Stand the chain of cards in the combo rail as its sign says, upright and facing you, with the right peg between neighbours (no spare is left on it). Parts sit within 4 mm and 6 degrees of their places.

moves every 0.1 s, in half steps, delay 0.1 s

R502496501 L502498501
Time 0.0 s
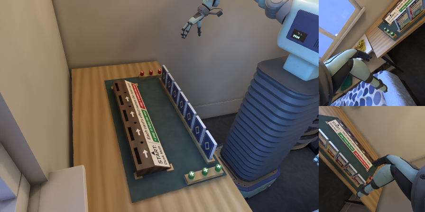C540 R553604521500600500409500458081t513490603i518589604m503590605e614543592 L651634355500600500591500542081t513510603i518411604m503411605e738618380

B504499497
B514495489
R498500499 B526489478
B537483468
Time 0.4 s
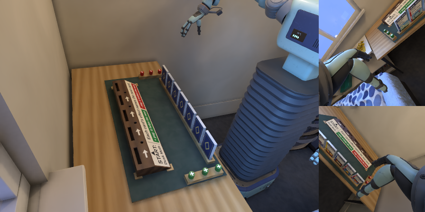C540 R551603525499600500408499461081t513490603i518589604m503590605e612543594 L642634356499600500592501539081t513510603i518411604m503411605e728618378

B547480461
B553477456
B555476454
R503496502 B553477455
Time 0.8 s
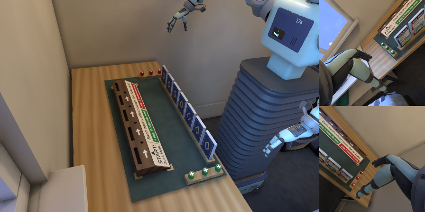C540 R530605543500600500404500473081t513490603i518589604m503590605e603543603 L599634363500600500596500527081t513510603i518411604m503411605e690618373

L509494502 B548479459
L510494500 B540482466
B530487475
B518493485
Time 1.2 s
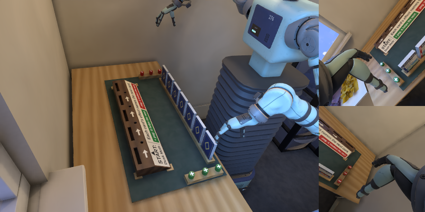C540 R518605560501600500401501483081t513490603i518589604m503590605e597542611 L568634374501600500599499517081t513510603i518411604m503411605e660617373

hold
hold
hold
hold
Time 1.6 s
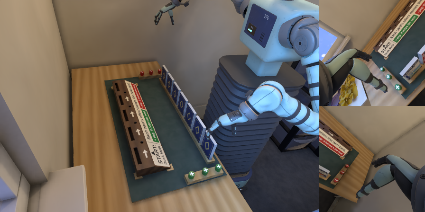C540 R519604561500600500401500484081t513490603i518589604m503590605e597542611 L567634374500600500599500516081t513510603i518411604m503411605e657617374

hold
hold
hold
hold
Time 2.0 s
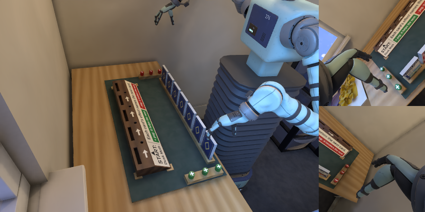C540 R518605561500600500401500484081t513490603i518589604m503590605e596543611 L565634374500600500599500516081t513510603i518411604m503411605e657617373

hold
hold
hold
Li501500500
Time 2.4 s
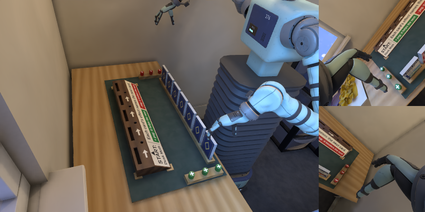C540 R518604561500600500401500484081t513490603i518589604m503590605e596543611 L566634374500600500599500516081t513510603i518411604m503411605e657617373

Li502500500m501500500
Lm502500500
hold
hold
hold
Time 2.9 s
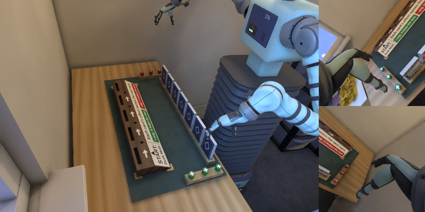C540 R518604561500600500401500484081t513490603i518589604m503590605e596543611 L566634374500600500599500516081t513510603i520411604m505411605e657617373

hold
hold
L496496505500502500500
L483490518500508503500e484492488
L464480538501516506500e470482474
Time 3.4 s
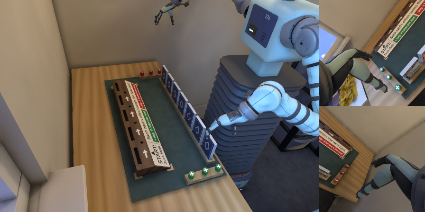C540 R518604561500600500401500484081t513490603i518589604m503590605e596543611 L564633376499600500599501513081t513510603i520411604m505411605e655617372

L448474559499526507500e451470461
L439468577499534507500e436454452
L441468586499538507500e428436446
L453472585499538504500e427418444
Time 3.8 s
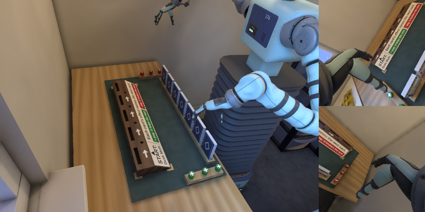C540 R518604561500600500401500484081t513490603i518589604m503590605e596543611 L551628391495600499599505490081t513510603i520411604m505411605e642607362

L469478575496536499500e427398444
L483484550494530495500e436378449
L498490519493520492500e453364460
L509490482493508489500e475356470
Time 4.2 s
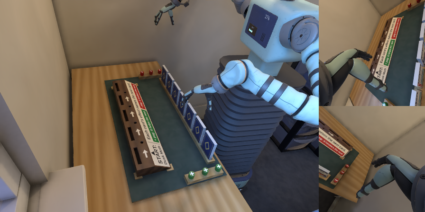C540 R518604561500600500401500484081t513490603i518589604m503590605e596543611 L547625401499600494595499468081t513510603i520411604m505411605e628582351

L517486447493494489500e497356482
Re498498499 L522480421496482492500e519366492
L528470407498474496500e540382501
L532464402503468500500e551402510
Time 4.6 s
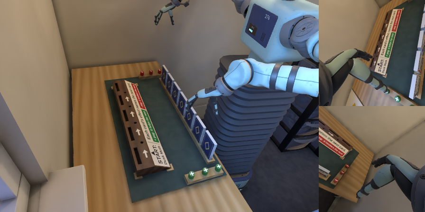C540 R518604561500600500401500484081t513490603i518589604m503590605e596542611 L551621386504599491598494480081t513510603i520411604m505411605e632552349

L534464409506466502500e556422514
L535466421508468506500
L531470435508472506500
L526478452506478505500
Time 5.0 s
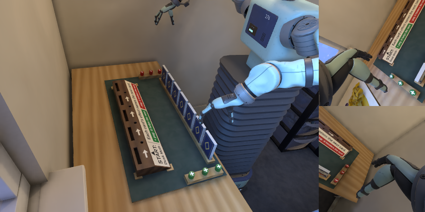C540 R518604561500600500401500484081t513490603i518589604m503590605e596542611 L558614369502600498600498504081t513510603i520411604m505411605e645539352

L518486471505486504500
L509492489
L502496497500498500500
hold
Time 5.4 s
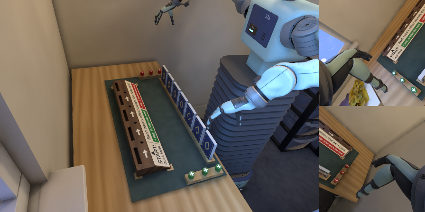C540 R518604561500600500401500484081t513490603i518589604m503590605e596542611 L560612365500600500599500510081t513510603i520411604m505411605e648537354

L502498501
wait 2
Ri501500500
Rm501500500
Ri502500500m502500500
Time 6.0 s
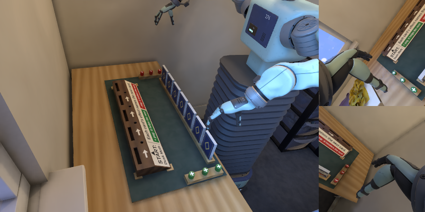C540 R518604561500600500401500484081t513490603i519589604m504590605e596542611 L560613365500600500599500510081t513510603i520411604m505411605e648537354

hold
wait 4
R497500498
R481508485497496500500
R459520465494490501500e447524486
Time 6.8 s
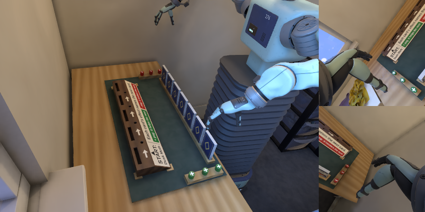C540 R517605560500600500401500484081t513490603i520589604m505590605e594544611 L560613365500600500599500510081t513510603i520411604m505411605e648537353

R440530447496486499500e422526473
R436530436500482500500e413518461
R446522442506482502500e426504459
R467510464505488504500e456500472
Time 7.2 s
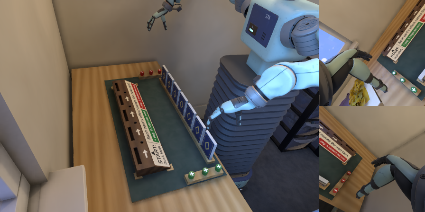C540 R503612547501600499404501471081t513490603i520589604m505590605e577548604 L559613365500600500599500510081t513510603i520411604m505411605e648537353

R490500487
hold
hold
hold
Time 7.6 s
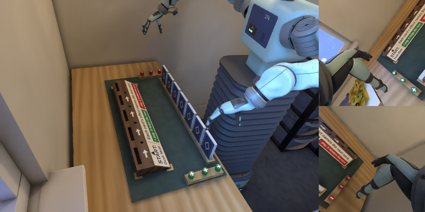C540 R502612545500600500405500469081t513490603i520589604m505590605e575548602 L560612365500600500599500510081t513510603i520411604m505411605e648536354

R500498500
hold
R501496498
hold
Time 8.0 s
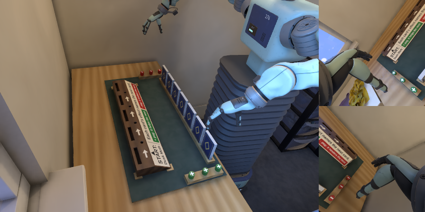C540 R501613545500600500405500469081t513490603i520589604m505590605e575548602 L560613365500600500599500510081t513510603i520411604m505411605e648537354

hold
R503496502
hold
hold
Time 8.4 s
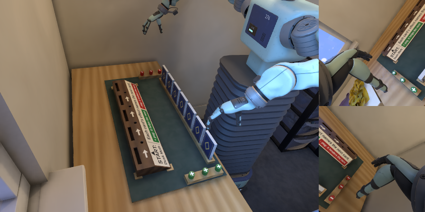C540 R502612545500600500405500469081t513490603i520589604m505590605e575548602 L560612365500600500599500510081t513510603i520411604m505411605e648537354

R500502500 L502500501
R502510501e497520500 L502510501e497510500
R503522500e499538504 L502522501e496520502
R503534500501500498500e498550503 L502532501e496530502
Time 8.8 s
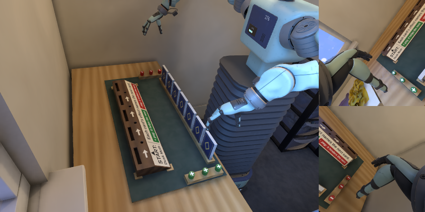C540 R502616545500600500405500469081t513490603i520589604m505590605e575552603 L560616365500600500599500510081t513510603i520411604m505411605e647539354

R500540500e496552505 L502540501e493534502
R500550500e496556505 L502550501e490536503
R502548501e496554505 L503548500e490536503
R502536501e499546504 L503536500e495532503
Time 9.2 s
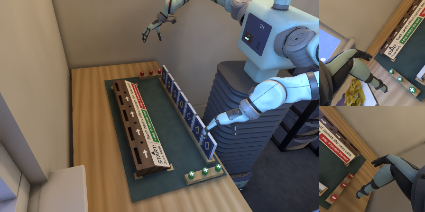C540 R501627545501600500405501469081t513490603i520589604m505590605e574564603 L560627365501600500599499510081t513510603i520411604m505411605e646546354

R503532502e498542503 L502532501500500500500e493528505
R503536500e498544503 L503538500e491530505
R503540500e495548503 L502540501e491530505
R502540501e495546503 L502538501e491528505
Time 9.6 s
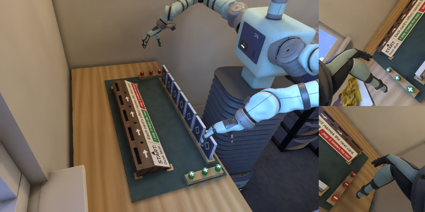C540 R501635545501600500405501469081t513490603i520589604m505590605e573574604 L560635365501600500599499510081t513510603i520411604m505411605e644553355

R502538501e495542503 L502536501e491526505
R502536501e495542503 L503536500e489526507
R502538501e495544503 L503538500e487526507
R503534500e495540503 L502534501e488524508
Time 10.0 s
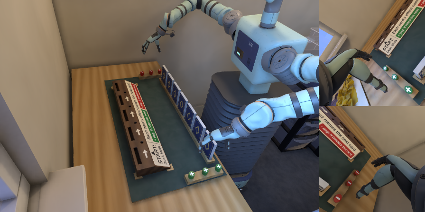C540 R501645545501600500405501469081t513490603i520589604m505590605e573583605 L560644365501600500599499510081t513510603i520411604m505411605e642558357

R503532500e496538502 L502534501e487524510
R502536501e495540503 L503536500e487524510
R502536501e495542503 L503536500e486524512
R503534500e496540502 L502536501e484522513
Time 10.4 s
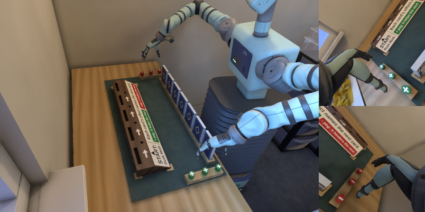C540 R501653545501600500405501469081t513490603i520589604m505590605e572592606 L560653365501600500599499510081t513510603i520411604m505411605e640563359

R503534500e496540502 L503536502e485522516
R502528501e498540503 L504530501e485518522
R503518500e500532503 L503518500e486508527
R504506501499500502500e502520501 L504506501e489500520
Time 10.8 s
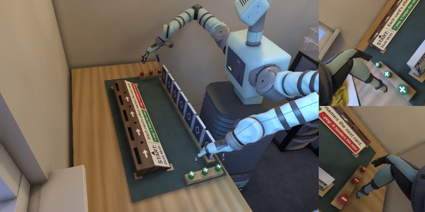C540 R501660545501600500405501469081t513490603i520589604m505590605e572599607 L560660365501600500599499510081t513510603i520411604m505411605e637566365

Le495498506
hold
L503500500502500501500
hold
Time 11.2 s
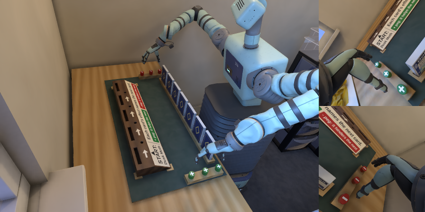C540 R502659545500600500405500469081t513490603i520589604m505590605e573600607 L560659365500600500599500510081t513510603i520411604m505411605e637565366

hold
L501500498
L504500495499498502500
L506504492e512520484
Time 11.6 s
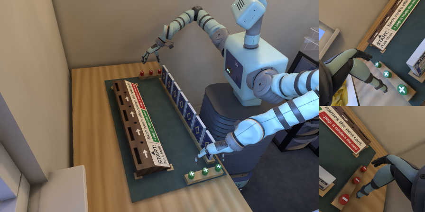C540 R502660545500600500405500469081t513490603i520589604m505590605e572600607 L560660365500600500599500511081t513510603i520411604m505411605e637566365

L507508491499496502500e519532479
L506514492e521544473
L501520498e518550471
L499522504501502498500e512550472
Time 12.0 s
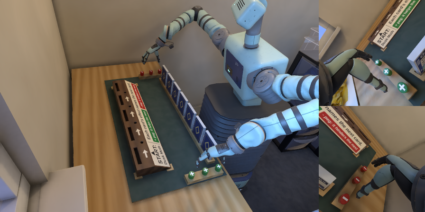C540 R502660545500600500405500469081t513490603i520589604m505590605e572600607 L561663363499600500599501513081t513510603i520411604m505411605e642574361

L498520509e504544475
L497514510500504497500e499532482
L499506507e496518489
L502500504
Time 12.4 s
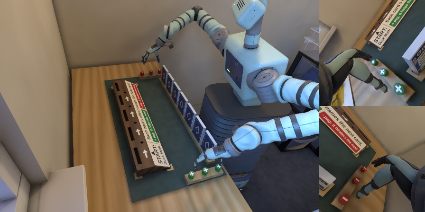C540 R502660545500600500405500469081t513490603i520589604m505590605e572600607 L560667365500600500599500510081t513510603i520411604m505411605e643581357

hold
L502498501
hold
hold
R501500498
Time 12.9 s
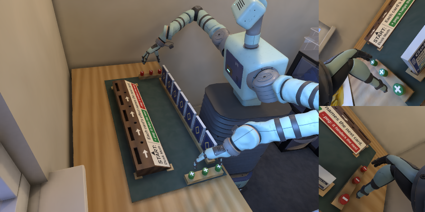C540 R502660545500600500405500469081t513490603i520589604m505590605e572600607 L560667365500600500599500510081t513510603i520411604m505411605e643581357

R501506498e494498498
R500514500e491494495
R498518499e488490493
R501520498e488490493
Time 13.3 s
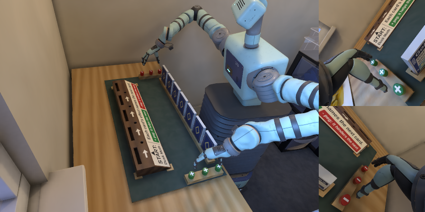C540 R501663545500600500405500469081t513490603i520589604m505590605e571598606 L560667365500600500599500510081t513510603i520411604m505411605e643581357

R504518501e491486493
R505514504e494488495
R503508502e494492495
hold
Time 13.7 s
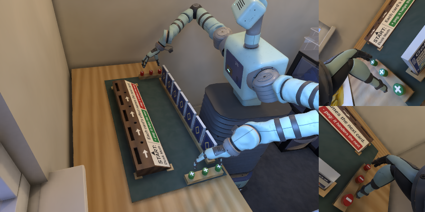C540 R502666545500600500405500469081t513490603i520589604m505590605e570596605 L560667365500600500599500510081t513510603i520411604m505411605e643581357

R502498501
hold
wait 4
R503498502
hold
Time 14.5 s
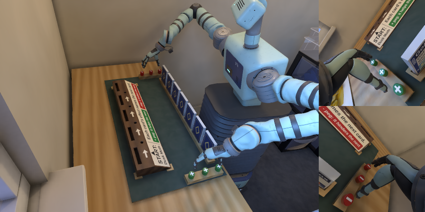C540 R502667545500600500405500469081t513490603i520589604m505590605e570596605 L560667365500600500599500510081t513510603i520411604m505411605e643581357

hold
Rt500501500i500497501m500499500 Lt500499500i500503501m500501500
R503498500t500506501i500491501m500493500 Lt500494501i500509501m500507500
Rt500511501i500486501m500488500 L503500500t500489501i500514501m500512500
Rt500515501i500488500m500488500 Lt500485501i500512500m500512500
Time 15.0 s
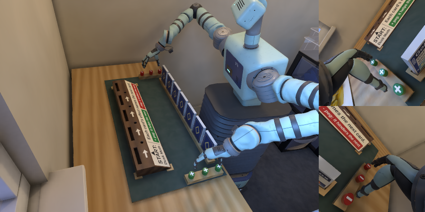C540 R502667545500600500405500469079t513493604i520583606m505586605e570596605 L560667365500600500599500510079t513507604i520417606m505414605e643581357

Rt500513500i500490500m500488500 Lt500487500i500510500m500512500
Rt500512500i500490500m500488500 Lt500488500i500510500m500512500
Rt500505500i500495500m500489500 Lt500495500i500505500m500511500
Rt500506500i500496500m500495500 Lt500494500i500504500m500505500
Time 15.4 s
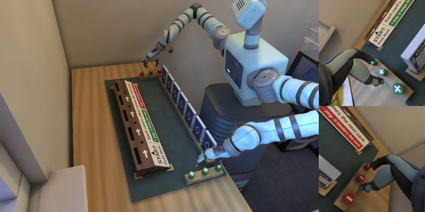C540 R502667545500600500405500469049t513508604i520569606m505571605e570596605 L560667365500600500599500510049t513492604i520431606m505429605e643581357

Rt500502500i500499500m500500499 Lt500498500i500501500m500500499
Rt500508499i500496499m500498499 Lt500492499i500504499m500502499
Rt500502500i500498500m500498500 Lt500498500i500502500m500502500
Rt500505500i500497500m500497500 Lt500495500i500503500m500503500
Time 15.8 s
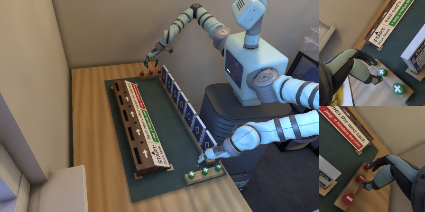C540 R502667545500600500405500469041t513513604i520566605m505567605e570596605 L560667365500600500599500510040t513487604i520434605m505433605e643581357

Rt500499500i500500501m500499500 Lt500501500i501500500m500501500
R502500501 L500498500
R502502501t500498500i500501500 L500500500t500502500i500499500
R503504500 L502502501
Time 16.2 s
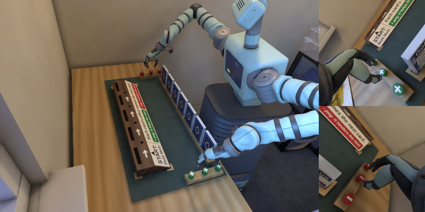C540 R502667545500600500405500469039t513514604i520565606m505565605e570596605 L560667365500600500599500510039t513486604i520435605m505435605e643581357

R503504500 L502504501
R502506501 L503506500
R502508501m500500501 L503508500m500500501
R503506500 L502508501
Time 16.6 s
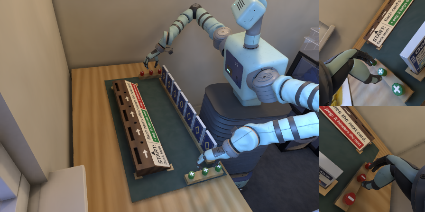C540 R502669545500600500405500469040t513513604i520566606m505565605e569597605 L560669365500600500599500510040t513487604i520434605m505435605e642582356

R501506498 L502506501
R501504498 L504504501
R502502501 L504502501499500502500
R502502501 L502500501
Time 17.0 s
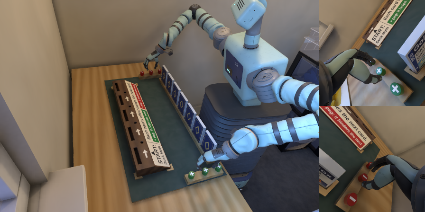C540 R502671545500600500405500469040t513513604i520566606m505565606e569597604 L560671365500600500599500510040t513487604i520434605m505435606e641583356

L502500501
hold
hold
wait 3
L503494500
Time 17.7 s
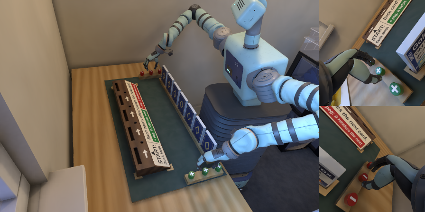C540 R502671545500600500405500469040t513513604i520566606m505565606e568597604 L560671365500600500599500510040t513487604i520434605m505435606e641583355

hold
hold
R502504501t500501500i500499500m500498500 L502504501t500499500i500501500m500502500
R502512501t500505500i500495500m500494500 L500512503t500495500i500505500m500506500
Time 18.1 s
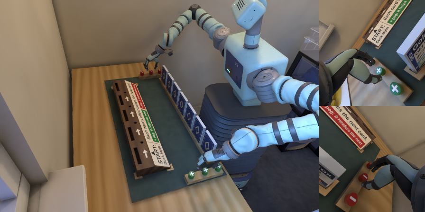C540 R502672545500600500405500469040t513513604i520566606m505565606e568598604 L560671365500600499599500510039t513487604i520434605m505435606e641583355

R502516501 L499518502
R504518501t500505500i500495500m500494500 L500520500t500495500i500505500m500506500
R503518500t500504500i500494500m500494500 L502518501t500496500i500505500m500506500
R503514500t500504500i500494500m500494500 L503514500t500496500i500505500m500506500
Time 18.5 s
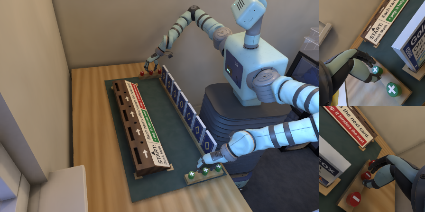C540 R502676545500600500405500469028t513518604i520560606m505558606e567599604 L560676365500600500599500510028t513482604i520440605m505442606e639585354

R502510501t500504500i500494500m500494500 L503508500t500496500i500505500m500506500
R502504501t500504500i500494500m500494500 L502504501t500496500i500505500m500506500
Rt500504500i500494500m500494500 Lt500496500i500505500m500506500
Rt500501499i500499499m500499499 Lt500501500i500505500m500501499
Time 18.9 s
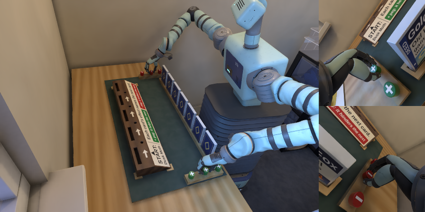C540 R502678545500600500405500469019t513521605i520554606m505552606e566600604 L560678365500600500599500510019t513479605i520446605m505447606e638586353

Rt500509498i499496499m500496498 Li500505500m500500499
Rt501517495i499493497m500493496 L503498500t500494499i500502499m500505498
R502494501t502521494i499490497m500491496 Lt501485496i499504498m500508497
R502484501 Lt501482495i499505498m500509497
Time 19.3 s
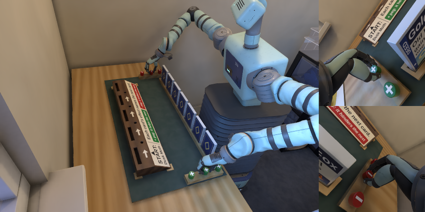C540 R502678545500600500405500469017t513523604i520553605m506552605e567600604 L560678365500600500599500510018t513479605i520448605m505449605e638586353

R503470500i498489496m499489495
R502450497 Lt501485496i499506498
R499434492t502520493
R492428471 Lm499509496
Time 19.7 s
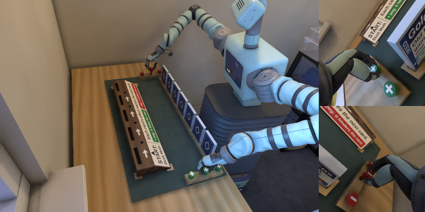C540 R502668544500600500405500469016t513523604i520553605m505551605e569596605 L560678365500600500599500510017t513477604i520448605m506448606e638586353

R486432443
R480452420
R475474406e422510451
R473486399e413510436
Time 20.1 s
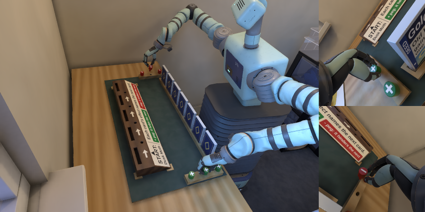C540 R497658525500600500405500469000t514538600i519545603m505543601e558597598 L560678365500600500599500510017t513477604i520448605m505448606e638586353

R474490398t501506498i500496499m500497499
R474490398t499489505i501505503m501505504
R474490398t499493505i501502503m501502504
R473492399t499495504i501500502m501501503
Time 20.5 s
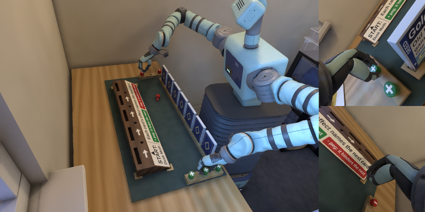C540 R491656505501600500405501469002t513532603i520548605m505545604e541599581 L560678365500600500599500510017t513477604i520448605m505448606e638586353

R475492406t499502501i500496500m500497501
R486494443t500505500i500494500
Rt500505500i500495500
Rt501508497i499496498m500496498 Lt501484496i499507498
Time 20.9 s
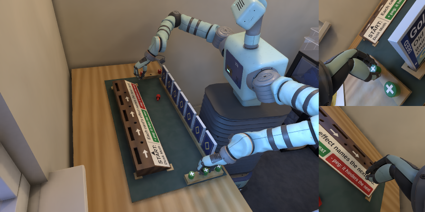C540 R488656492500600500405500469000t513535605i520543606m505543605e534600570 L560678365500600500599500510017t513477604i520448605m505448606e638586353

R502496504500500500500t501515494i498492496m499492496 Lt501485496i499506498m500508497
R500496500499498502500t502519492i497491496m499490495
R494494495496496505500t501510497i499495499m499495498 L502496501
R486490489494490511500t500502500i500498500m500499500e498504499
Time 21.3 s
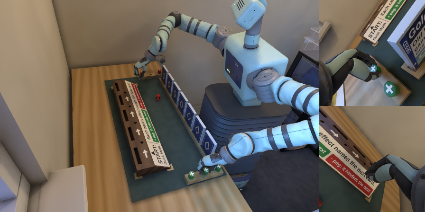C540 R486655491498600499406497467000t514538604i520543606m506540605e534601570 L560678365500600500599500510017t513477604i520448605m506448606e638586353

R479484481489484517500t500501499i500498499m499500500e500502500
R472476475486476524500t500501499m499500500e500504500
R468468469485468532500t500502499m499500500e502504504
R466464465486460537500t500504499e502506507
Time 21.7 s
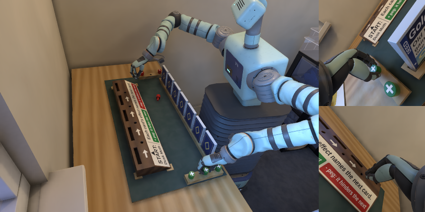C540 R480651485483598489414479453000t513535604i520541605m505541605e534601570 L560678365500600500599500510017t513477604i520448605m506448606e638586353

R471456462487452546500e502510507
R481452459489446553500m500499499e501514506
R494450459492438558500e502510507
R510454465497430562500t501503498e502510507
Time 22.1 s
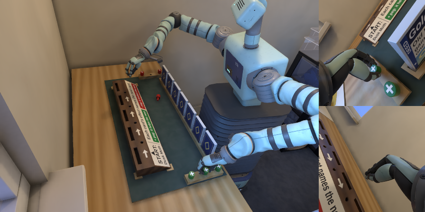C540 R475641475457585469453449428000t512535604i520541605m504541605e535602572 L560678365500600500599500510017t513477604i520448605m506448606e638586353

R527464473503426564500e502512507
R543480481507422565500e502512507
R557496492511420563500t500504499
R569516506517420559500
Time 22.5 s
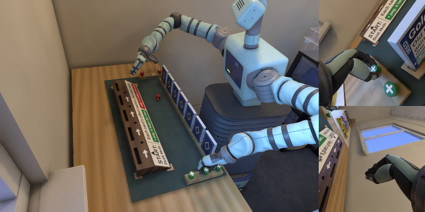C540 R483635470446563444526449418000t513535604i520540605m504541605e536603574 L560678365500600500599500510017t513477604i520448605m506448606e638586353

R572530522519422553500i501501500m501499500
R570544538522424546500e500510503
R564552551524428537500e502512504
R559554560526432528500e500510503
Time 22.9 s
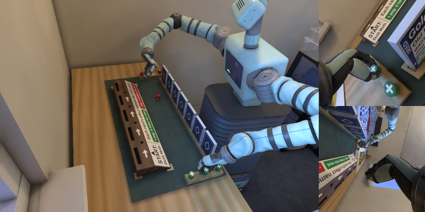C540 R498644476462556426580479444000t513535604i520540605m505541605e537605577 L560678365500600500599500510017t513477604i520448605m506448606e638586353

R550550565527440521500e498504499
R542546566524448514500t500503498e500506500
R534536560521458509500e500504500
R527528552519466505500e498504499
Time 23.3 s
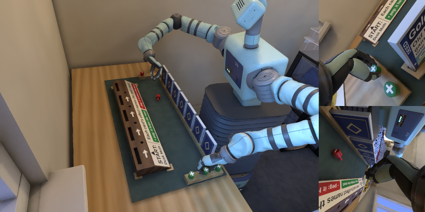C540 R508655490484565426597497477000t513535604i520540605m506541605e538606578 L560678365500600500599500510017t513477604i520448605m506448606e638586353

R518520542516476502500t500504499e498506499
R512510527510484500500
R509504515
hold
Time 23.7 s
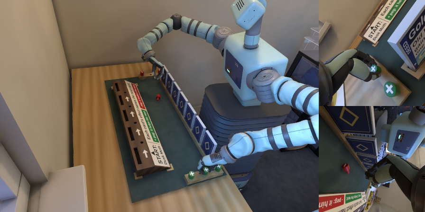C540 R510658496493570429599500489000t513535604i520540605m506541605e538606578 L560678365500600500599500510017t513477604i520448605m506448606e638586353

hold
hold
R502500501t500502499i501504501m499501500
R503504502t500492500i502512502m500510501
R506510502t500480500i502522502m500518501
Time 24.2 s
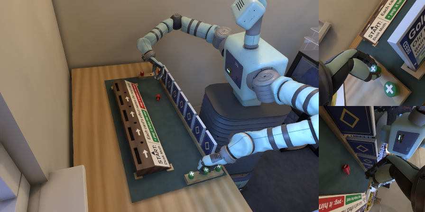C540 R511659496493571430599500489000t513535604i520541605m505542605e538607578 L560678365500600500599500510017t513477604i520448605m506448606e638586353

R508514503t500476500i502525501m500520501
R509522505502498501500i500517499m500518500
R509528505t500490500i499512498
R510532503t500497500i498504499m500506499
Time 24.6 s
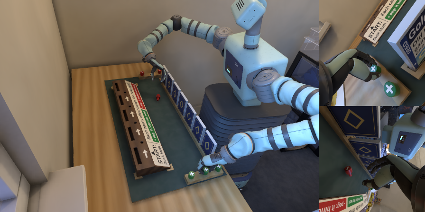C540 R512663497493571430600500490038t513513604i522564607m505563606e538609579 L560678365500600500599500510017t513477604i520448605m506448606e638586353

R512536504
R513534506
R512530504
R509524505t500501500
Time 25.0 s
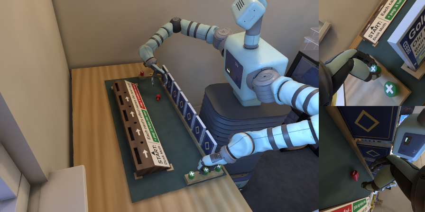C540 R514671498493571430600500490043t513511604i520567606m505567605e538613579 L560678365500600500599500510017t513477604i520448605m506448606e638586353

R508518503
R506510502
R503506502
R503502502
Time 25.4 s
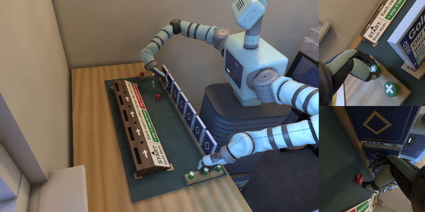C540 R515675498493571430600500490043t513512604i520567606m505567605e538614579 L560678365500600500599500510017t513477604i520448605m506448606e638586353

hold
hold
R501504493
R500512484
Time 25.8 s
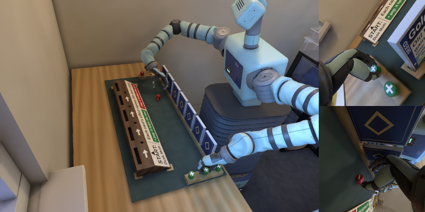C540 R515676497493571430600500490043t513512604i520567606m505567605e538615579 L560678365500600500599500510017t513477604i520448605m506448606e638586353

R499518479
R499520476t500503500i500496499m500497500
R499520479t500505500i500494499m500495500
R499518482
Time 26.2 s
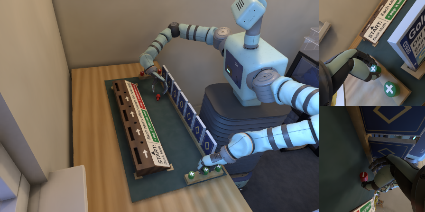C540 R514681492493571430600500490038t513514604i520564605m505565605e536619574 L560678365500600500599500510017t513477604i520448605m506448606e638586353

R500512484t500504500i500495500m500495500
R500506490t500503500i500496500m500495500 Lt502485496
Rt500503500i500496500m500495500
Rt500503500i500496500m500495500
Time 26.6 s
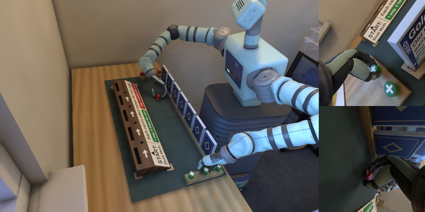C540 R514684490493571430600500490028t513518604i520559605m505559605e535620572 L560678365500600500599500510017t514477604i520447605m506448606e638586353

Rt500503500i500496500m500495500
R502498501t500503500i500496500m500495500
Rt500503500i500496500m500495500
Rt500504500i500496500m500495500
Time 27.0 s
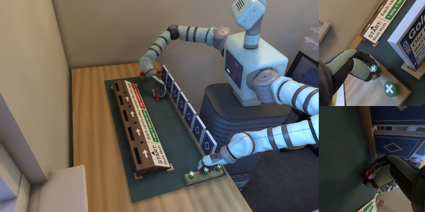C540 R514684490493571430600500490021t513520604i520555605m505553605e535620572 L560678365500600500599500510017t514477605i520447605m506448606e638586353

R502496501t499500500i499500500m500499500
R502488501t500505499i499498499m500498499
R502476501t501511498i499496499m500496498
R502464501t501514496i499494498m500494497
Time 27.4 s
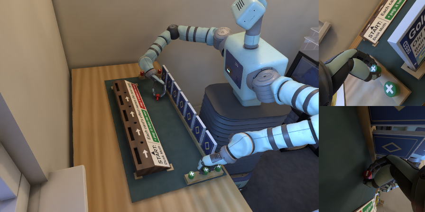C540 R514682490493571430600500490019t513521604i520554605m505552605e535619573 L560678365500600500599500510017t514477605i520447605m506448606e638586353

R500452500
R494442498t501513496i499492498m500493497
R490438497t501513497e497466495
R490450497t500509498i500494499m499495498
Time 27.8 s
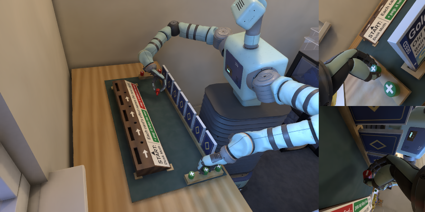C540 R513670489493571430600500490018t513522604i520554605m506552605e535613573 L560678365500600500599500510017t514477605i520447605m506448606e638586353

R494468498
R498484499i499495499
Rt501510498
hold
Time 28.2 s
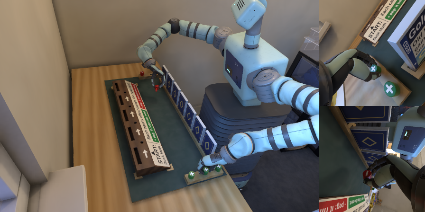C540 R511666489493571430600500490018t512522604i520554606m505551605e534611573 L560678365500600500599500510017t514477605i520447605m506448606e638586353

hold
R497492485497514495500
R489484468497528488500
R487482462497532482500
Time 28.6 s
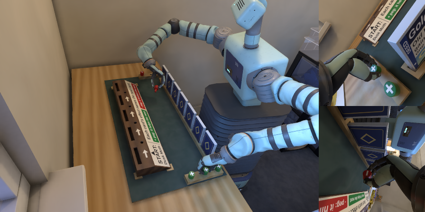C540 R510665485489571430598495480018t513522604i520554606m505551605e534612572 L560678365500600500599500510017t514477605i520447605m506448606e638586353

R487482462497532482500t501509498i499494498
R486482466495530483500t501510498i499493498
R488482470495528483500t501512497m500495498
R488482470497530482500t502514496i499492497m500494498
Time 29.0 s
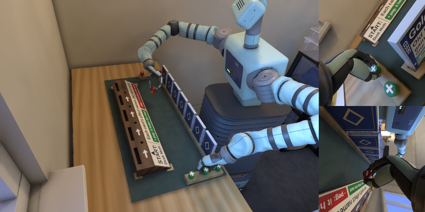C540 R506662477483571432589482459018t512522604i520553606m505551605e533613571 L560678365500600500599500510017t514477605i520447605m506448606e638586353

R487482472496530479500t501511497i499493498m500495499
R486482473496528479500t501510498i499494498m500496499
R486482473496528479500t501511497i499493498m500496498
R486482476496528479500t501509498i499494498m500497498 Lt500485495m499508497
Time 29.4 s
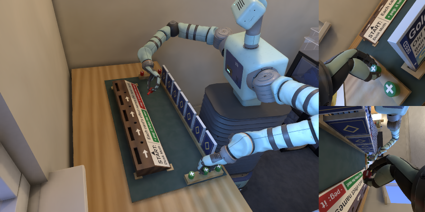C540 R503658470480573434574467441017t513522604i520553605m505551605e533614569 L560678365500600500599500510017t514477605i520447605m506448606e638586353

R486484479495528478500t501511497m500496498
R486486479495526478500t501509498m500497499
R485486480496524479500t501510498
R484484482496526479500t501509498
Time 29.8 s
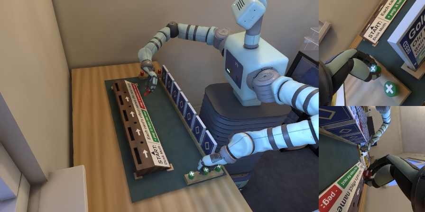C540 R499656465480575437554454429017t513522604i520554605m505551605e532615568 L560678365500600500599500510017t514477604i520447605m505448606e638586353

R485486480496526476500
R485486483496526476500
R486488486496524476500
R486488486496524476500
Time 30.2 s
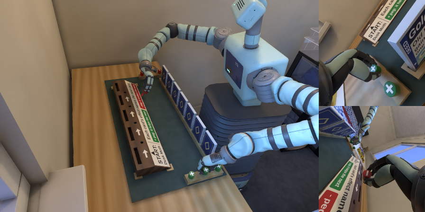C540 R495654461482577438530445422017t513522604i520553605m505551605e531615566 L560678365500600500599500510017t514477604i520447605m505448606e638586353

R484490488496524476500
R486490489496524476500
R486490489494524475500
R485492490494524475500
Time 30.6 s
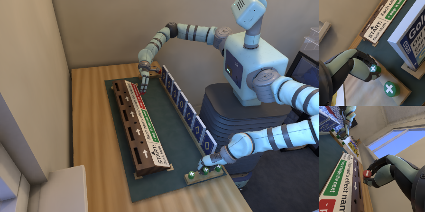C540 R492652458486578439504439421017t513522604i520553605m505551605e531614564 L560678365500600500599500510017t514477604i520447605m505448606e638586353

R485494490496524476500
R486494492496524473500
R485494493496524473500
R485494496496524476500
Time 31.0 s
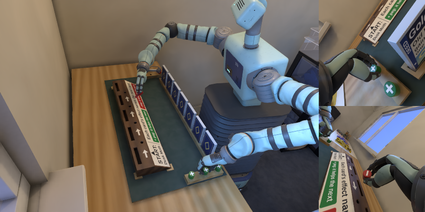C540 R488651455490579439478439424017t513522604i520553605m505551605e530613562 L560678365500600500599500510017t514477604i520447605m505448606e638586353

R488496496496522476500
R488496496496522476500
R485498496496524476500
R487500497494524475500
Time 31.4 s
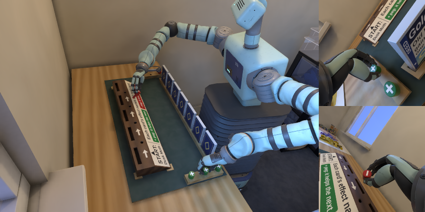C540 R485652454494578438454443432017t512522604i520553605m505551605e529611560 L560678365500600500599500510017t514477604i520447605m505448606e638586353

R487500497494524475500
R487500500496524473500
R489502501496524473500
R490504500496522476500
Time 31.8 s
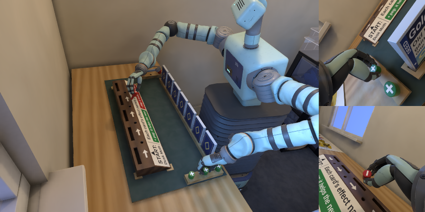C540 R482653453499577436431453445017t512522604i520553605m505551605e529609558 L560678365500600500599500510017t514477604i520447605m505448606e638586353

R492502501496522476500
R492504504496524476500
R492506504496524476500
R492506504496524476500
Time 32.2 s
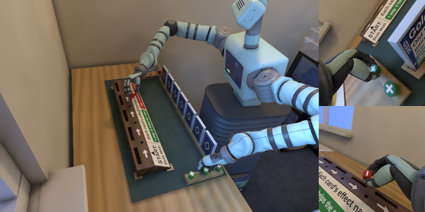C540 R479654453502575433415466460017t513522604i520553605m505551605e528608556 L560678365500600500599500510017t514477604i520447605m505448606e638586353

R492508504497524475500
R493508505497524475500
R495510506496524476500
R497510508497524478500
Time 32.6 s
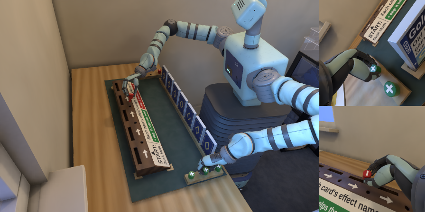C540 R478657454503572431404482477017t512522604i520553605m505551605e528607554 L560678365500600500599500510017t514477604i520447605m505448606e638586353

R498510509497526478500
R498510509497526478500 Lt499486496i499507498
R499512507497524478500
R501518506500514487500
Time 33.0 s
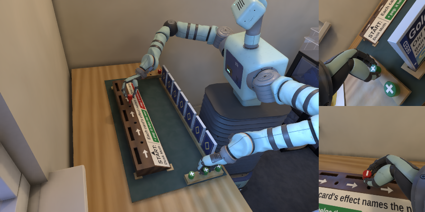C540 R477660455502570429400499496017t512522604i520553605m505551605e527607552 L560678365500600500599500510017t513477604i520447605m505448606e638586353

R503520502
R503512502500500500500
hold
hold
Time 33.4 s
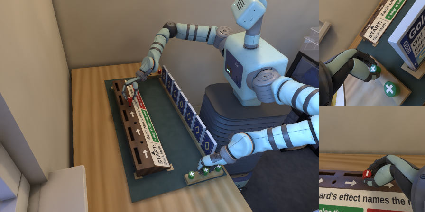C540 R477663455503570429400501498017t513522604i520553605m505551605e527610552 L560678365500600500599500510017t512477604i520448605m505448606e638586353

hold
Lt502485496
hold
R500496503
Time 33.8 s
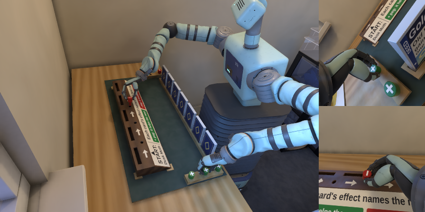C540 R477663455502571429400501498017t512522604i520553605m505551605e527610552 L560678365500600500599500510017t513477604i520448605m505448606e638586353

hold
R502496504
hold
hold
R502498501506500502500
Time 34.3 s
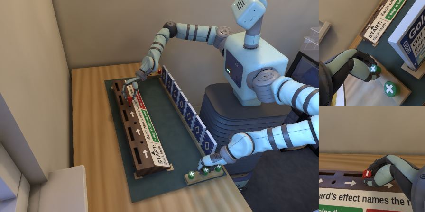C540 R477663455502571429400501498017t512522604i520553605m505551605e527609552 L560678365500600500599500510017t513477604i520447605m505448606e638586353

R502500501512500502500e496478479
R503500500514500501500
R503500500516500502500
R502500501516500502500
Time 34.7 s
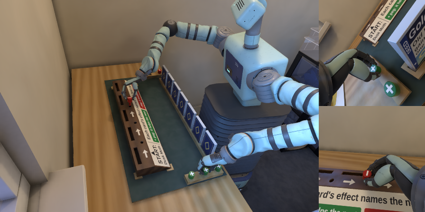C540 R476664455502576436400500498017t512522604i520553605m505551605e527605548 L560678365500600500599500510017t513477604i520447605m505448606e638586353

R502502501513500503500
R502498501509500502500t502510497m500498499
hold
hold
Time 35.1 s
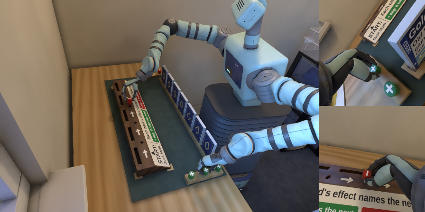C540 R476665455500582442400499498017t513522604i520554605m505551605e527603546 L560678365500600500599500510017t513477604i520447605m505448606e638586353

hold
R502498501500500503500
R502500501
R503506502
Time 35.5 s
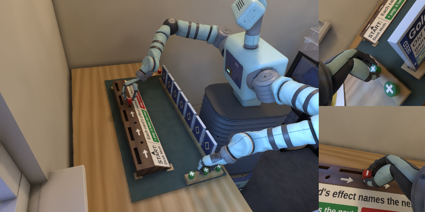C540 R476665455500582443400498498017t513523604i520554605m505551605e527603546 L560678365500600500599500510017t513477604i520447605m505448606e638586353

R503512502
R502516504
R500518503
R502520501t500510498i499492498m500497500
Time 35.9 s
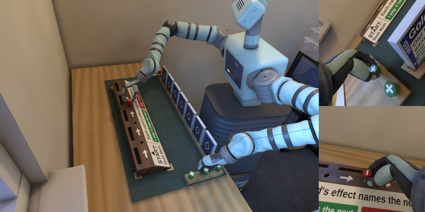C540 R476668456499582442400498498016t514523604i520554605m505550605e526606546 L560678365500600500599500510017t513477604i520447605m505448606e638586353

R502516501t500507499i499494498m500497499
Rt500502500i500498500m500500499
Rt500499500i500501500m500502500
Rt500499500m500503501
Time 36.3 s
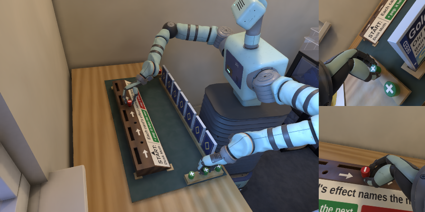C540 R476670456500582442400498498015t514524604i521555606m505548604e526608545 L560678365500600500599500510017t513477604i520447605m505448606e638586353

hold
Ri500499500
hold
Rt500498500i500502500m500503500
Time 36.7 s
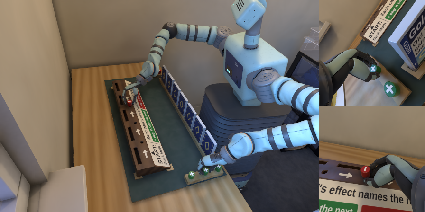C540 R476671455500582442400498498018t514523604i521555606m505550605e526608545 L560678365500600500599500510017t513477604i520447605m505448606e638586353

Rt500491500i500509499m500511500
Rt500486500i499513499m500514500
Rt499491500i499509499
Rt499497500i499504500m500507500
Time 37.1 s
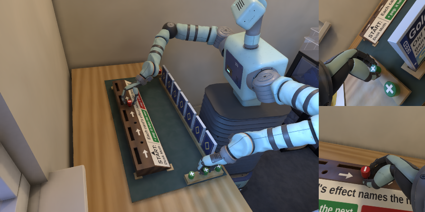C540 R476671455500582442400498498036t513514604i520564605m505561605e526608545 L560678365500600500599500510017t513477604i520447605m505448606e638586353

hold
R502494504
R501488508
R501482511502502501500
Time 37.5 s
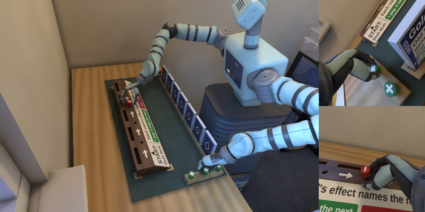C540 R476670456500582442400498498040t513513604i520566605m505566605e526607546 L560678365500600500599500510017t513477604i520447605m505448606e638586353

R501476511511506499500e501464486
R504472508520508498500e502448468
R504474501525512497500
R503478492531514496500
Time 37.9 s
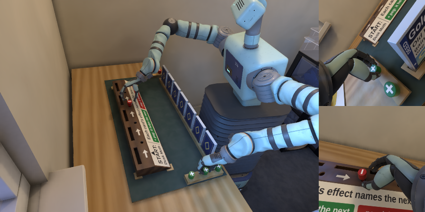C540 R476666458498587451400499502040t513513604i520566605m505566605e527598541 L560678365500600500599500510017t513477604i520447605m505448606e638586353

R503482490532514498500
R503484490531514496500m501500500 Lt502486496i498508498
R503484490531514496500
R503484490531514496500
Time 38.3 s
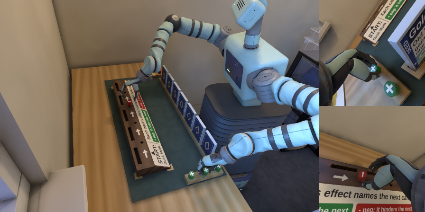C540 R476663456496596473401499513040t513513604i520566605m505566605e529592527 L560678365500600500599500510017t513477604i520447605m505448606e638586353

R502484488531514496500
R503484487530514498500
R504484485530514498500
R503486487530514498500
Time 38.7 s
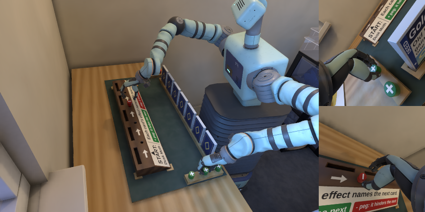C540 R477660453497600496403498523040t513513604i520566605m506566605e532592512 L560678365500600500599500510017t514477604i520447606m505448606e638586353

R504496488527512498500
R505506491522510497500
R504506495514506498500
hold
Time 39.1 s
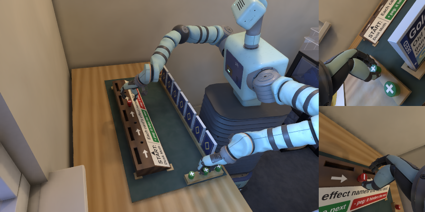C540 R477660451500599515405495531040t513513604i520566605m506566605e537598500 L560678365500600500599500510017t514477604i520447606m505448606e638586353

hold
hold
hold
R502502504t500503500i500498500m500498500
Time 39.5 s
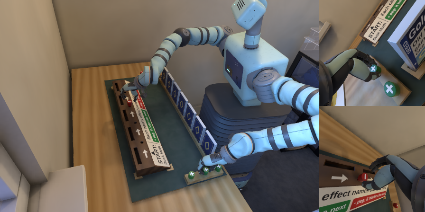C540 R477661451499599516405494531040t513513604i520566605m506566605e537598500 L560678365500600500599500510017t514477604i520447606m505448606e638586353

R503510505t500505500i500495500m500496500
R503516505m500496500
R502516507t500504500i500496500m500496500
R502516507t500503500i500496500m500496500
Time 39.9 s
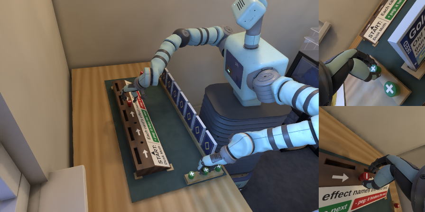C540 R477664451499599516405494531032t513517604i520562605m506562605e537600500 L560678365500600500599500510017t514477604i520447606m505448606e638586353

R503514505t500503500i500496500m500496500 Lt500486496i499508497
R503508505t500503500i500496500m500496500
R502502504t500503500i500496500m500496500
Rt500503500i500496500m500496500
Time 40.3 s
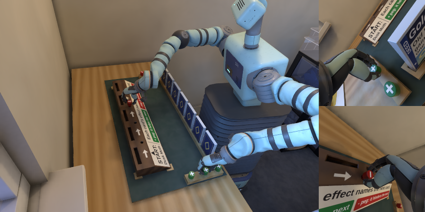C540 R477667452499599516405494531025t513520604i520557605m506557605e536602500 L560678365500600500599500510017t513477604i520448605m505448606e638586353

Rt500503500i500496500m500496500
Rt500504500i500496500m500496500
Rt500501500i500501500m500501500
Rt500506499i500497499m499497499
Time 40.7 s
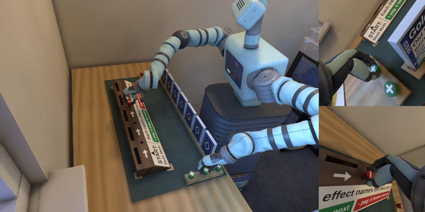C540 R477667452499599516405494531020t513522605i520555605m506555605e536602500 L560678365500600500599500510017t513477604i520448605m505448606e638586353

Rt501514496i499494498m499494497
R505496504t502519493i499490497m499490496
hold
Rt501518494i499489497m500490497
Ri498489497
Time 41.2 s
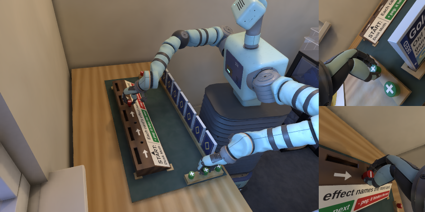C540 R477667452499599516405494531017t513525604i520554605m505554605e536601500 L560678365500600500599500510017t513477604i520448605m505448606e638586353

hold
hold
R503496505490500500500
R503494510481500498500
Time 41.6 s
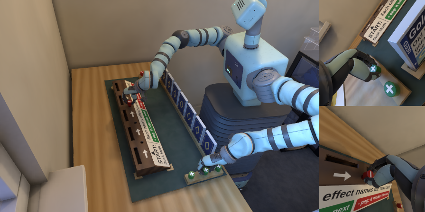C540 R477667452499599514405495531017t513524604i520554605m505553605e535601502 L560678365500600500599500510017t513477604i520448605m505448606e638586353

R503494512478500498500e486480537
R503496512478494498500e486480537
R501496508487468497500
R502496504497442498500
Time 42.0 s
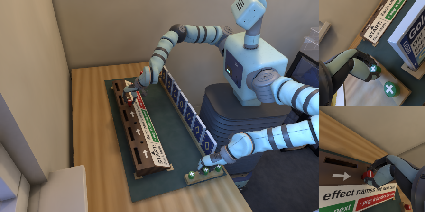C540 R477667454500600501403500526017t513524604i520554605m505553605e532596512 L560678365500600500599500510017t513477604i520448605m505448606e638586353

R503498502500430500500
R502498504500428500500
R503498502498428499500
R503500502498428499500
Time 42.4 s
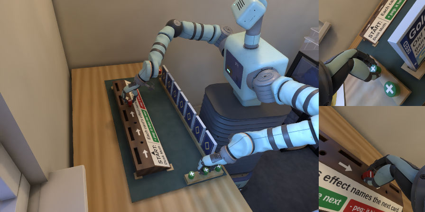C540 R477667454500600501403501474017t513524604i520554605m505553605e528597526 L560678365500600500599500510017t513477604i520448605m505448606e638586353

R503500502500428500500
R503500502500426500500
R502502504498426499500
R502502504498428499500
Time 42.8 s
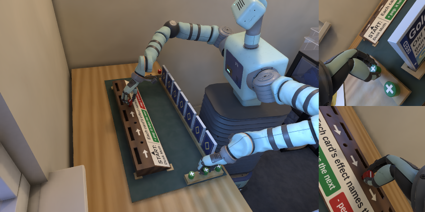C540 R477667454499600501431501427017t513524604i520554605m505553605e526605535 L560678365500600500599500510017t513477604i520448605m505448606e638586353

R503502502501428498500
R503502502501432498500
R503502502498456499500
hold
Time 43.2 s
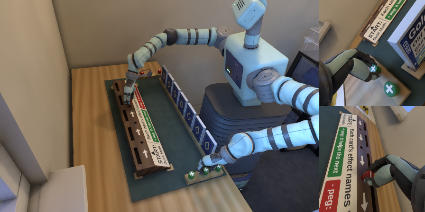C540 R477667454499600501475501403017t513524604i520554605m505553605e526616533 L560678365500600500599500510017t513477604i520448605m505448606e638586353

hold
hold
R503504502501498498500
R503508502503496500500
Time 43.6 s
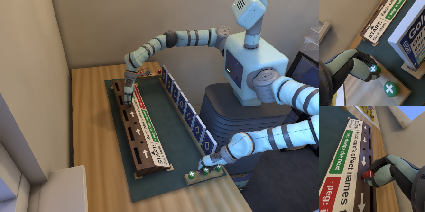C540 R477667454499600500478500403017t513524604i520554605m505553605e526616533 L560678365500600500599500510017t513477604i520448605m505448606e638586353

R503512502 Lt499486496
R502516504
R502518504
R503518502 Lt500484495i499508497m500509497
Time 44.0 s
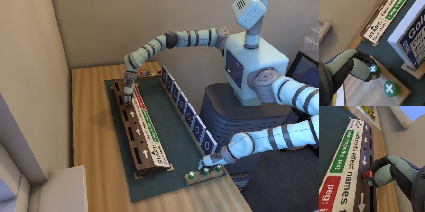C540 R477668454499600501479500402016t513524604i520553605m505553605e526617532 L560678365500600500599500510017t512477604i520448605m505448606e638586353

R503518502 Lt501486496m500508497
R502518504 Li499507498
R502516504
Rt500514496i499493498m500493497
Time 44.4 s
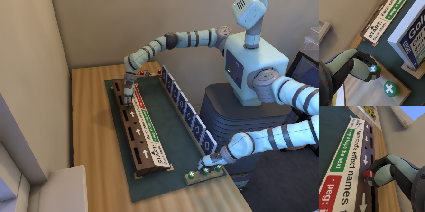C540 R477670454499600501479500402016t513524604i520553605m505553605e527618532 L560678365500600500599500510017t512477604i520448605m506448606e638586353

R505508504t500505499i500498499m500498499
R503502502t500499500i500501500m500501500 Lt501484495i498509497m499510496
R502500504 Lt502482495
Lt501486496i499507497m499508496
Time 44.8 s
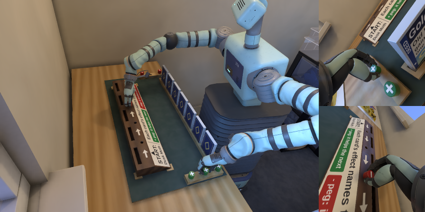C540 R476670454499600501479501402019t513523604i520555605m505554605e526618532 L560678365500600500599500510017t512477604i520448605m506448606e638586353

Lm500508497
hold
Rt500498500i500502500m500503500 L502494501
R503496502t500491500i500509500m500511500 L500484503
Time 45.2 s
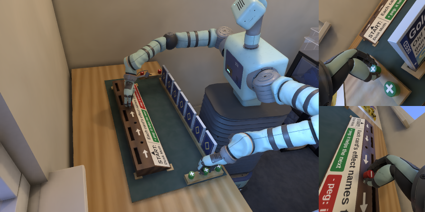C540 R477671454499600501479501402020t513522604i520555605m505555605e526618532 L560678365500600500599500510017t512477604i521448605m506448606e638586353

R503492502t500487500i500513500m500514500 L502468504
R503480502t500492500i500509500m500509500 L501446506
R505470504i500504500m500503500e498482499 L496430512
R506458512e497474510 L481426531
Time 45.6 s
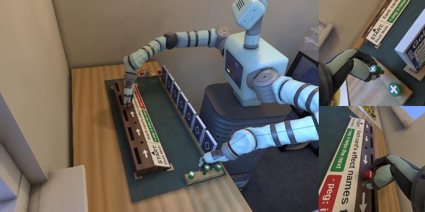C540 R477668454499600501479501402042t513512604i520567605m505567605e526615533 L559669366500600500599500510017t512477604i521448605m506448606e643581357

R506450525t500501500i500499500m500499500e498472524 L462436554t502484495i498508498m499510496
R508460557498508499500e500474561 L446458572t503485496m499509496
R513476587498516499500e506476592 L436478584t503483495m499510496
R515490604500522500500e515478604 L433490590t502480494i498510497m499511496
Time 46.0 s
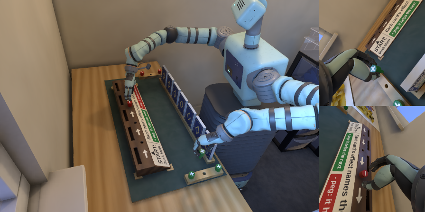C540 R478660462499600501475501403040t513513604i520566605m505566605e526609546 L550658378500600500599500510017t513477604i520448605m506448606e633585352

R517494608500526500500e521478601 L433492590t502479493i498510496m499511495
R518496609500530497500e530478598 L435492589
R517496608500532497500e536476590 L435492589
R515496606500534500500 L435494589
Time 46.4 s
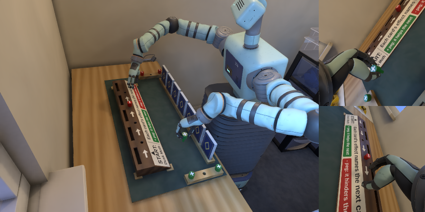C540 R481659488499600500453500412040t513513604i520566605m505566605e533603569 L533657400500600500599500510016t514477604i520448605m505449606e607597349

R516498605500534500500 L435494589t501481494i499509497m500509496
R516498605500534497500 L436494590t501479493i499510497m500510496
R516498605500536497500 L436494590
R516496605500534500500 L435494589
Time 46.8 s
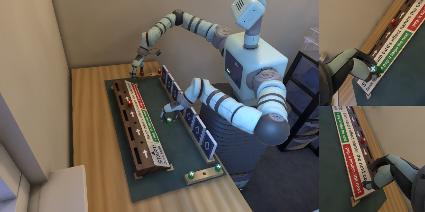C540 R484659509500600500434500425040t513513604i520566605m505566605e544599586 L520656417500600500599500510016t514477604i520448605m505449606e581605358

R518496606500532500500 L433494587e406512571
R517502603501530498500 L435494589
R515514596501524498500 L435494589
R511534573500518500500 L434494586
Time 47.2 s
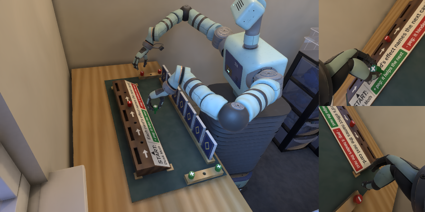C540 R487660532500600500418500443040t513513604i520566605m505566605e557597597 L504655436501600499599500510016t514477604i521448605m505449606e561607375

R508552547500514500500 L433494584
R506548525e496510499 L434494583
R504534508 L434496583
R504514498 L436494584
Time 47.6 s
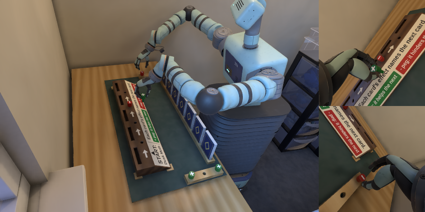C540 R488670541500600499413500450040t513513604i520566605m505566605e559598599 L489654456501600499599499510016t514477604i521448605m505449606e549608396

R502504497 L436496584
L433494584
L434500580
L449518561
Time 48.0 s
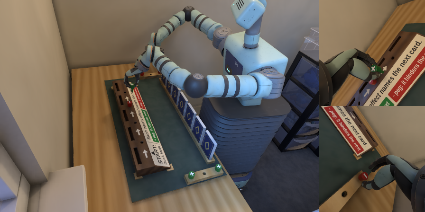C540 R488672541500600500414500450040t513513604i520566605m505566605e559599599 L474654475501600499599499510016t514477604i521448605m505449606e545610422

L465536541
L482538519
L494530501
L501516493t500483495i498508497m499509496
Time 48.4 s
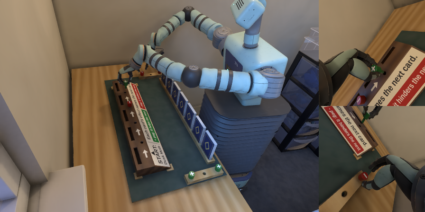C540 R488672541500600500414500450040t513513604i520566605m505566605e559599599 L468661484501600499599499510016t514477604i521448605m505449606e546615434

R504496498 Lt499486496i498507498m500508497
hold
hold
hold
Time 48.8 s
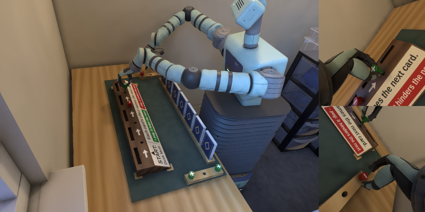C540 R488671541500600500414500450040t513513604i520566605m505566605e559599599 L467663483500600499599500510017t513478604i520448605m506448607e546615434

hold
R501496496 L504496495
R502496494 L505496494
hold
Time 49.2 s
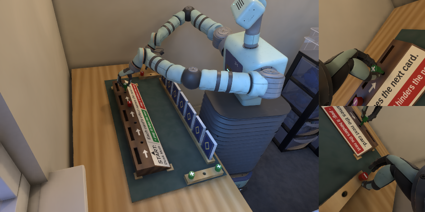C540 R488671541500600499414500450040t513513604i520566605m505566605e558599599 L467663483500600499599500510017t513478604i520448605m506448607e545615433

R502496497
hold
hold
R501502498t500505500i500495500m500495500 L503500500494500501500
R501510498 L503504500488500503500
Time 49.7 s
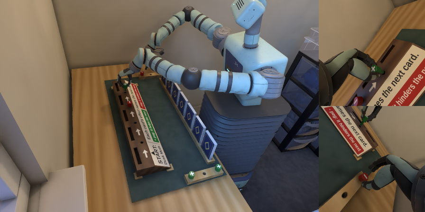C540 R488671540500600500414500450040t513513604i520566605m505566605e558599599 L467663483500600499599500510017t513478604i520448605m506448607e546615434

R501516498i500495500m500495500 L503508500
R501518498t500504500i500495500m500495500 L504512498
R502514497i500495500m500495500 L504516495
R504512498t500503500i500495500m500495500 L504518495
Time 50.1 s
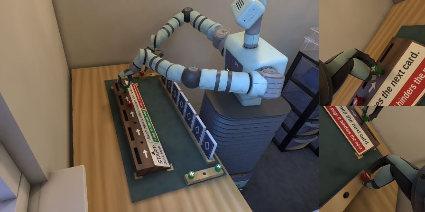C540 R487676540500600499414500450027t513519604i520558605m505559605e557601598 L467667483499600494599502510017t513478604i520448605m506448607e546617436

R503508500t500503500i500495500m500495500 L504520498t502484496m499509496
R501502498t500504500i500495500m500495500 L504520498t502483495i499508497m499510495
Ri500494500m500495500 L504516498t502481494i499509497
R501498498t500499500i500494500m500497500 L504512498t501485496i499507498m499508497
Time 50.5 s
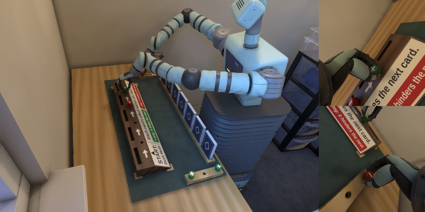C540 R488678540500600500414500450020t513521604i520553606m505554606e557602598 L467670483499600494599502510016t513478604i520448605m506449606e546619437

Rt500506499i499497499m500497499 L504504498t500495499i499502500m500502500
Rt501515496i499494497m500494497 L504498498t500501500i500499500m500499501
Rt502522493i498492496m499492496 L504498498t500502500i500498500m501498500
L504498498
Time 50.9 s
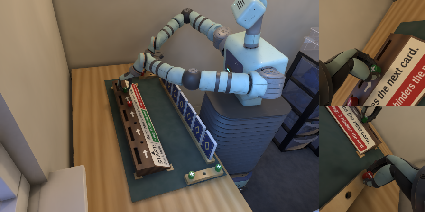C540 R488678540500600500414500450017t513522604i520552605m505552605e557602598 L467670483499600494599502510019t513479605i520447605m505448607e546619437

Rt502520493i498490497m499491496
Rt502519494m500490496
Ri499489497
Lm499500500
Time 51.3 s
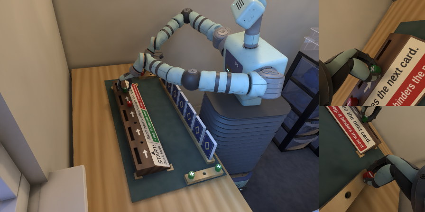C540 R487678541500600500414500450016t513523604i520552605m505552605e557602598 L467670483499600494599502510021t513480605i520446605m506446606e546619437

hold
L506494499
hold
hold
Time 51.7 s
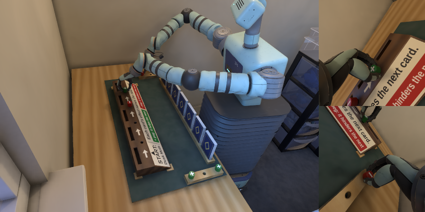C540 R487678541500600500414500450016t513523604i521552606m505552605e557602598 L467670483499600494599502510022t513480604i520446605m505446606e546619437

Lt500498500m501501500
hold
Lt500503500i500494500m501493499
L504494498t500509500i500489500m500485498
R502490497 L504486498t500510500m499485498
R502478497 L504476498t500506500i500493500m499493500
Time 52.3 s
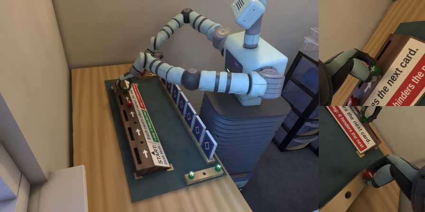C540 R487677540500600499414500450016t513523604i521552606m505552605e557602598 L467669483499600494599502510037t513486605i520437605m506434605e546618437

R502460497 L508464493t500502500
R504442495 L512450484m500502500e493472474
R502430481 L523452465t500499500
R502428456 L540468437m500501500
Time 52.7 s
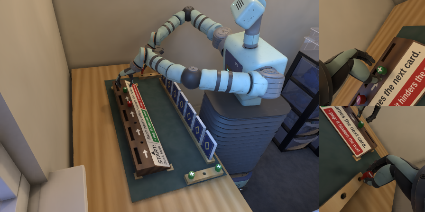C540 R488666539500600499414499450016t513523604i521552606m505552605e559598599 L469661480498600494599502510041t513488605i520434605m505434605e545613429

R500440429 L553482417500498500500
R501462409 L558492408501496498500
R500480398e441494448 L558496408501496498500
R499490395500502500500e436498436 L559498409501496498500
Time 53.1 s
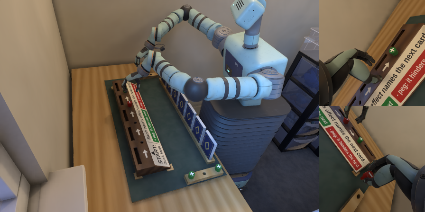C540 R487658520500600500414500450016t513523604i521552606m505552605e550596591 L481658461498600495599503512040t513487605i520434605m505434605e547611403

R501492396 L559498409501496498500
R502492394 L561498408500494497500
R501492393 L561496408500494497500
R501492393 L558496408502494497500e552486419
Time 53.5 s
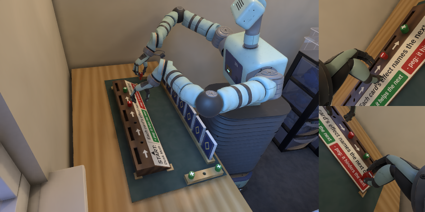C540 R487657497500600500413500451016t513523604i521552606m505552605e538596575 L494658442498600495599503516040t513487605i520434605m505434605e556610382

R502492394 L558498408502494497500
R501492396 L559498409501494498500
R501492396 L559498409501494498500
R501492396 L558496408
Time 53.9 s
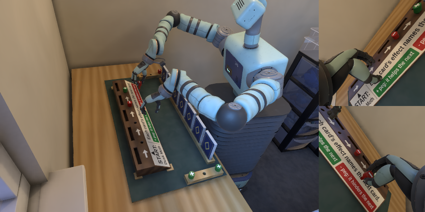C540 R487656474500600500413500450016t513523604i521552606m505552605e529597556 L506658422499600497598502520040t513487605i520434605m505434605e571607365

R501492396e483500399 L559498409501496498500
R500492398 L558498411501494498500
R500492398 L558496411501494498500
R500492398 L558496411501494498500
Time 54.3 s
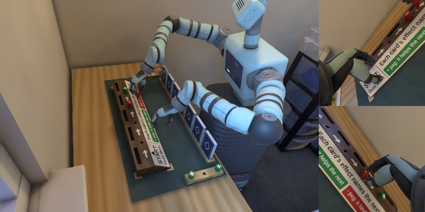C540 R487655450501600500413501450016t513523604i521552606m505552605e527597533 L519658402499600498597501523040t513487605i520434605m505434605e592603353

R499494399 L557496412501494498500
R500494400i497489496m500491496 L557496412501494498500
R500508416 L557496412
R499530440 L559496414500496500500
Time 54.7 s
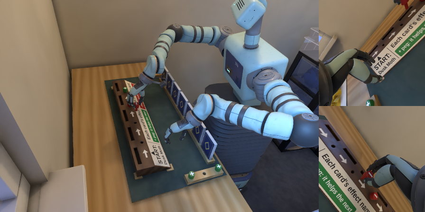C540 R487655429501600501413501451017t513523604i520552606m506552605e531602511 L532658382499600499596501527040t513487605i520434605m505434605e615594349

R499538466 L557500415500494500500
R500532490 L555506418
R500520503 L546522429500498497500
R499508504 L534544451501498498500
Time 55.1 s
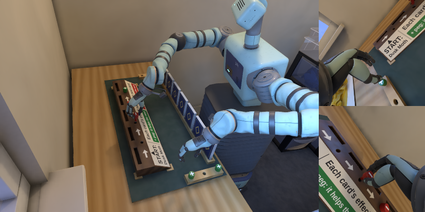C540 R486663424500600500413500450017t513523604i519552606m506552605e533608505 L543661364500600500596500530040t513487605i520434605m505434605e631586352

L521552471500498500500
L509542489
R502496504 L503524500
L503508502
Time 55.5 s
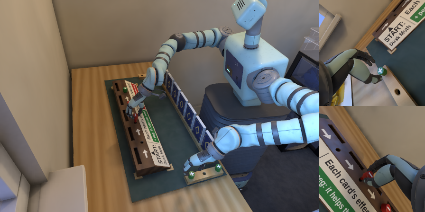C540 R486663424500600500413500450017t513523604i519552606m506552605e533608505 L546671360500600500595500530040t513487605i520434605m505434605e630588351

hold
hold
L500496503
hold
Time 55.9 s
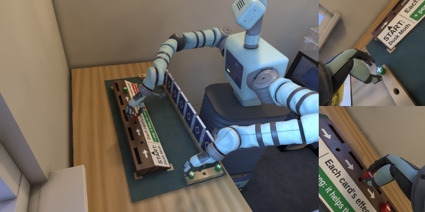C540 R486663424500600500413500450017t513523604i519552606m506552605e533608505 L546671360500600500595500530040t513487605i520434605m505434605e630588351

hold
R502496507 L499496504
L498496506
hold
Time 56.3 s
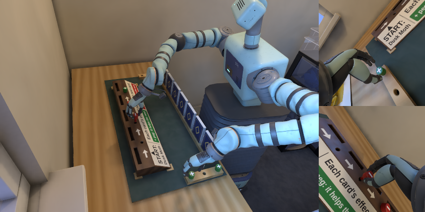C540 R486663424500600500413500450017t513523604i519552606m506552605e533608506 L545671360500600500595500530040t513487605i520434605m505434605e629588351

L500498503
hold
hold
R502500504502498501500 L503502502t500495500i500505500m500505500
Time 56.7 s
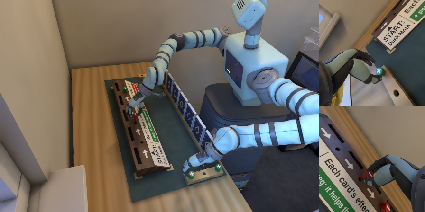C540 R486663424500600500413500450017t513523604i519552606m506552605e533608506 L545671360500600500595500530040t513487605i520434605m505434605e629588351

R502506504500498503500 L505510504
R503510502 L505516504t500495500i500505500m500505500
R503514502 L503518502t500495500i500505500m500505500
R502516504 L503516502i500505500m500505500
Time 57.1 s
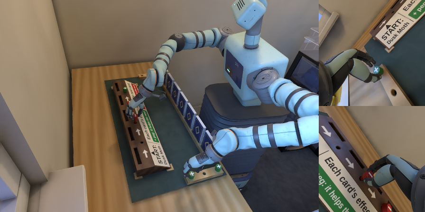C540 R486666424499600500414499450017t513523604i519552606m506552605e533609506 L546675361500600500595500530029t513482605i520440605m505440605e628590350

R502518504 L503512502t500496500i500505500m500505500
R503518502 L502508501t500495500i500505500m500505500
R503516502 Lt500495500i500505500m500505500
R503512502e503506492 Lt500495500i500505500m500506500
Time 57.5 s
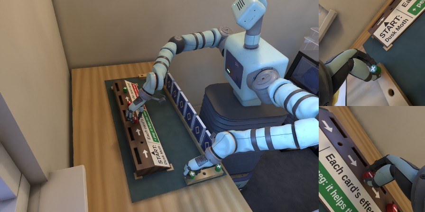C540 R486670424499600500414499450016t513523604i519552605m506552605e533612505 L546678361500600500595500530020t513478605i520445606m505445606e627591350

R503512502t501515496i499492497m499493497 L500498503t500496499i500502499m500502499
R500506503t500505499i500497499m500497499 Lt501488496i499505498m500505497
R500500503t500499500i500501500m500501500 Lt501481493i498508497m500508495
R503498502t500499500i500501500 Lt502480493i498509497m499509496
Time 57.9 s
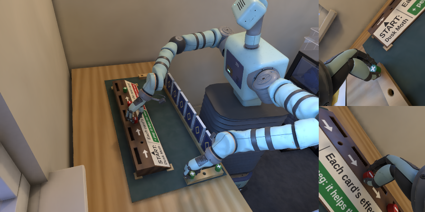C540 R486670425499600500414499450018t513522604i520553605m506553605e533611505 L546678361500600500595500530017t513476604i520447605m506446605e626591350

Rm500501500 Lt501480493i498510497m499510496
hold
Lt501481494
hold
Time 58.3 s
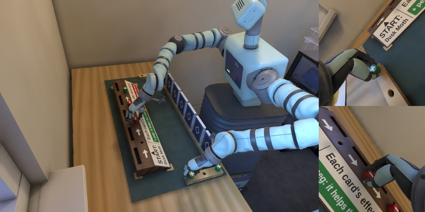C540 R486670425499600500414499450021t513521604i520554605m506554605e533611505 L546678361500600500595500530016t513475604i520447605m505446605e627591350

hold
L503496502
Ri499499500 L504496501
Rt500502499
hold
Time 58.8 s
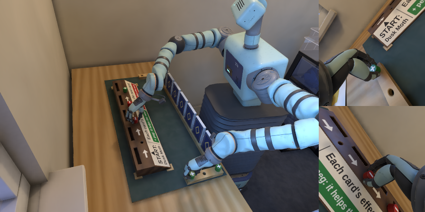C540 R486670425499600500414499450021t513521604i519554606m506554605e533611505 L546678361500600500595500530016t513475604i520447605m505446605e627591350

hold
hold
R503494502t500494500i500508500m501508500 L503484502
R503490502t500491500i500512499m500512500 L502466504
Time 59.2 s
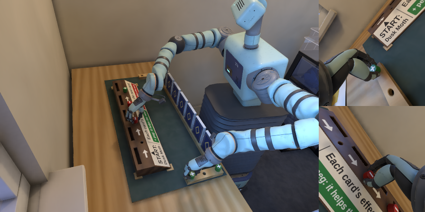C540 R486670424499600500414499450022t513521604i519555606m506555605e533611505 L546677361500600500595500531016t513475604i520447605m505446605e627590350

R502480504 L499446504
R503470505t500497501i501505500m499505500 L494430508
R512456504i501500500m499500500 L474426523
R526446506t500504500i501498500m500497500 L452432538
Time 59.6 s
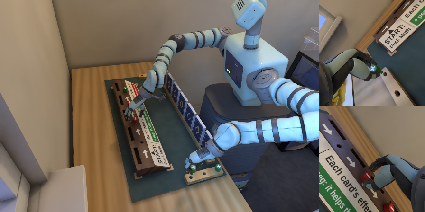C540 R488663425499600500414499450038t513514605i520564605m505565605e533608507 L542662364500600500595500530016t513475604i520447605m505446605e630587352

R554450512500502500500t500506500i500495500m500495500 L430452552
R582462519500506500500m500495500e495448529 L417472559
R598470522501508498500t500501500i500500501m500499500e501446521 L413482564e394546495
R606476521500510497500t500506499i500498500m500497499e506448512 L414486567e391538505
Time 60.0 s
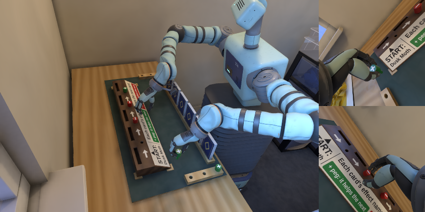C540 R503656428498600500412498453029t513519604i520561605m505560605e531596513 L526657374501600500595499531016t513475604i520447605m505446605e613595349

R608478522500512497500t500501500m500499500 L415486565
R605478522501514498500t500505499i500496499m500497499 L413488564
R605478522502512497500t500498501i500499500m500500501 L413490564
R606478521502512497500 L419496560
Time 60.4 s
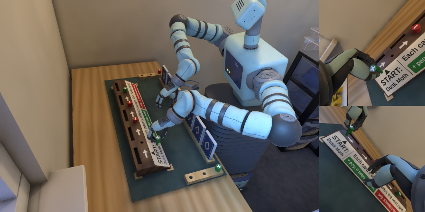C540 R528651433499600500407499462025t513521604i520559605m505559605e535584512 L504654390501600500595499530016t513475604i520447605m505446605e590602353

R606480521501512498500 L436514549
R603484521501510498500 L458532533
R593496518501508498500 L480536515
R577512515 L496530505
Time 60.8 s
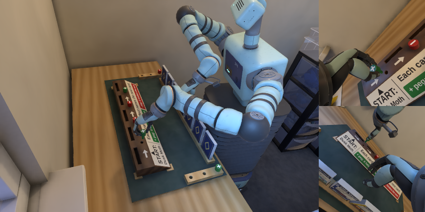C540 R546649436499600500405499468028t513519605i520559605m505559606e542574506 L496660396501600500595500530016t513475604i520447605m505446605e579607359

R547522509501502498500 L502516501
R519526505
R505516504
R502504504 L502498501
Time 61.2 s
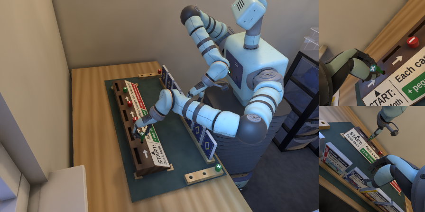C540 R552654437500600500405500469028t513519605i520559605m505559606e544574503 L495663396500600500595500530016t513475604i520447605m505446605e578609359

hold
L503496502
R502498501t500504500i500497500m500496500
R502506501t500506500i500495500m500494500 L503500502500498503500
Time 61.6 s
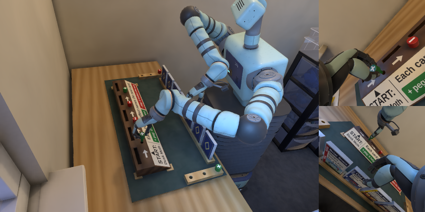C540 R553654438500600500405500469027t513520605i520559605m505559606e544574502 L496663396500600500595500530016t513475604i520447605m505446605e578609359

R502514501t500506500i500495500 L503506502500496503500
R503518500t500506500i500495500m500494500 L502510504
R503522500t500506500i500495500m500494500 L502514504
R502522501t500506500i500495500m500494500 L503516502
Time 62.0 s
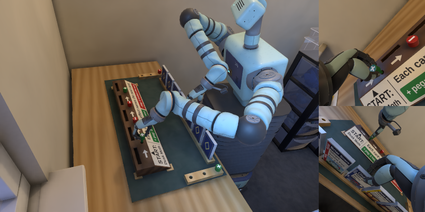C540 R553659437500600500405500469013t513527605i520553605m505551606e544577501 L496666396499600500595501532016t513475604i520447605m505446605e578610359

R502518501t500506500i500495500m500494500 L502518501
R503512502t500501499i500494500m500499499 L502518501
R503506502t500506498i500498499m500496498 L503516502
Rt501514495i499495498m500493497 L503512502
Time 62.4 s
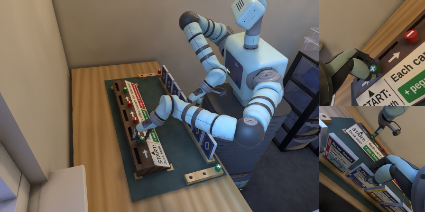C540 R553662437500600500405500469009t513527605i520549606m505549606e543579499 L496670396499600500595501532016t513475604i520447605m505446605e578613359

Rt502522491i498492496m499491495 L503510502t501486496i499508498m500507498
Rt502523491i498491496m499490495 L502504501t500495499i500503499m500503499
Rm499489495 L502500501t500501500i500499500m500499500
L502498501
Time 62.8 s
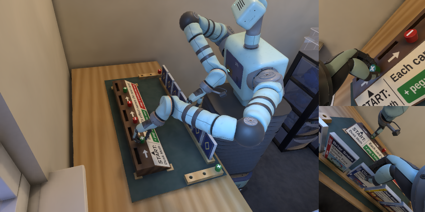C540 R553662437500600500405500469007t513530605i520549605m505549605e543579499 L496670396499600500595501532018t513476604i520446605m505446605e578613359

hold
hold
hold
R503486502 L503494502t500506500i500494500m500494500
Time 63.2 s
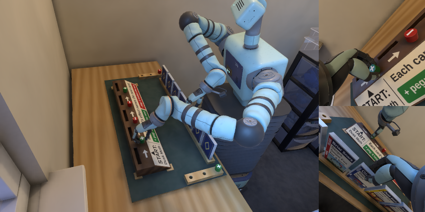C540 R553662437500600500405500469007t513530605i520549605m506549606e543579499 L496670396499600500595501532020t513477604i520445605m505445605e578613359

R500470503 L502490504t500512500i500487500m500488500
R498450503 L502482504m501487500
R490438503 L503474502t500506500i500493500m501494500
R466436501 L507454501i500499500
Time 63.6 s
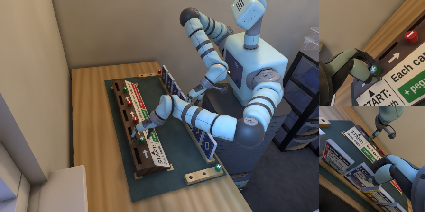C540 R552653437500600500405500469007t513530605i520549605m506549606e544573503 L496667396499600500595501532042t513488604i520433605m505433605e578611359

R439440503 L514436501
R419454518e465512559 L530426504m500501500e520458491
R410470536 L546424503e531452486
R414482554 L556430504500502497500
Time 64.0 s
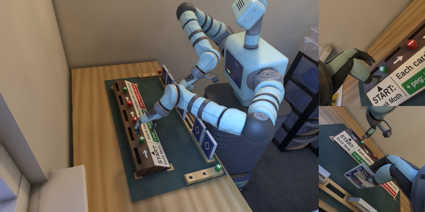C540 R535644440500600500405501469007t513530605i520549605m506549606e538574516 L502653396498600500595502532041t513488604i520434605m505434605e584602357

R421488565 L556442504
R424490570 L540456504
R424490573 L524472502
R424492573 L512486502
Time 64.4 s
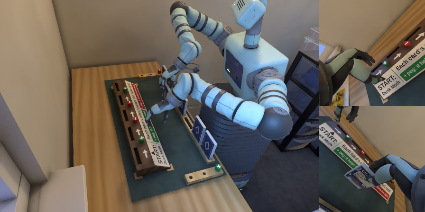C540 R517642455500600500405500469007t513530605i520549605m506549606e533578535 L511644396499600500595501531041t513488604i520434605m505434605e590597354

R424492573
R426492574
R427490572
R427490572
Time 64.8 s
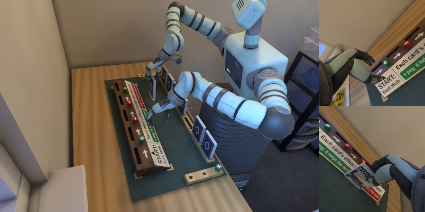C540 R500641471500600500405500469007t513530605i520549605m506549606e532582551 L511643396500600500595500531041t513488604i520434605m505434605e591597354

R426492574
R426492574
R426492571
R422492566
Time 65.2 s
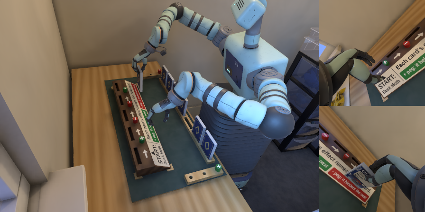C540 R483640486500600500405500469007t513530605i520549605m506549606e534587563 L511643396500600500595500531041t513488604i520434605m505434605e591597354

R417494559
R409496540
R407502521
R424516506
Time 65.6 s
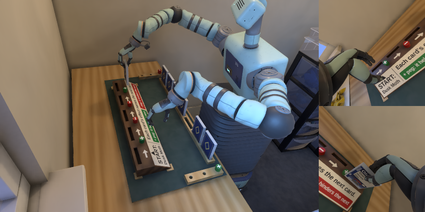C540 R460640496501600500405501469007t513530605i520549605m506549606e532593561 L511643396500600500595500531041t513488604i520434605m505434605e591597354

R446530498t503521492m498488494
R473530496
R492526497
R502512497
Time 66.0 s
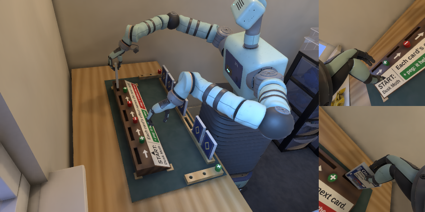C540 R454647495500600500405501469007t514530605i520550605m504548606e529598556 L511643396500600500595500531041t513488604i520434605m505434605e591597354

hold
hold
hold
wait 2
R504496501t501521491i498489496m501490495
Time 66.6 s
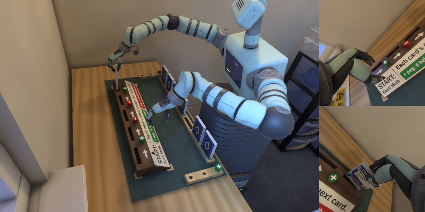C540 R455648495500600500405500469006t514530605i520550605m503548606e529599556 L511643396500600500595500531041t513488604i520434605m505434605e591597354

R506496499
hold
hold
hold
R502498501500494500500t500520492
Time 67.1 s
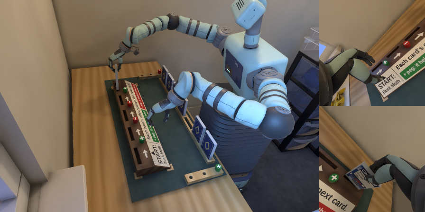C540 R455648495500600500405500469006t514530605i519550605m505548606e529599556 L511643396500600500595500531041t513488604i520434605m505434605e591597354

R502498501503486500500
R502500501503482500500
R503502500502484501500
R503508500500490500500e496504492
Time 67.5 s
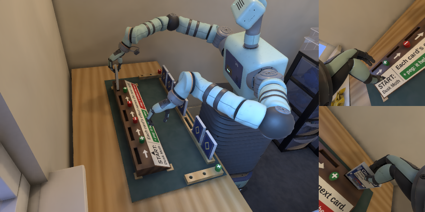C540 R455648494500600502409501459007t514530605i519550605m505548606e529600556 L511643396500600500595500531041t513488604i520434605m505434605e591597354

R502514501e496506492
R502508501500500500500
hold
hold
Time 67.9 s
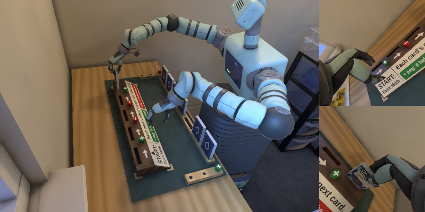C540 R454651494500600502410501457007t514530605i519550605m505548606e529601556 L511643396500600500595500531041t513488604i520434605m505434605e591597354

hold
R504506501t499511496i499495498m500495497
R504514501t500501500i500499500m500499500
R503512502t500499500i500501500m500501500
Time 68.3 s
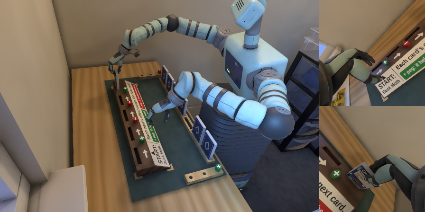C540 R455653494500600502410501457008t514529605i519550605m505549606e529602556 L511643396500600500595500531041t513488604i520434605m505434605e591597354

R502508501t500499500i500502500m500502500
Rt500499500i500502500m500502500
R504496501t500501500i500499500m500499500
R503494502t500495500i500504500m500505500
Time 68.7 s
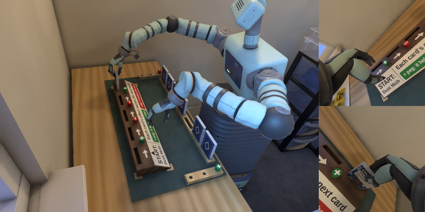C540 R455654494500600502410501457012t514527605i519552606m505551606e529602556 L511643396500600500595500531041t513488604i520434605m505434605e590597354

R502492501t499490500i500510500m500510500
R502486501t499485499i500515500m500515499
R504476501t499489499i500511500
R504456501
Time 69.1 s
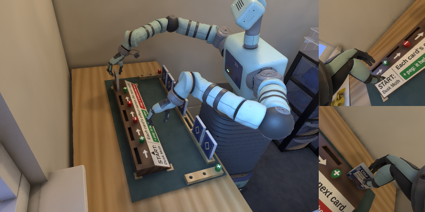C540 R455652494500600502410501457036t513515605i519565606m505563605e529601556 L511643396500600500595500531041t513488604i520434605m505434605e590597354

R506440502m501503500
R519442508
R534456512
R536472513
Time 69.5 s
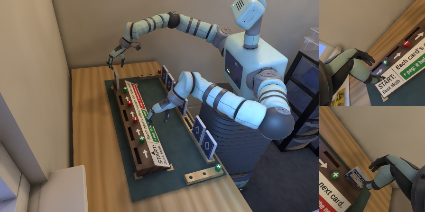C540 R458641495500600502410501457040t512513604i519566606m506566605e531595559 L511643396500600500595500531041t513488604i520434605m505434605e590597354

R530488511
R516494505
hold
R503498500
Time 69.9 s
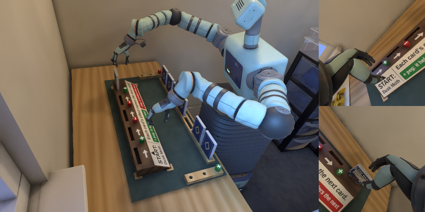C540 R462639497500600502410501457040t512513604i519566606m506566605e532594562 L511643396500600500595500531041t513488604i520434605m505434605e590597354

hold
hold
B497506503
B492518511
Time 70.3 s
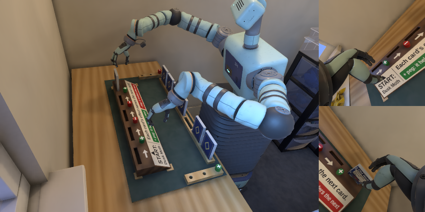C540 R462640496500600502410501457040t512513604i519566606m506566605e532594561 L511643396500600500595500532041t513488604i520434605m505434605e592597353

B486531519
B481542525
L510498487 B477549529
B477550530
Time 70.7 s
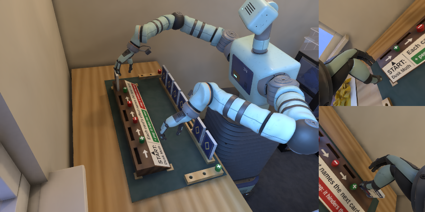C540 R473639467500600502413501450040t512513604i519566606m506566605e538594538 L529643371500600500592500538041t513488604i520434605m505434605e612597335

B479546528
B483537523
B488525515
B495512507
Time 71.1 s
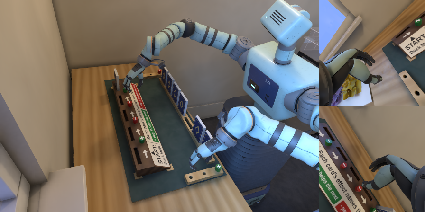C540 R485639440500600503417501444040t512513604i519566606m506566605e544594516 L548643348499600501590500544041t513488604i520434605m505434605e632597319

hold
L497496508498500499500
hold
hold
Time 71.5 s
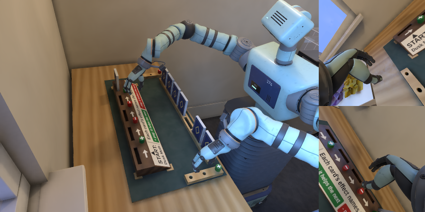C540 R484640441500600502417501444040t512513604i519566606m506566605e545594515 L547643349500600500589500545041t513488604i520434605m505434605e633597318

hold
hold
hold
hold
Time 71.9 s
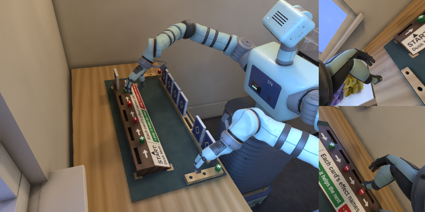C540 R485639440500600502417501444040t512513604i519566606m506566605e545594515 L548643348500600500589500545041t513488604i520434605m505434605e633597318

R514498496t500505500i501495500m500495500
R532498485500502500500
R556500471500504500500t500505500i500495500m500495500
R576502459500506500500t500502500i500498500m500499500
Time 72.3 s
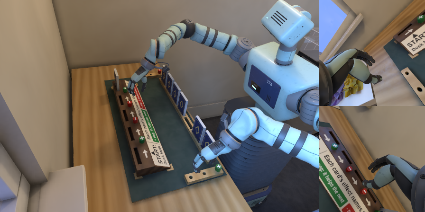C540 R491640436500600502416501446032t513517604i520562606m506561605e545592515 L548643348500600500589500545041t513488604i520434605m505434605e633597318

R587504452500508500500t501508499i499495499m500496499
R592506448498508499500t501500500i500498500m500499500
R594506447498508499500t501507499i500495499m500495499
R594506447498510499500t499498500i500501500m500500501
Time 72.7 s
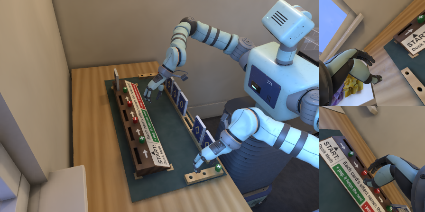C540 R511642425500600501413500451025t513521604i520558605m506559605e545588510 L548643348500600500589500545041t513488604i520434605m505434605e633597318

R594504447498512499500i500501500
R595504448500512500500t499497501
R594504449500512500500m500501500
R594506449498512499500
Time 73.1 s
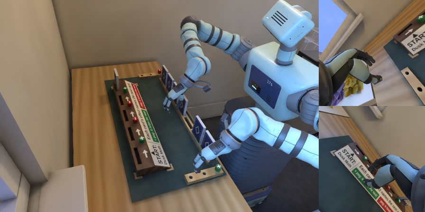C540 R532643413499600501409500459027t512520604i520559605m506559606e547583496 L548643348500600500589500545041t513488604i520434605m505434605e633597318

R594506447498510499500e523472416
R594504447498510499500e529472416
R592504448498510499500
R591508450498508499500
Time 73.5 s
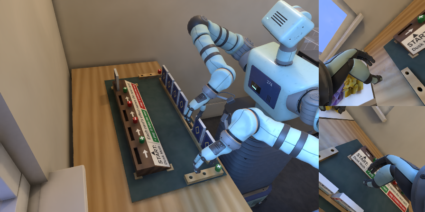C540 R552645401500600500406500466027t512520605i520559605m506559605e553577477 L548643348500600500589500545041t513488604i520434605m505434605e633597318

R583520456498506499500
R570532464500504500500
R542534480
R516530492
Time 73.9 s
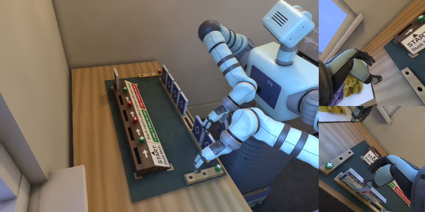C540 R567652393500600501405500469027t512520605i520559605m506559605e561577462 L548643348500600500589500545041t513488604i520434605m505434605e633597318

R503516502498500499500
hold
hold
R502496501
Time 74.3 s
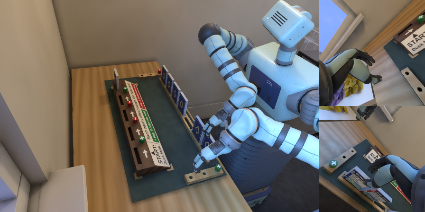C540 R567654393500600500405500469027t512520605i520559605m506559605e560578462 L548643348500600500589500545041t513488604i520434605m505434605e633597318

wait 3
R500498503
hold
hold
R500496503
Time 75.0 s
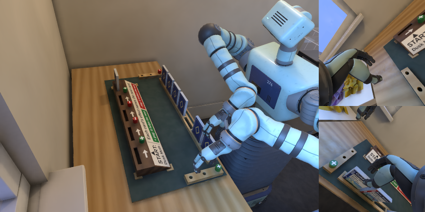C540 R567654393500600500405500469027t512520605i520559605m506559605e560579462 L548643348500600500589500545041t513488604i520434605m505434605e633597318

hold
R502500501t500506500i500496500m500494500
R503508502
R503516502t500506500i500496500
R504522501t500505500i500495500m500494500
R503522500t500505500m500494500
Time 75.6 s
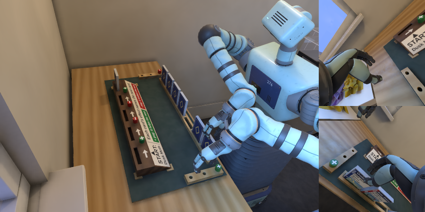C540 R567657393500600500405500469017t513525605i520555605m506554606e560581460 L548643348500600500589500545041t513488604i520434605m505434605e633597318

R502520501t500505500i500495500m500494500
R502514504t500505500i500495500
R502508504t500500499i500495500m500500499
Rt500503499i500499500m500497499
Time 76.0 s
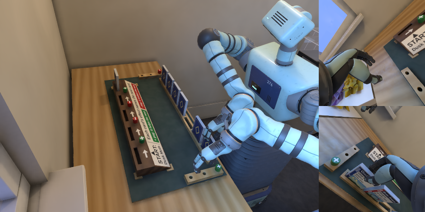C540 R567662393500600500405500469009t513528605i520550606m506549606e560583459 L548643348500600500589500545041t513488604i520434605m505434605e633597318

Rt501511497i499497499m499494498
Rt502519493i499494497m499491496
Rt502523491i498491496m499489495
hold
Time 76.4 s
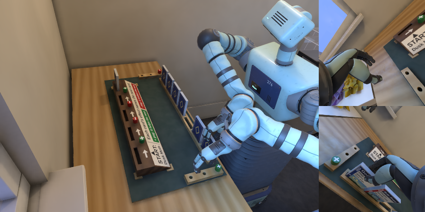C540 R567662393500600500405500469007t513530605i520550605m505549606e560583459 L548643348500600500589500545041t513488604i520434605m505434605e633597318

R502492501m499488494
R502478501
R499458502
R495442503
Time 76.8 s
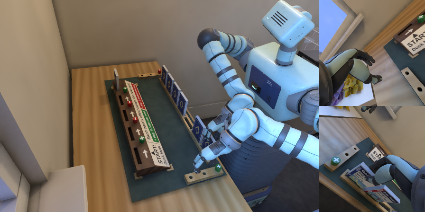C540 R567659392500600500405500469007t513530605i519549605m506549606e560581460 L548643348500600500589500545041t513488604i520434605m505434605e633597318

R475434503
R448436502
R423450513
R413464533
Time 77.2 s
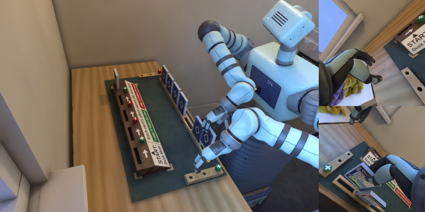C540 R559647393500600500405500469007t513530605i519549605m506549606e557576468 L548643348500600500589500545041t513488604i520434605m505434605e633597318

R415476552
R422486569
R426490577
R429492579
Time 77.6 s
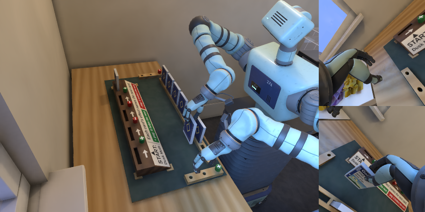C540 R540643404501600500405501469007t513530605i519549605m506549606e550578486 L548643348500600500589500545041t513488604i520434605m505434605e633597318

R431492580
R429492579
R431492580
R431492580
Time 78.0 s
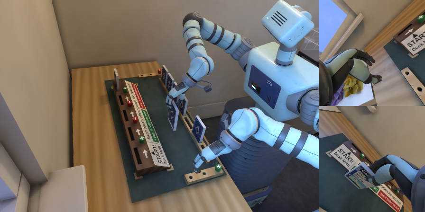C540 R524642421500600500405500469007t513530605i519549605m506549606e547581505 L548643348500600500589500545041t513488604i520434605m505434605e633597318

R431492580
R429492579
R429492579
R431492580
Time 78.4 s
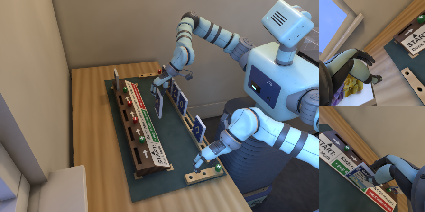C540 R508641439501600500405500469007t513530605i519549605m506549606e548586520 L548643348500600500589500545041t513488604i520434605m505434605e633597318

R432492579
R431492578
R427492575
R426492571
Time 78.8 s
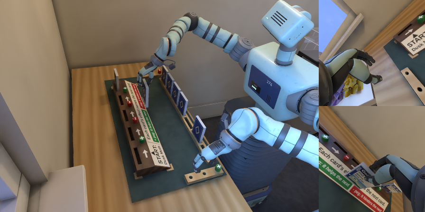C540 R492640456501600500405501469007t513530605i519549605m506549606e550590530 L548643348500600500589500545041t513488604i520434605m505434605e633597318

R418496558
R409498535
R415508514
R433524500
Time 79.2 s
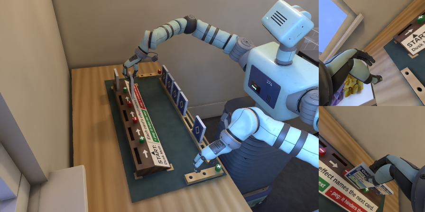C540 R472640466501600500405501469007t513530604i519549605m506549606e547595525 L548643348500600500589500545041t513488604i520434605m505434605e633597318

R457532496
R482530496
R500520497
hold
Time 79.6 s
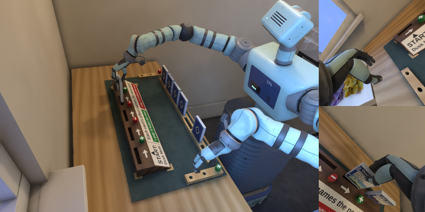C540 R464647466501600500405501469007t513530604i519549605m506549606e545600520 L548643348500600500589500545041t513488604i520434605m505434605e633597318

hold
hold
hold
hold
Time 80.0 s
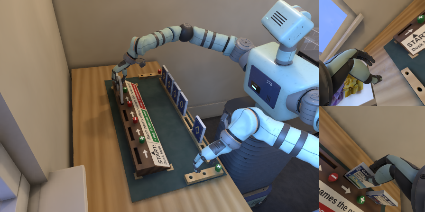C540 R464648466500600500405500469007t513530604i519549605m506549606e545600520 L548643348500600500589500545041t513488604i520434605m505434605e633597318

hold
R504494498
hold
hold
R504496501
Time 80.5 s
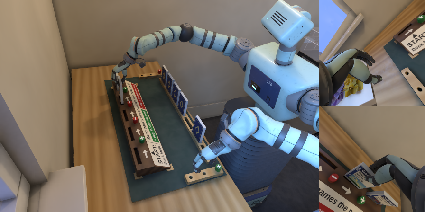C540 R464648466500600500405500469007t513530604i519549605m506549606e544600520 L548643348500600500589500545041t513488604i520434605m505434605e633597318

hold
R504498501499496502500
R503500500500492503500
R502506501503492502500
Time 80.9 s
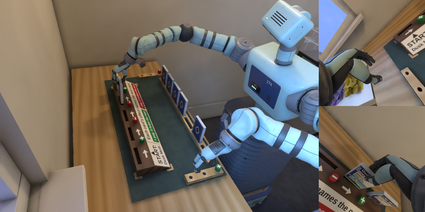C540 R464648465500600500405500467007t513530604i519549605m506549606e545600520 L548643348500600500589500545041t513488604i520434605m505434605e633597318

R502514501e497506490
R504512501t501520492
R504504501
hold
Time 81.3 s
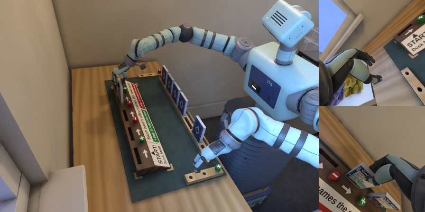C540 R464651465499600501406499465007t513530605i519549605m506549606e545601520 L548643348500600500589500545041t513488604i520434605m505434605e633597318

hold
hold
R503504500t500511497i500495499m499494498
R503512500t501500500i500499500m500499500
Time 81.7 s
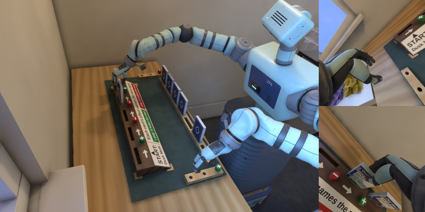C540 R464652465499600501406499465007t513530605i520549605m506549606e544601520 L548643348500600500589500545041t513488604i520434605m505434605e633597318

R504512501t500499500i500501500m500501500
R504506501t500499500i499502500m500502500
Rt500499499i500503499m500502499
R503496500t500502500i500499500m500499500
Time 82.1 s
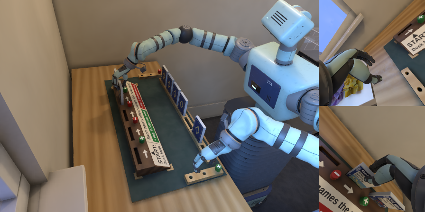C540 R464654465499600501406499465011t513527605i519552605m506551606e544602520 L548643348500600500589500545041t513488604i520434605m505434605e633597318

R502494501t500496500i500504500m500505500
R502492501t500492500i500508501m500509500
R504482501i500508500m500508499
R504470501i500504500
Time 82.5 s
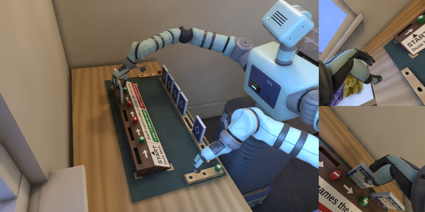C540 R464653465499600501406499465024t513522605i520558606m506558606e544602520 L548643348500600500589500545041t513488604i520434605m505434605e633597318

R506452502i500501500
R512440507
R535452520
R561470536
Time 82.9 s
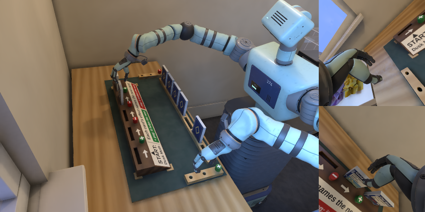C540 R468643467499600501406499465027t513520605i520559606m506559605e546597524 L548643348500600500589500545041t513488604i520434605m505434605e633597318

R579488548498502499500
R591500552e546480583
R594506555e555480579
R596508553500502497500
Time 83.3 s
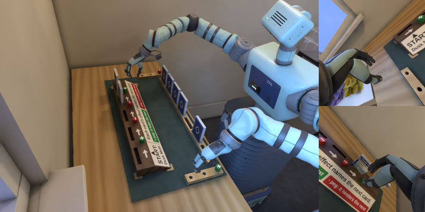C540 R486642478498600500406498466027t513519605i520559606m506559605e557592543 L548643348500600500589500545041t513488604i520434605m505434605e633597318

R597508554
R596508556500502497500
R594506555500502497500
R596508553500502497500
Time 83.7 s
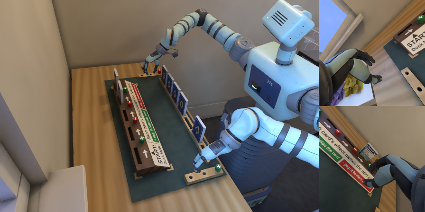C540 R506644490498600500405498467027t513519605i520559606m506559605e572590558 L548643348500600500589500545041t513488604i520434605m505434605e633597318

R596508553500502497500
R593510553
R584522549500502497500
R570534538
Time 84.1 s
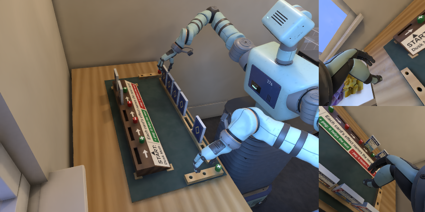C540 R527648502499600499405499469027t513519605i520559606m506559605e591589569 L548643348500600500589500545041t513488604i520434605m505434605e633597318

R544536522
R518532509
R506518502
hold
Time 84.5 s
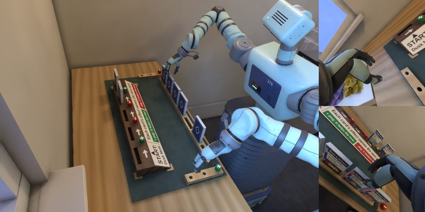C540 R531654505500600500405499469027t513519605i520559606m506559605e596589570 L548643348500600500589500545041t513488604i520434605m505434605e633597318

hold
hold
R502506501t500506500i500494500m499495500
R500514500
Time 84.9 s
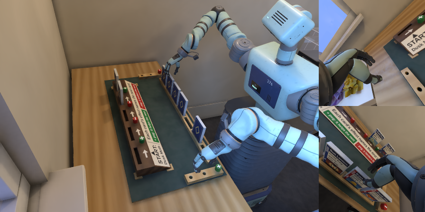C540 R531655505500600500405500469026t513520605i520558606m506558605e595589570 L548643348500600500589500545041t513488604i520434605m505434605e633597318

R500520500i500494500m500495500
R500524500t500505500i500493500m500495500
R503522500t500505500i500494500m500495500
R503518500i500493500m500495500
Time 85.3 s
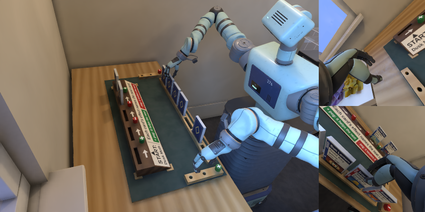C540 R531660504500600500405500469012t513527605i520550606m505552605e593589569 L548643348500600500589500545041t513488604i520434605m505434605e633597318

R503510500m500495500
R503504500t500500499i500498499m500495500
Rt500506498i499495498m500498499
R502500501t501515495i499492497m500496497
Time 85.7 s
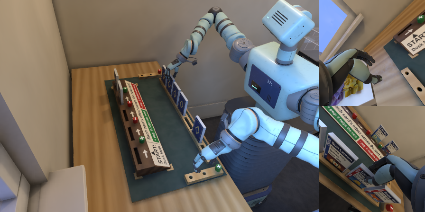C540 R531662504500600500405500469009t512526605i520547606m505548606e592590569 L548643348500600500589500545041t513488604i520434605m505434605e633597318

Rt503522492i498489496m499494496
Rt503523492m499492496
R503496500t502521492i497488495
R503484500
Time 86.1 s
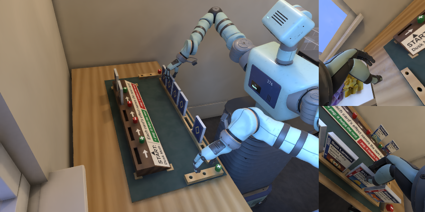C540 R531662504500600500405500469007t513529604i521548606m505548605e592590569 L548643348500600500589500545041t513488604i520434605m505434605e633597318

R500468500
R497446498
R489432491
R465432477
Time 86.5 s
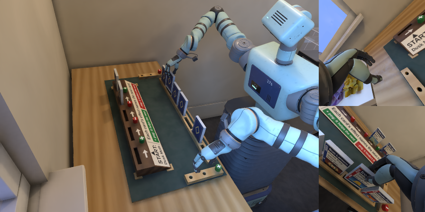C540 R529652504500600500405500469007t512529604i521547606m505549605e594588570 L548643348500600500589500545041t513488604i520434605m505434605e633597318

R439442461
R428458440
R431470422e400502443
R437478412e403496433
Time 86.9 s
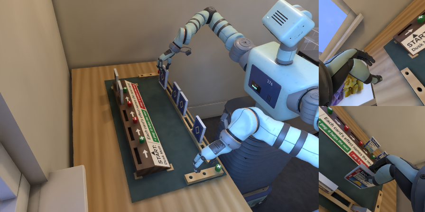C540 R515643491501600500405501469007t512529604i521547606m505549605e577589561 L548643348500600500589500545041t513488604i520434605m505434605e633597318

R445484405t504521492
R449488403
R449488403
R449490403
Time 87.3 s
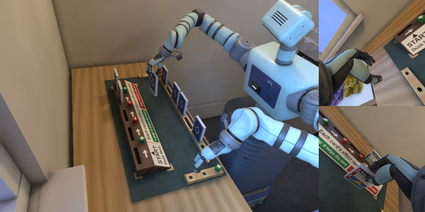C540 R503641470501600500405501469007t512529604i521547606m505549605e559589544 L548643348500600500589500545041t513488604i520434605m505434605e633597318

R448490405
R445490405
R441492410
R431494420
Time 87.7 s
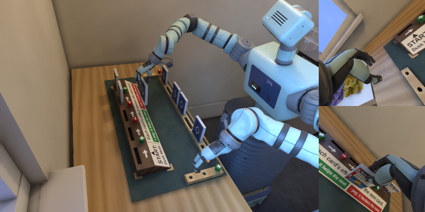C540 R490639449501600500405501469007t512529604i521547606m505549605e547591523 L548643348500600500589500545041t513488604i520434605m505434605e633597318

R424500429
R430516450
R444532468
R467534487
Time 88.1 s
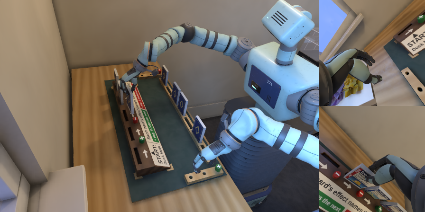C540 R475643437501600500405501469007t512529604i521547606m505549605e543597504 L548643348500600500589500545041t513488604i520434605m505434605e633597318

R488528498e495514478
R499516504e497508490
hold
hold
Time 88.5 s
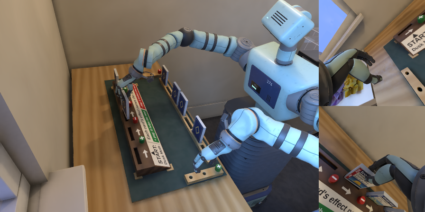C540 R474647436500600500405500469007t512529604i521547606m505549605e542599503 L548643348500600500589500545041t513488604i520434605m505434605e633597318

Rt505521492i497488495m500491495
hold
hold
R502496504
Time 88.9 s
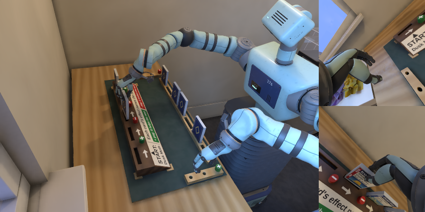C540 R473648436500600500405500469007t513529605i520547606m506548605e542599503 L548643348500600500589500545041t513488604i520434605m505434605e633597318

hold
R502496504
hold
hold
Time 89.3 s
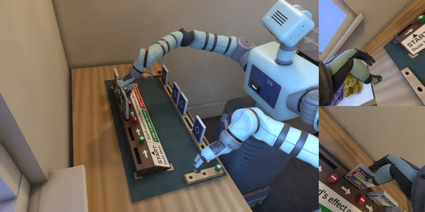C540 R473648437500600500405500469007t513529605i520547606m506548605e542599503 L548643348500600500589500545041t513488604i520434605m505434605e633597318

hold
R503498502500506497500
R503502500498510496500
R503510500497506498500
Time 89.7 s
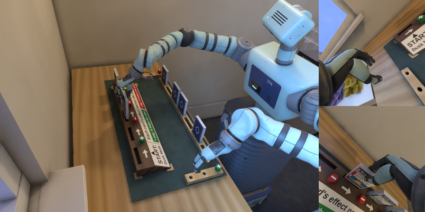C540 R473648437501600499404501473007t513529605i520547606m506548605e542599502 L548643348500600500589500545041t513488604i520434605m505434605e633597318

R504516501
R503510502
hold
hold
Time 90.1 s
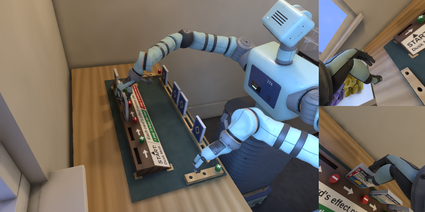C540 R473651437502600498404501473007t513529605i520547606m506548605e542601502 L548643348500600500589500545041t513488604i520434605m505434605e633597318

hold
R503504502t502511497i499494498m499496498 L502496514t500495500i500505500m500505500
R503514502t500501500i500499500m500499500 L502498532
R502514501t500499500i500501500m500501500 L502498558500502500500t500495500i500505500m500505500
R502506501t500499500i500502500m500502500 L499498581t500499500i500501500m500501500
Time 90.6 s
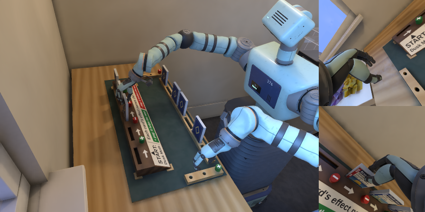C540 R473654436502600499404501473009t513527605i521548606m506549605e542602502 L548643353500600500590500545033t513484605i520438605m505438605e629597319

Rt500499499i499502499m500502499 L500500597500502500500t500495499i500503499m500503499
Rt500502500i500499500m500499500 L499500604500504500500t500499500i500502500m500502500
R503494502t500496500i500505500m500504500 L499500604500506500500t500496499i500503499
R503492502t500492500i500510500m500509501 L500500602t501489498i499506499m500505499
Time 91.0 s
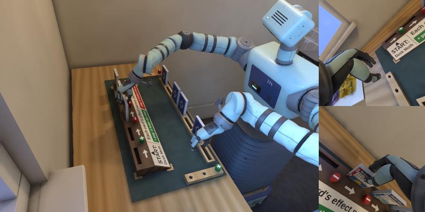C540 R473654436502600498404501473011t513526605i520550606m506550605e542602502 L547644373500600500591500542028t513481604i520441605m505441605e614596326

R503482502 L502500604500504500500t500498500i500501500m500501500
R503470502t500496499 L501500605500506500500t500502501i500498501m500499500
R505450504t500499500m499502500 L500500602500506500500
R510440510 L500498602
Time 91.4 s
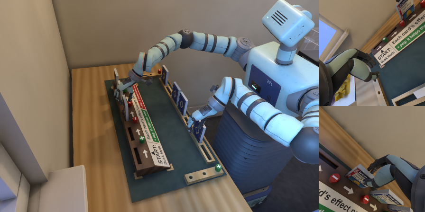C540 R473650437502600498404501473027t513519604i520559606m506559606e542600503 L547645396500600499592500539024t513478604i520442605m505442605e598594340

R524450537 L502498604502504501500
R539468564 L502500604502506501500
R549488583e521482593 L501500605500506500500
R555500592500498500500e528484599 L500500602501506498500
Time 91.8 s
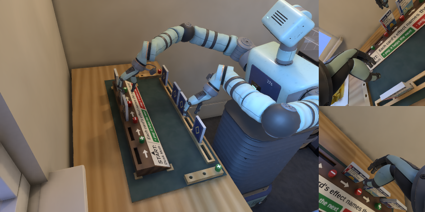C540 R479641446501600498404501473028t513519605i520560606m505559605e545594518 L546645419500600499593500536027t513480605i520441606m505441605e586590359

R556504596 L500500602503506500500
R556504596 L501500601502504501500
R558502594501498498500 L500500600502504501500
R558504594 L501504598502504501500e485514590
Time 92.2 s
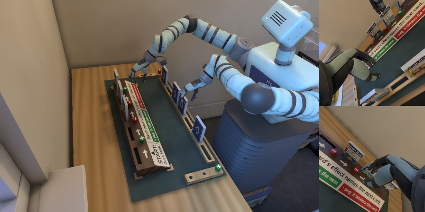C540 R490642467500600498404500472027t513519605i520560606m505559605e555592540 L546646442501600499594500533027t513480605i520441606m505441605e580589380

R556504593503498500500 L501516585e488528580
R556504593 L502528568502502501500
R556506593 L501532537
R556504593501498498500 L501526511
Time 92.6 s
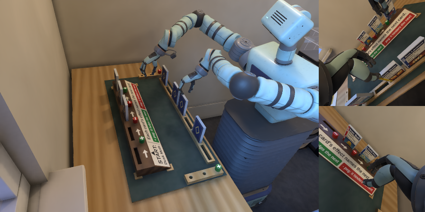C540 R502644488500600499404499471027t513519605i520560606m505559605e571591557 L546651459501600499595500531027t513480605i520441606m505441605e578594394

R559504593 L503514500
R559504593 L502504497
R558504594
R555506595501498498500
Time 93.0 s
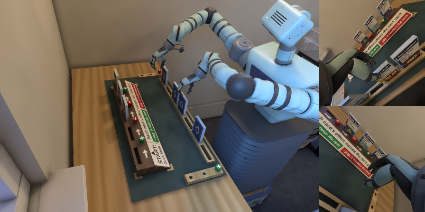C540 R514645509500600499405499470027t513519605i520560606m505559605e592589569 L545655460500600500595500531027t513480605i520441606m505441605e578596394

R548518584
R542532569
R526534541e528504507 L501496498
R512528514
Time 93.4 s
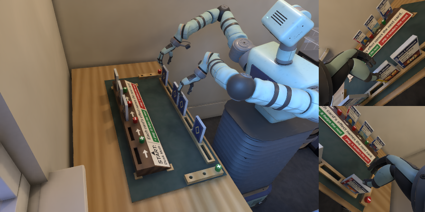C540 R523651526500600499405500469027t513519605i520560606m505559605e606588572 L545655460500600500595500531027t513480605i520441606m505441605e578596394

R504516501
hold
hold
R503496500
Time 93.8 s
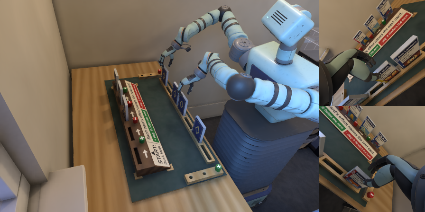C540 R524654527500600500405500469027t513519605i520560606m505559605e606588572 L545654460500600500595500531027t513480605i520441606m505441605e578596394

hold
hold
R502496497 L502498497
R501496496 L504498495
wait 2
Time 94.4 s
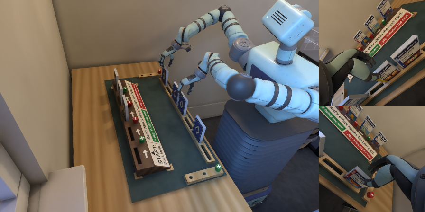C540 R524654527500600500405500469027t513519605i520560606m505559605e606588572 L545655460500600500595500531027t513480605i520441606m505441605e578596394

hold
R502504497502500501500t500507500i500493500m500495500 L501504498t500494500i500506500m500504500
R502512497 L501512498
R501520498i500493500m500495500 L503520500i500506500m500504500
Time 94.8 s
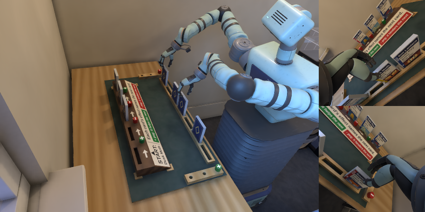C540 R524656527500600500405500469020t513523605i520555606m505556605e605588572 L545656460500600500595500531020t513477605i520444606m505443605e578597394

R503524500t500506500i500493500m500495500 L503522500t500495500i500506500m500505500
R503520500t500505500i500493500m500495500 L503520500t500495500i500506500
R504516498t500505500i500493500m500495500 L504516498t500495500i500506500m500505500
R504510498t500501500i499498499m500494500 L502510497t500495500i500507500m500505500
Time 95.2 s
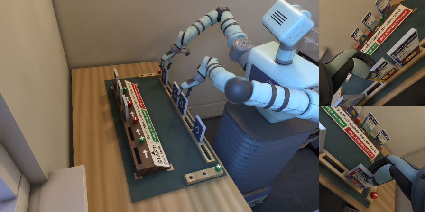C540 R524661527500600500405500469010t513528605i521549607m505551606e603588572 L545661460500600500595500531010t513472605i520450606m505448605e577600394

R501504498t500503499i499497499m500499500 L501506498t500500499i500501499m500505500
R501502498t501511496i498493497m500497498 L503502500t500497499i499504499m500501500
Rt502519493i498490497m500495496 Lt501489496i498506497m500502498
Rt503523490i497487495m499491495 Lt502481494i498510497m499505497
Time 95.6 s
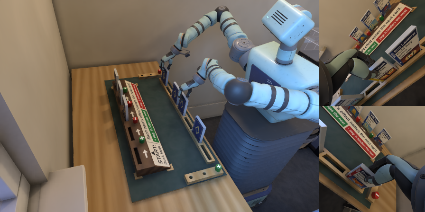C540 R524662527500600500405500469007t513529605i520548606m505549605e602588572 L545662460500600500595500531009t513472605i520452606m506450605e577601395

Rt503522491 Lt503477491i498512495m499508496
L501494498
Rm500491496 L503484500i497513495
Rt503521492 L501468498
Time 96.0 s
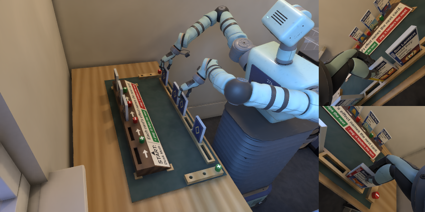C540 R524662527500600500405500469007t512530604i519548606m505549605e602588572 L545661460500600500595500531007t513470604i521452606m505451605e577600395

L498448496
L492434491
L467434477e503482474
L446442459e499498466
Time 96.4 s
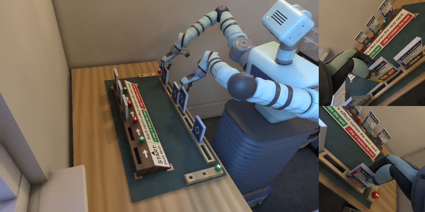C540 R524662527500600500405500469007t512529605i519548606m505549605e602588572 L542649457500600500595500531007t512470604i520452606m505450605e578594391

L437456437
L438468420
L447478409
L456486404
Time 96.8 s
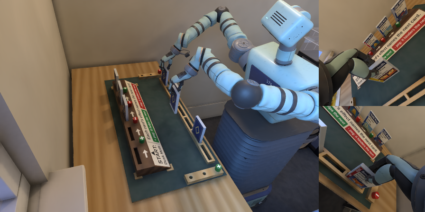C540 R524662527500600500405500469007t512529605i519548606m505549605e603589572 L528642441501600500595499531007t512470604i520452606m505450605e579595378

L460490399
L463490399
L464490400
L463490399
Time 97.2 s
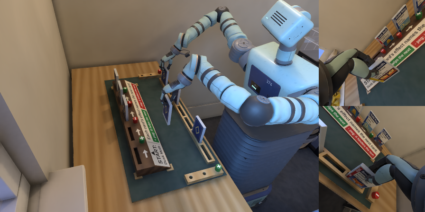C540 R524662527500600500405500469007t512529605i519548606m505549605e603589572 L519641419501600500595499531007t512470604i520452606m505450605e583598363

L463490399
L463490399
L459490401
L452492406
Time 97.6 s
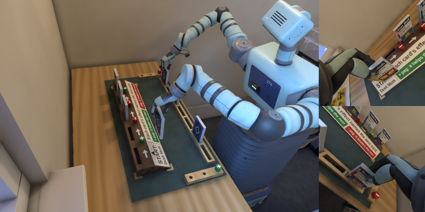C540 R524662527500600500405500469007t512529605i519548606m505549605e603589572 L510639397501600500595499531007t512470604i520452606m505450605e587602352

L440494414
L432498428
L437516447
L451530466
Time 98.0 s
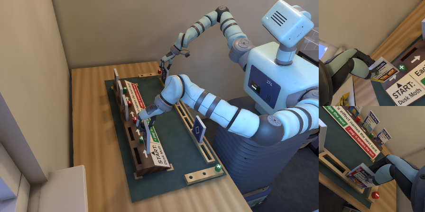C540 R524662527500600500405500469007t512529605i519548606m505549605e603589572 L496641381501600500595499531007t512470604i520452606m505450605e585605355

L472532483
L492526497
L502514501
hold
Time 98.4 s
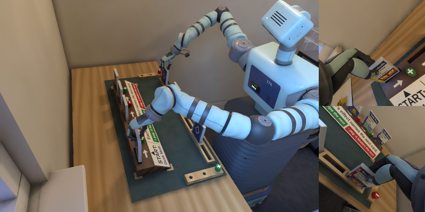C540 R524662527500600500405500469007t512529605i519548606m505549605e603589572 L492647378501600500595499531007t512470604i520452606m505450605e584609357

hold
hold
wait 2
L504500501502494504500
L504506501502490507500
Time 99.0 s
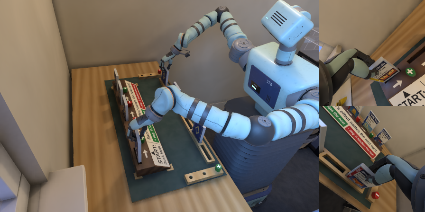C540 R524662527500600500405500469007t512529605i519548606m505549605e603589572 L492647378500600500595500532007t512470604i520452606m505450605e584609357

L504514498502492504500
L504518498
L503510500
L503500500
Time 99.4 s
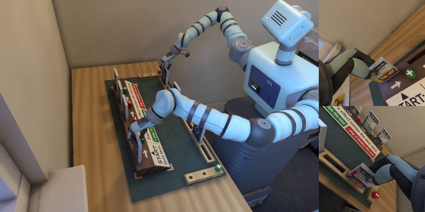C540 R524662527500600500405500469007t512529605i519548606m505549605e603589572 L492651378498600501593502536007t512470604i520452606m505450605e584611357

hold
hold
Rt502521491i499488495
R503494500 L503498500t503485495i498510496m500507497
R503484500 L503506500t501495499i499503499m500502499
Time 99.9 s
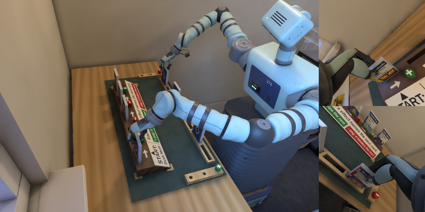C540 R524662527500600500405500469007t512529605i521548606m505549605e603589572 L492651378498600501593502536007t512470604i520452606m505450605e584611357

R501468498i497489496 L504512501t500501500i500499500m500499500
R498448496 L506512499500500500500t500501500i500498500m500498500
R493436492 L505506497t500501500i500498500m500498500
R472434478 Lt500502500i500498500m500498500
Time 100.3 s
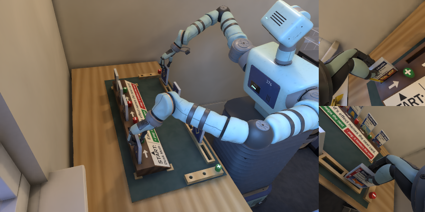C540 R523655526500600500405500469007t512530604i521548606m505549605e605588572 L492654379498600501593502536011t512473605i520450606m505449605e584613356

R448440459
R443456437 L501498498t500507499i500492499m500493500
R451470417 L501494498t500512499i500487499m500487500
R465480403 L504482498t500512500i500487499m500487500
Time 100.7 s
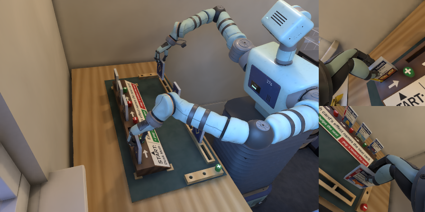C540 R512644516501600500405501469006t512530604i521548606m505550605e590589568 L492654379498600501593502536018t512476604i520446606m505445605e584613357

R480486397 L506468499m500492500
R488488393e416502451 L507450501
R489490394e420500446 L516440502t501502500
R489492394e422500438 L543454504
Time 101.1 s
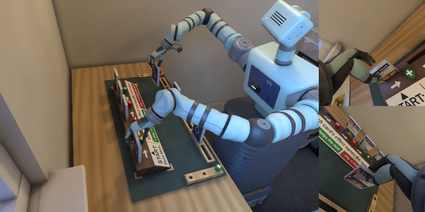C540 R507642493500600500405500469006t512530604i521548606m505550605e572590558 L492647379498600501593502536039t512486605i520435605m505434605e585608356

R489492394t504521492m499490495 L573476507498502499500
R489490392 L595496509500506497500
R491490393 L605506509500506497500e544492438
R491492393 L607512511500504497500e546490445
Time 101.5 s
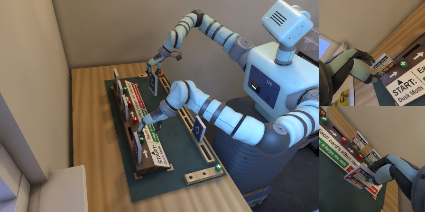C540 R504641470500600501405501469007t512530605i521548606m505550605e557590542 L509643381498600500594502533040t513487605i520434605m505434605e594606342

R489492394 L598512512501504496500
R488492396 L575508509501504496500
R488494396 L547506505
R488492396 L523502503
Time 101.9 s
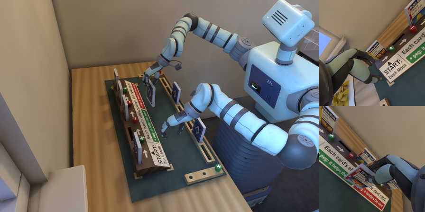C540 R502640446500600501405501469007t512530605i521548606m505550605e547590522 L527645383499600500595501531040t513487605i520434605m505434605e601604334

R487492398
R481492398
R473494402
R454496413
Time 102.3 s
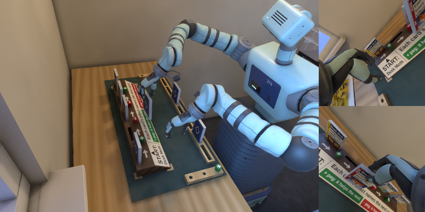C540 R497639423501600501405501469007t512530605i521548606m505550605e544592499 L528646383500600500595500531040t513487605i520434605m505434605e601604334

R439502426
R440518450
R451532471
R470532489
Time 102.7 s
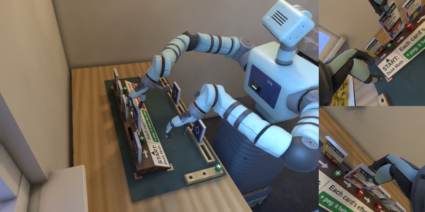C540 R486642408501600501405501469007t512530605i521548606m505550605e546599479 L528646383500600500595500531040t513487605i520434605m505434605e601604334

R489526501
R499512504
Rt505521492i497488496
R503498505
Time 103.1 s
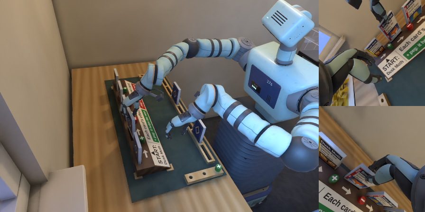C540 R483647407500600500405500469007t512530605i521548606m505550605e546602478 L528646383500600500595500531040t513487605i520434605m505434605e601604334

hold
R502496504
hold
hold
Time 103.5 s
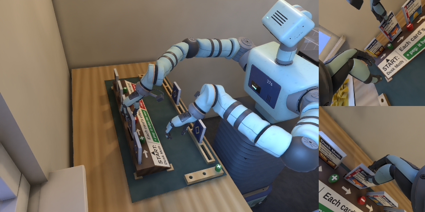C540 R483648407500600500405500469007t513529605i522548606m505549605e545602478 L528646383500600500595500531040t513487605i520434605m505434605e601604334

R505494504 L503496502
R505494507 L503496505
hold
hold
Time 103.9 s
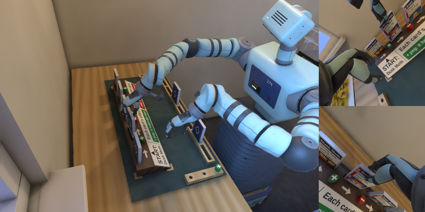C540 R483647408500600500405500469007t513529605i522548606m505549605e545602479 L528646383500600500595500531040t513487605i520434605m505434605e601604334

L502496501
hold
R504498501499502502500
R504498501497506500500
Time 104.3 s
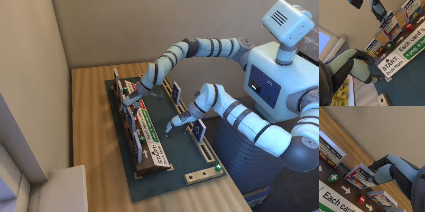C540 R483648408499600500405500470007t513529605i522548606m505549605e545602479 L528646383500600500595500531040t513487605i520434605m505434605e601604334

R503500502496508502500
R502500501495510503500
R502504501498508503500
R503512502e502504491
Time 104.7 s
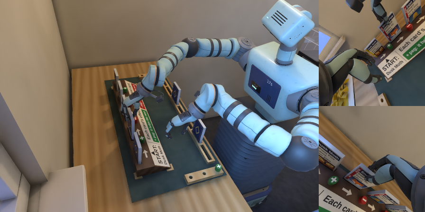C540 R483649407498600497403497476007t513529605i522548606m505549605e545602479 L528646383500600500595500531040t513487605i520434605m505434605e601604334

R505512504
R503504502t504521491i496488494
hold
hold
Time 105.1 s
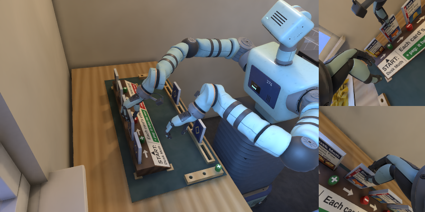C540 R483651407498600498403497476007t513529605i522548606m505549605e545602479 L528646383500600500595500531040t513487605i520434605m505434605e601604334

hold
R503504502t502511497i498494498m500495498
R503512502t500500501i500500501m500499500
R503512502t500499500i500501500m500501500
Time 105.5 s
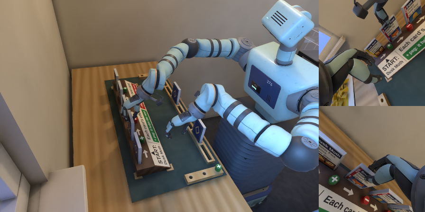C540 R483653407498600498403497476009t513528605i522549606m505550605e545603479 L528646383500600500595500531040t513487605i520434605m505434605e601604334

R503508502t500499500i500501500m500502500
Rt500499499i500502499m500503499
R504496501t500502500i500499500m500499500
R503494502t500497499i500505499m500504500
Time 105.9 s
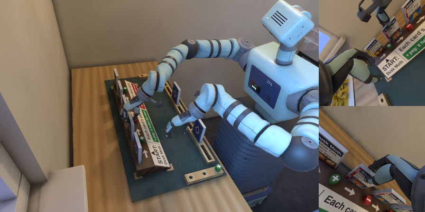C540 R483654407498600498403497476012t513527605i522550606m505552605e545604479 L528646383500600500595500531040t513487605i520434605m505434605e601604334

R503492502t500492499i499510499m500509500
R503484502t500485499i499515499m500515500
R503472502t500488500i499513500m500512500
R505454504i499508500m500506500
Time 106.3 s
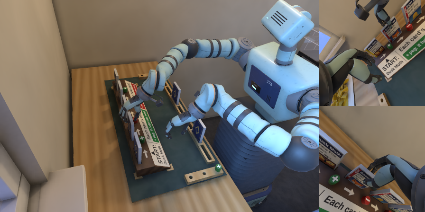C540 R483651407498600498403497476035t513516604i521563605m505564605e545602479 L528646383500600500595500531040t513487605i520434605m505434605e601604334

R509440507m500502500
R529442521
R551456538
R569470552e496460576
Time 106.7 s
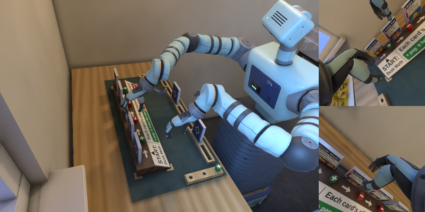C540 R489640411497600497403497476040t513513605i520566605m505566605e544595487 L528646383500600500595500531040t513487605i520434605m505434605e601604334

R581482559
R582486558
R573490553
R551492538
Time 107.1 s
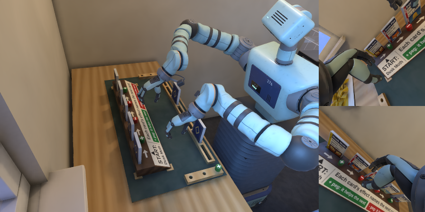C540 R506637424497600497403496476040t513513605i520566605m505566605e545587504 L528646383500600500595500531040t513487605i520434605m505434605e601604334

R533494523
R518496512
hold
hold
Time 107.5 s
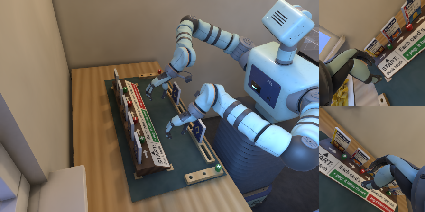C540 R509637426498600497403497476040t513513605i520566605m505566605e546586507 L528646383500600500595500531040t513487605i520434605m505434605e601604334

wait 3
R501496498
hold
hold
R502498501
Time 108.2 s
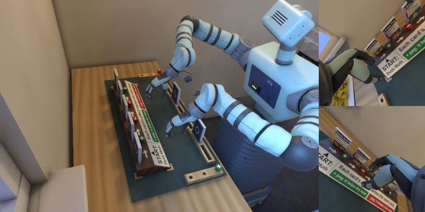C540 R509637426498600498403497476040t513513605i520566605m505566605e546586507 L528646383500600500595500531040t513487605i520434605m505434605e601604335

hold
hold
hold
hold
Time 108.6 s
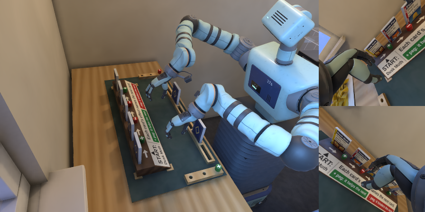C540 R509637426498600498403497476040t513513605i520566605m505566605e546586507 L528646383500600500595500531040t513487605i520434605m505434605e601604335

hold
hold
hold
hold
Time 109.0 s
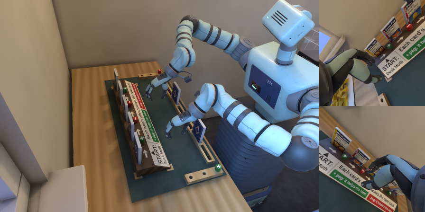C540 R509637426498600498403497476040t513513605i520566605m505566605e546586507 L528646383500600500595500531040t513487605i520434605m505434605e601604335

done
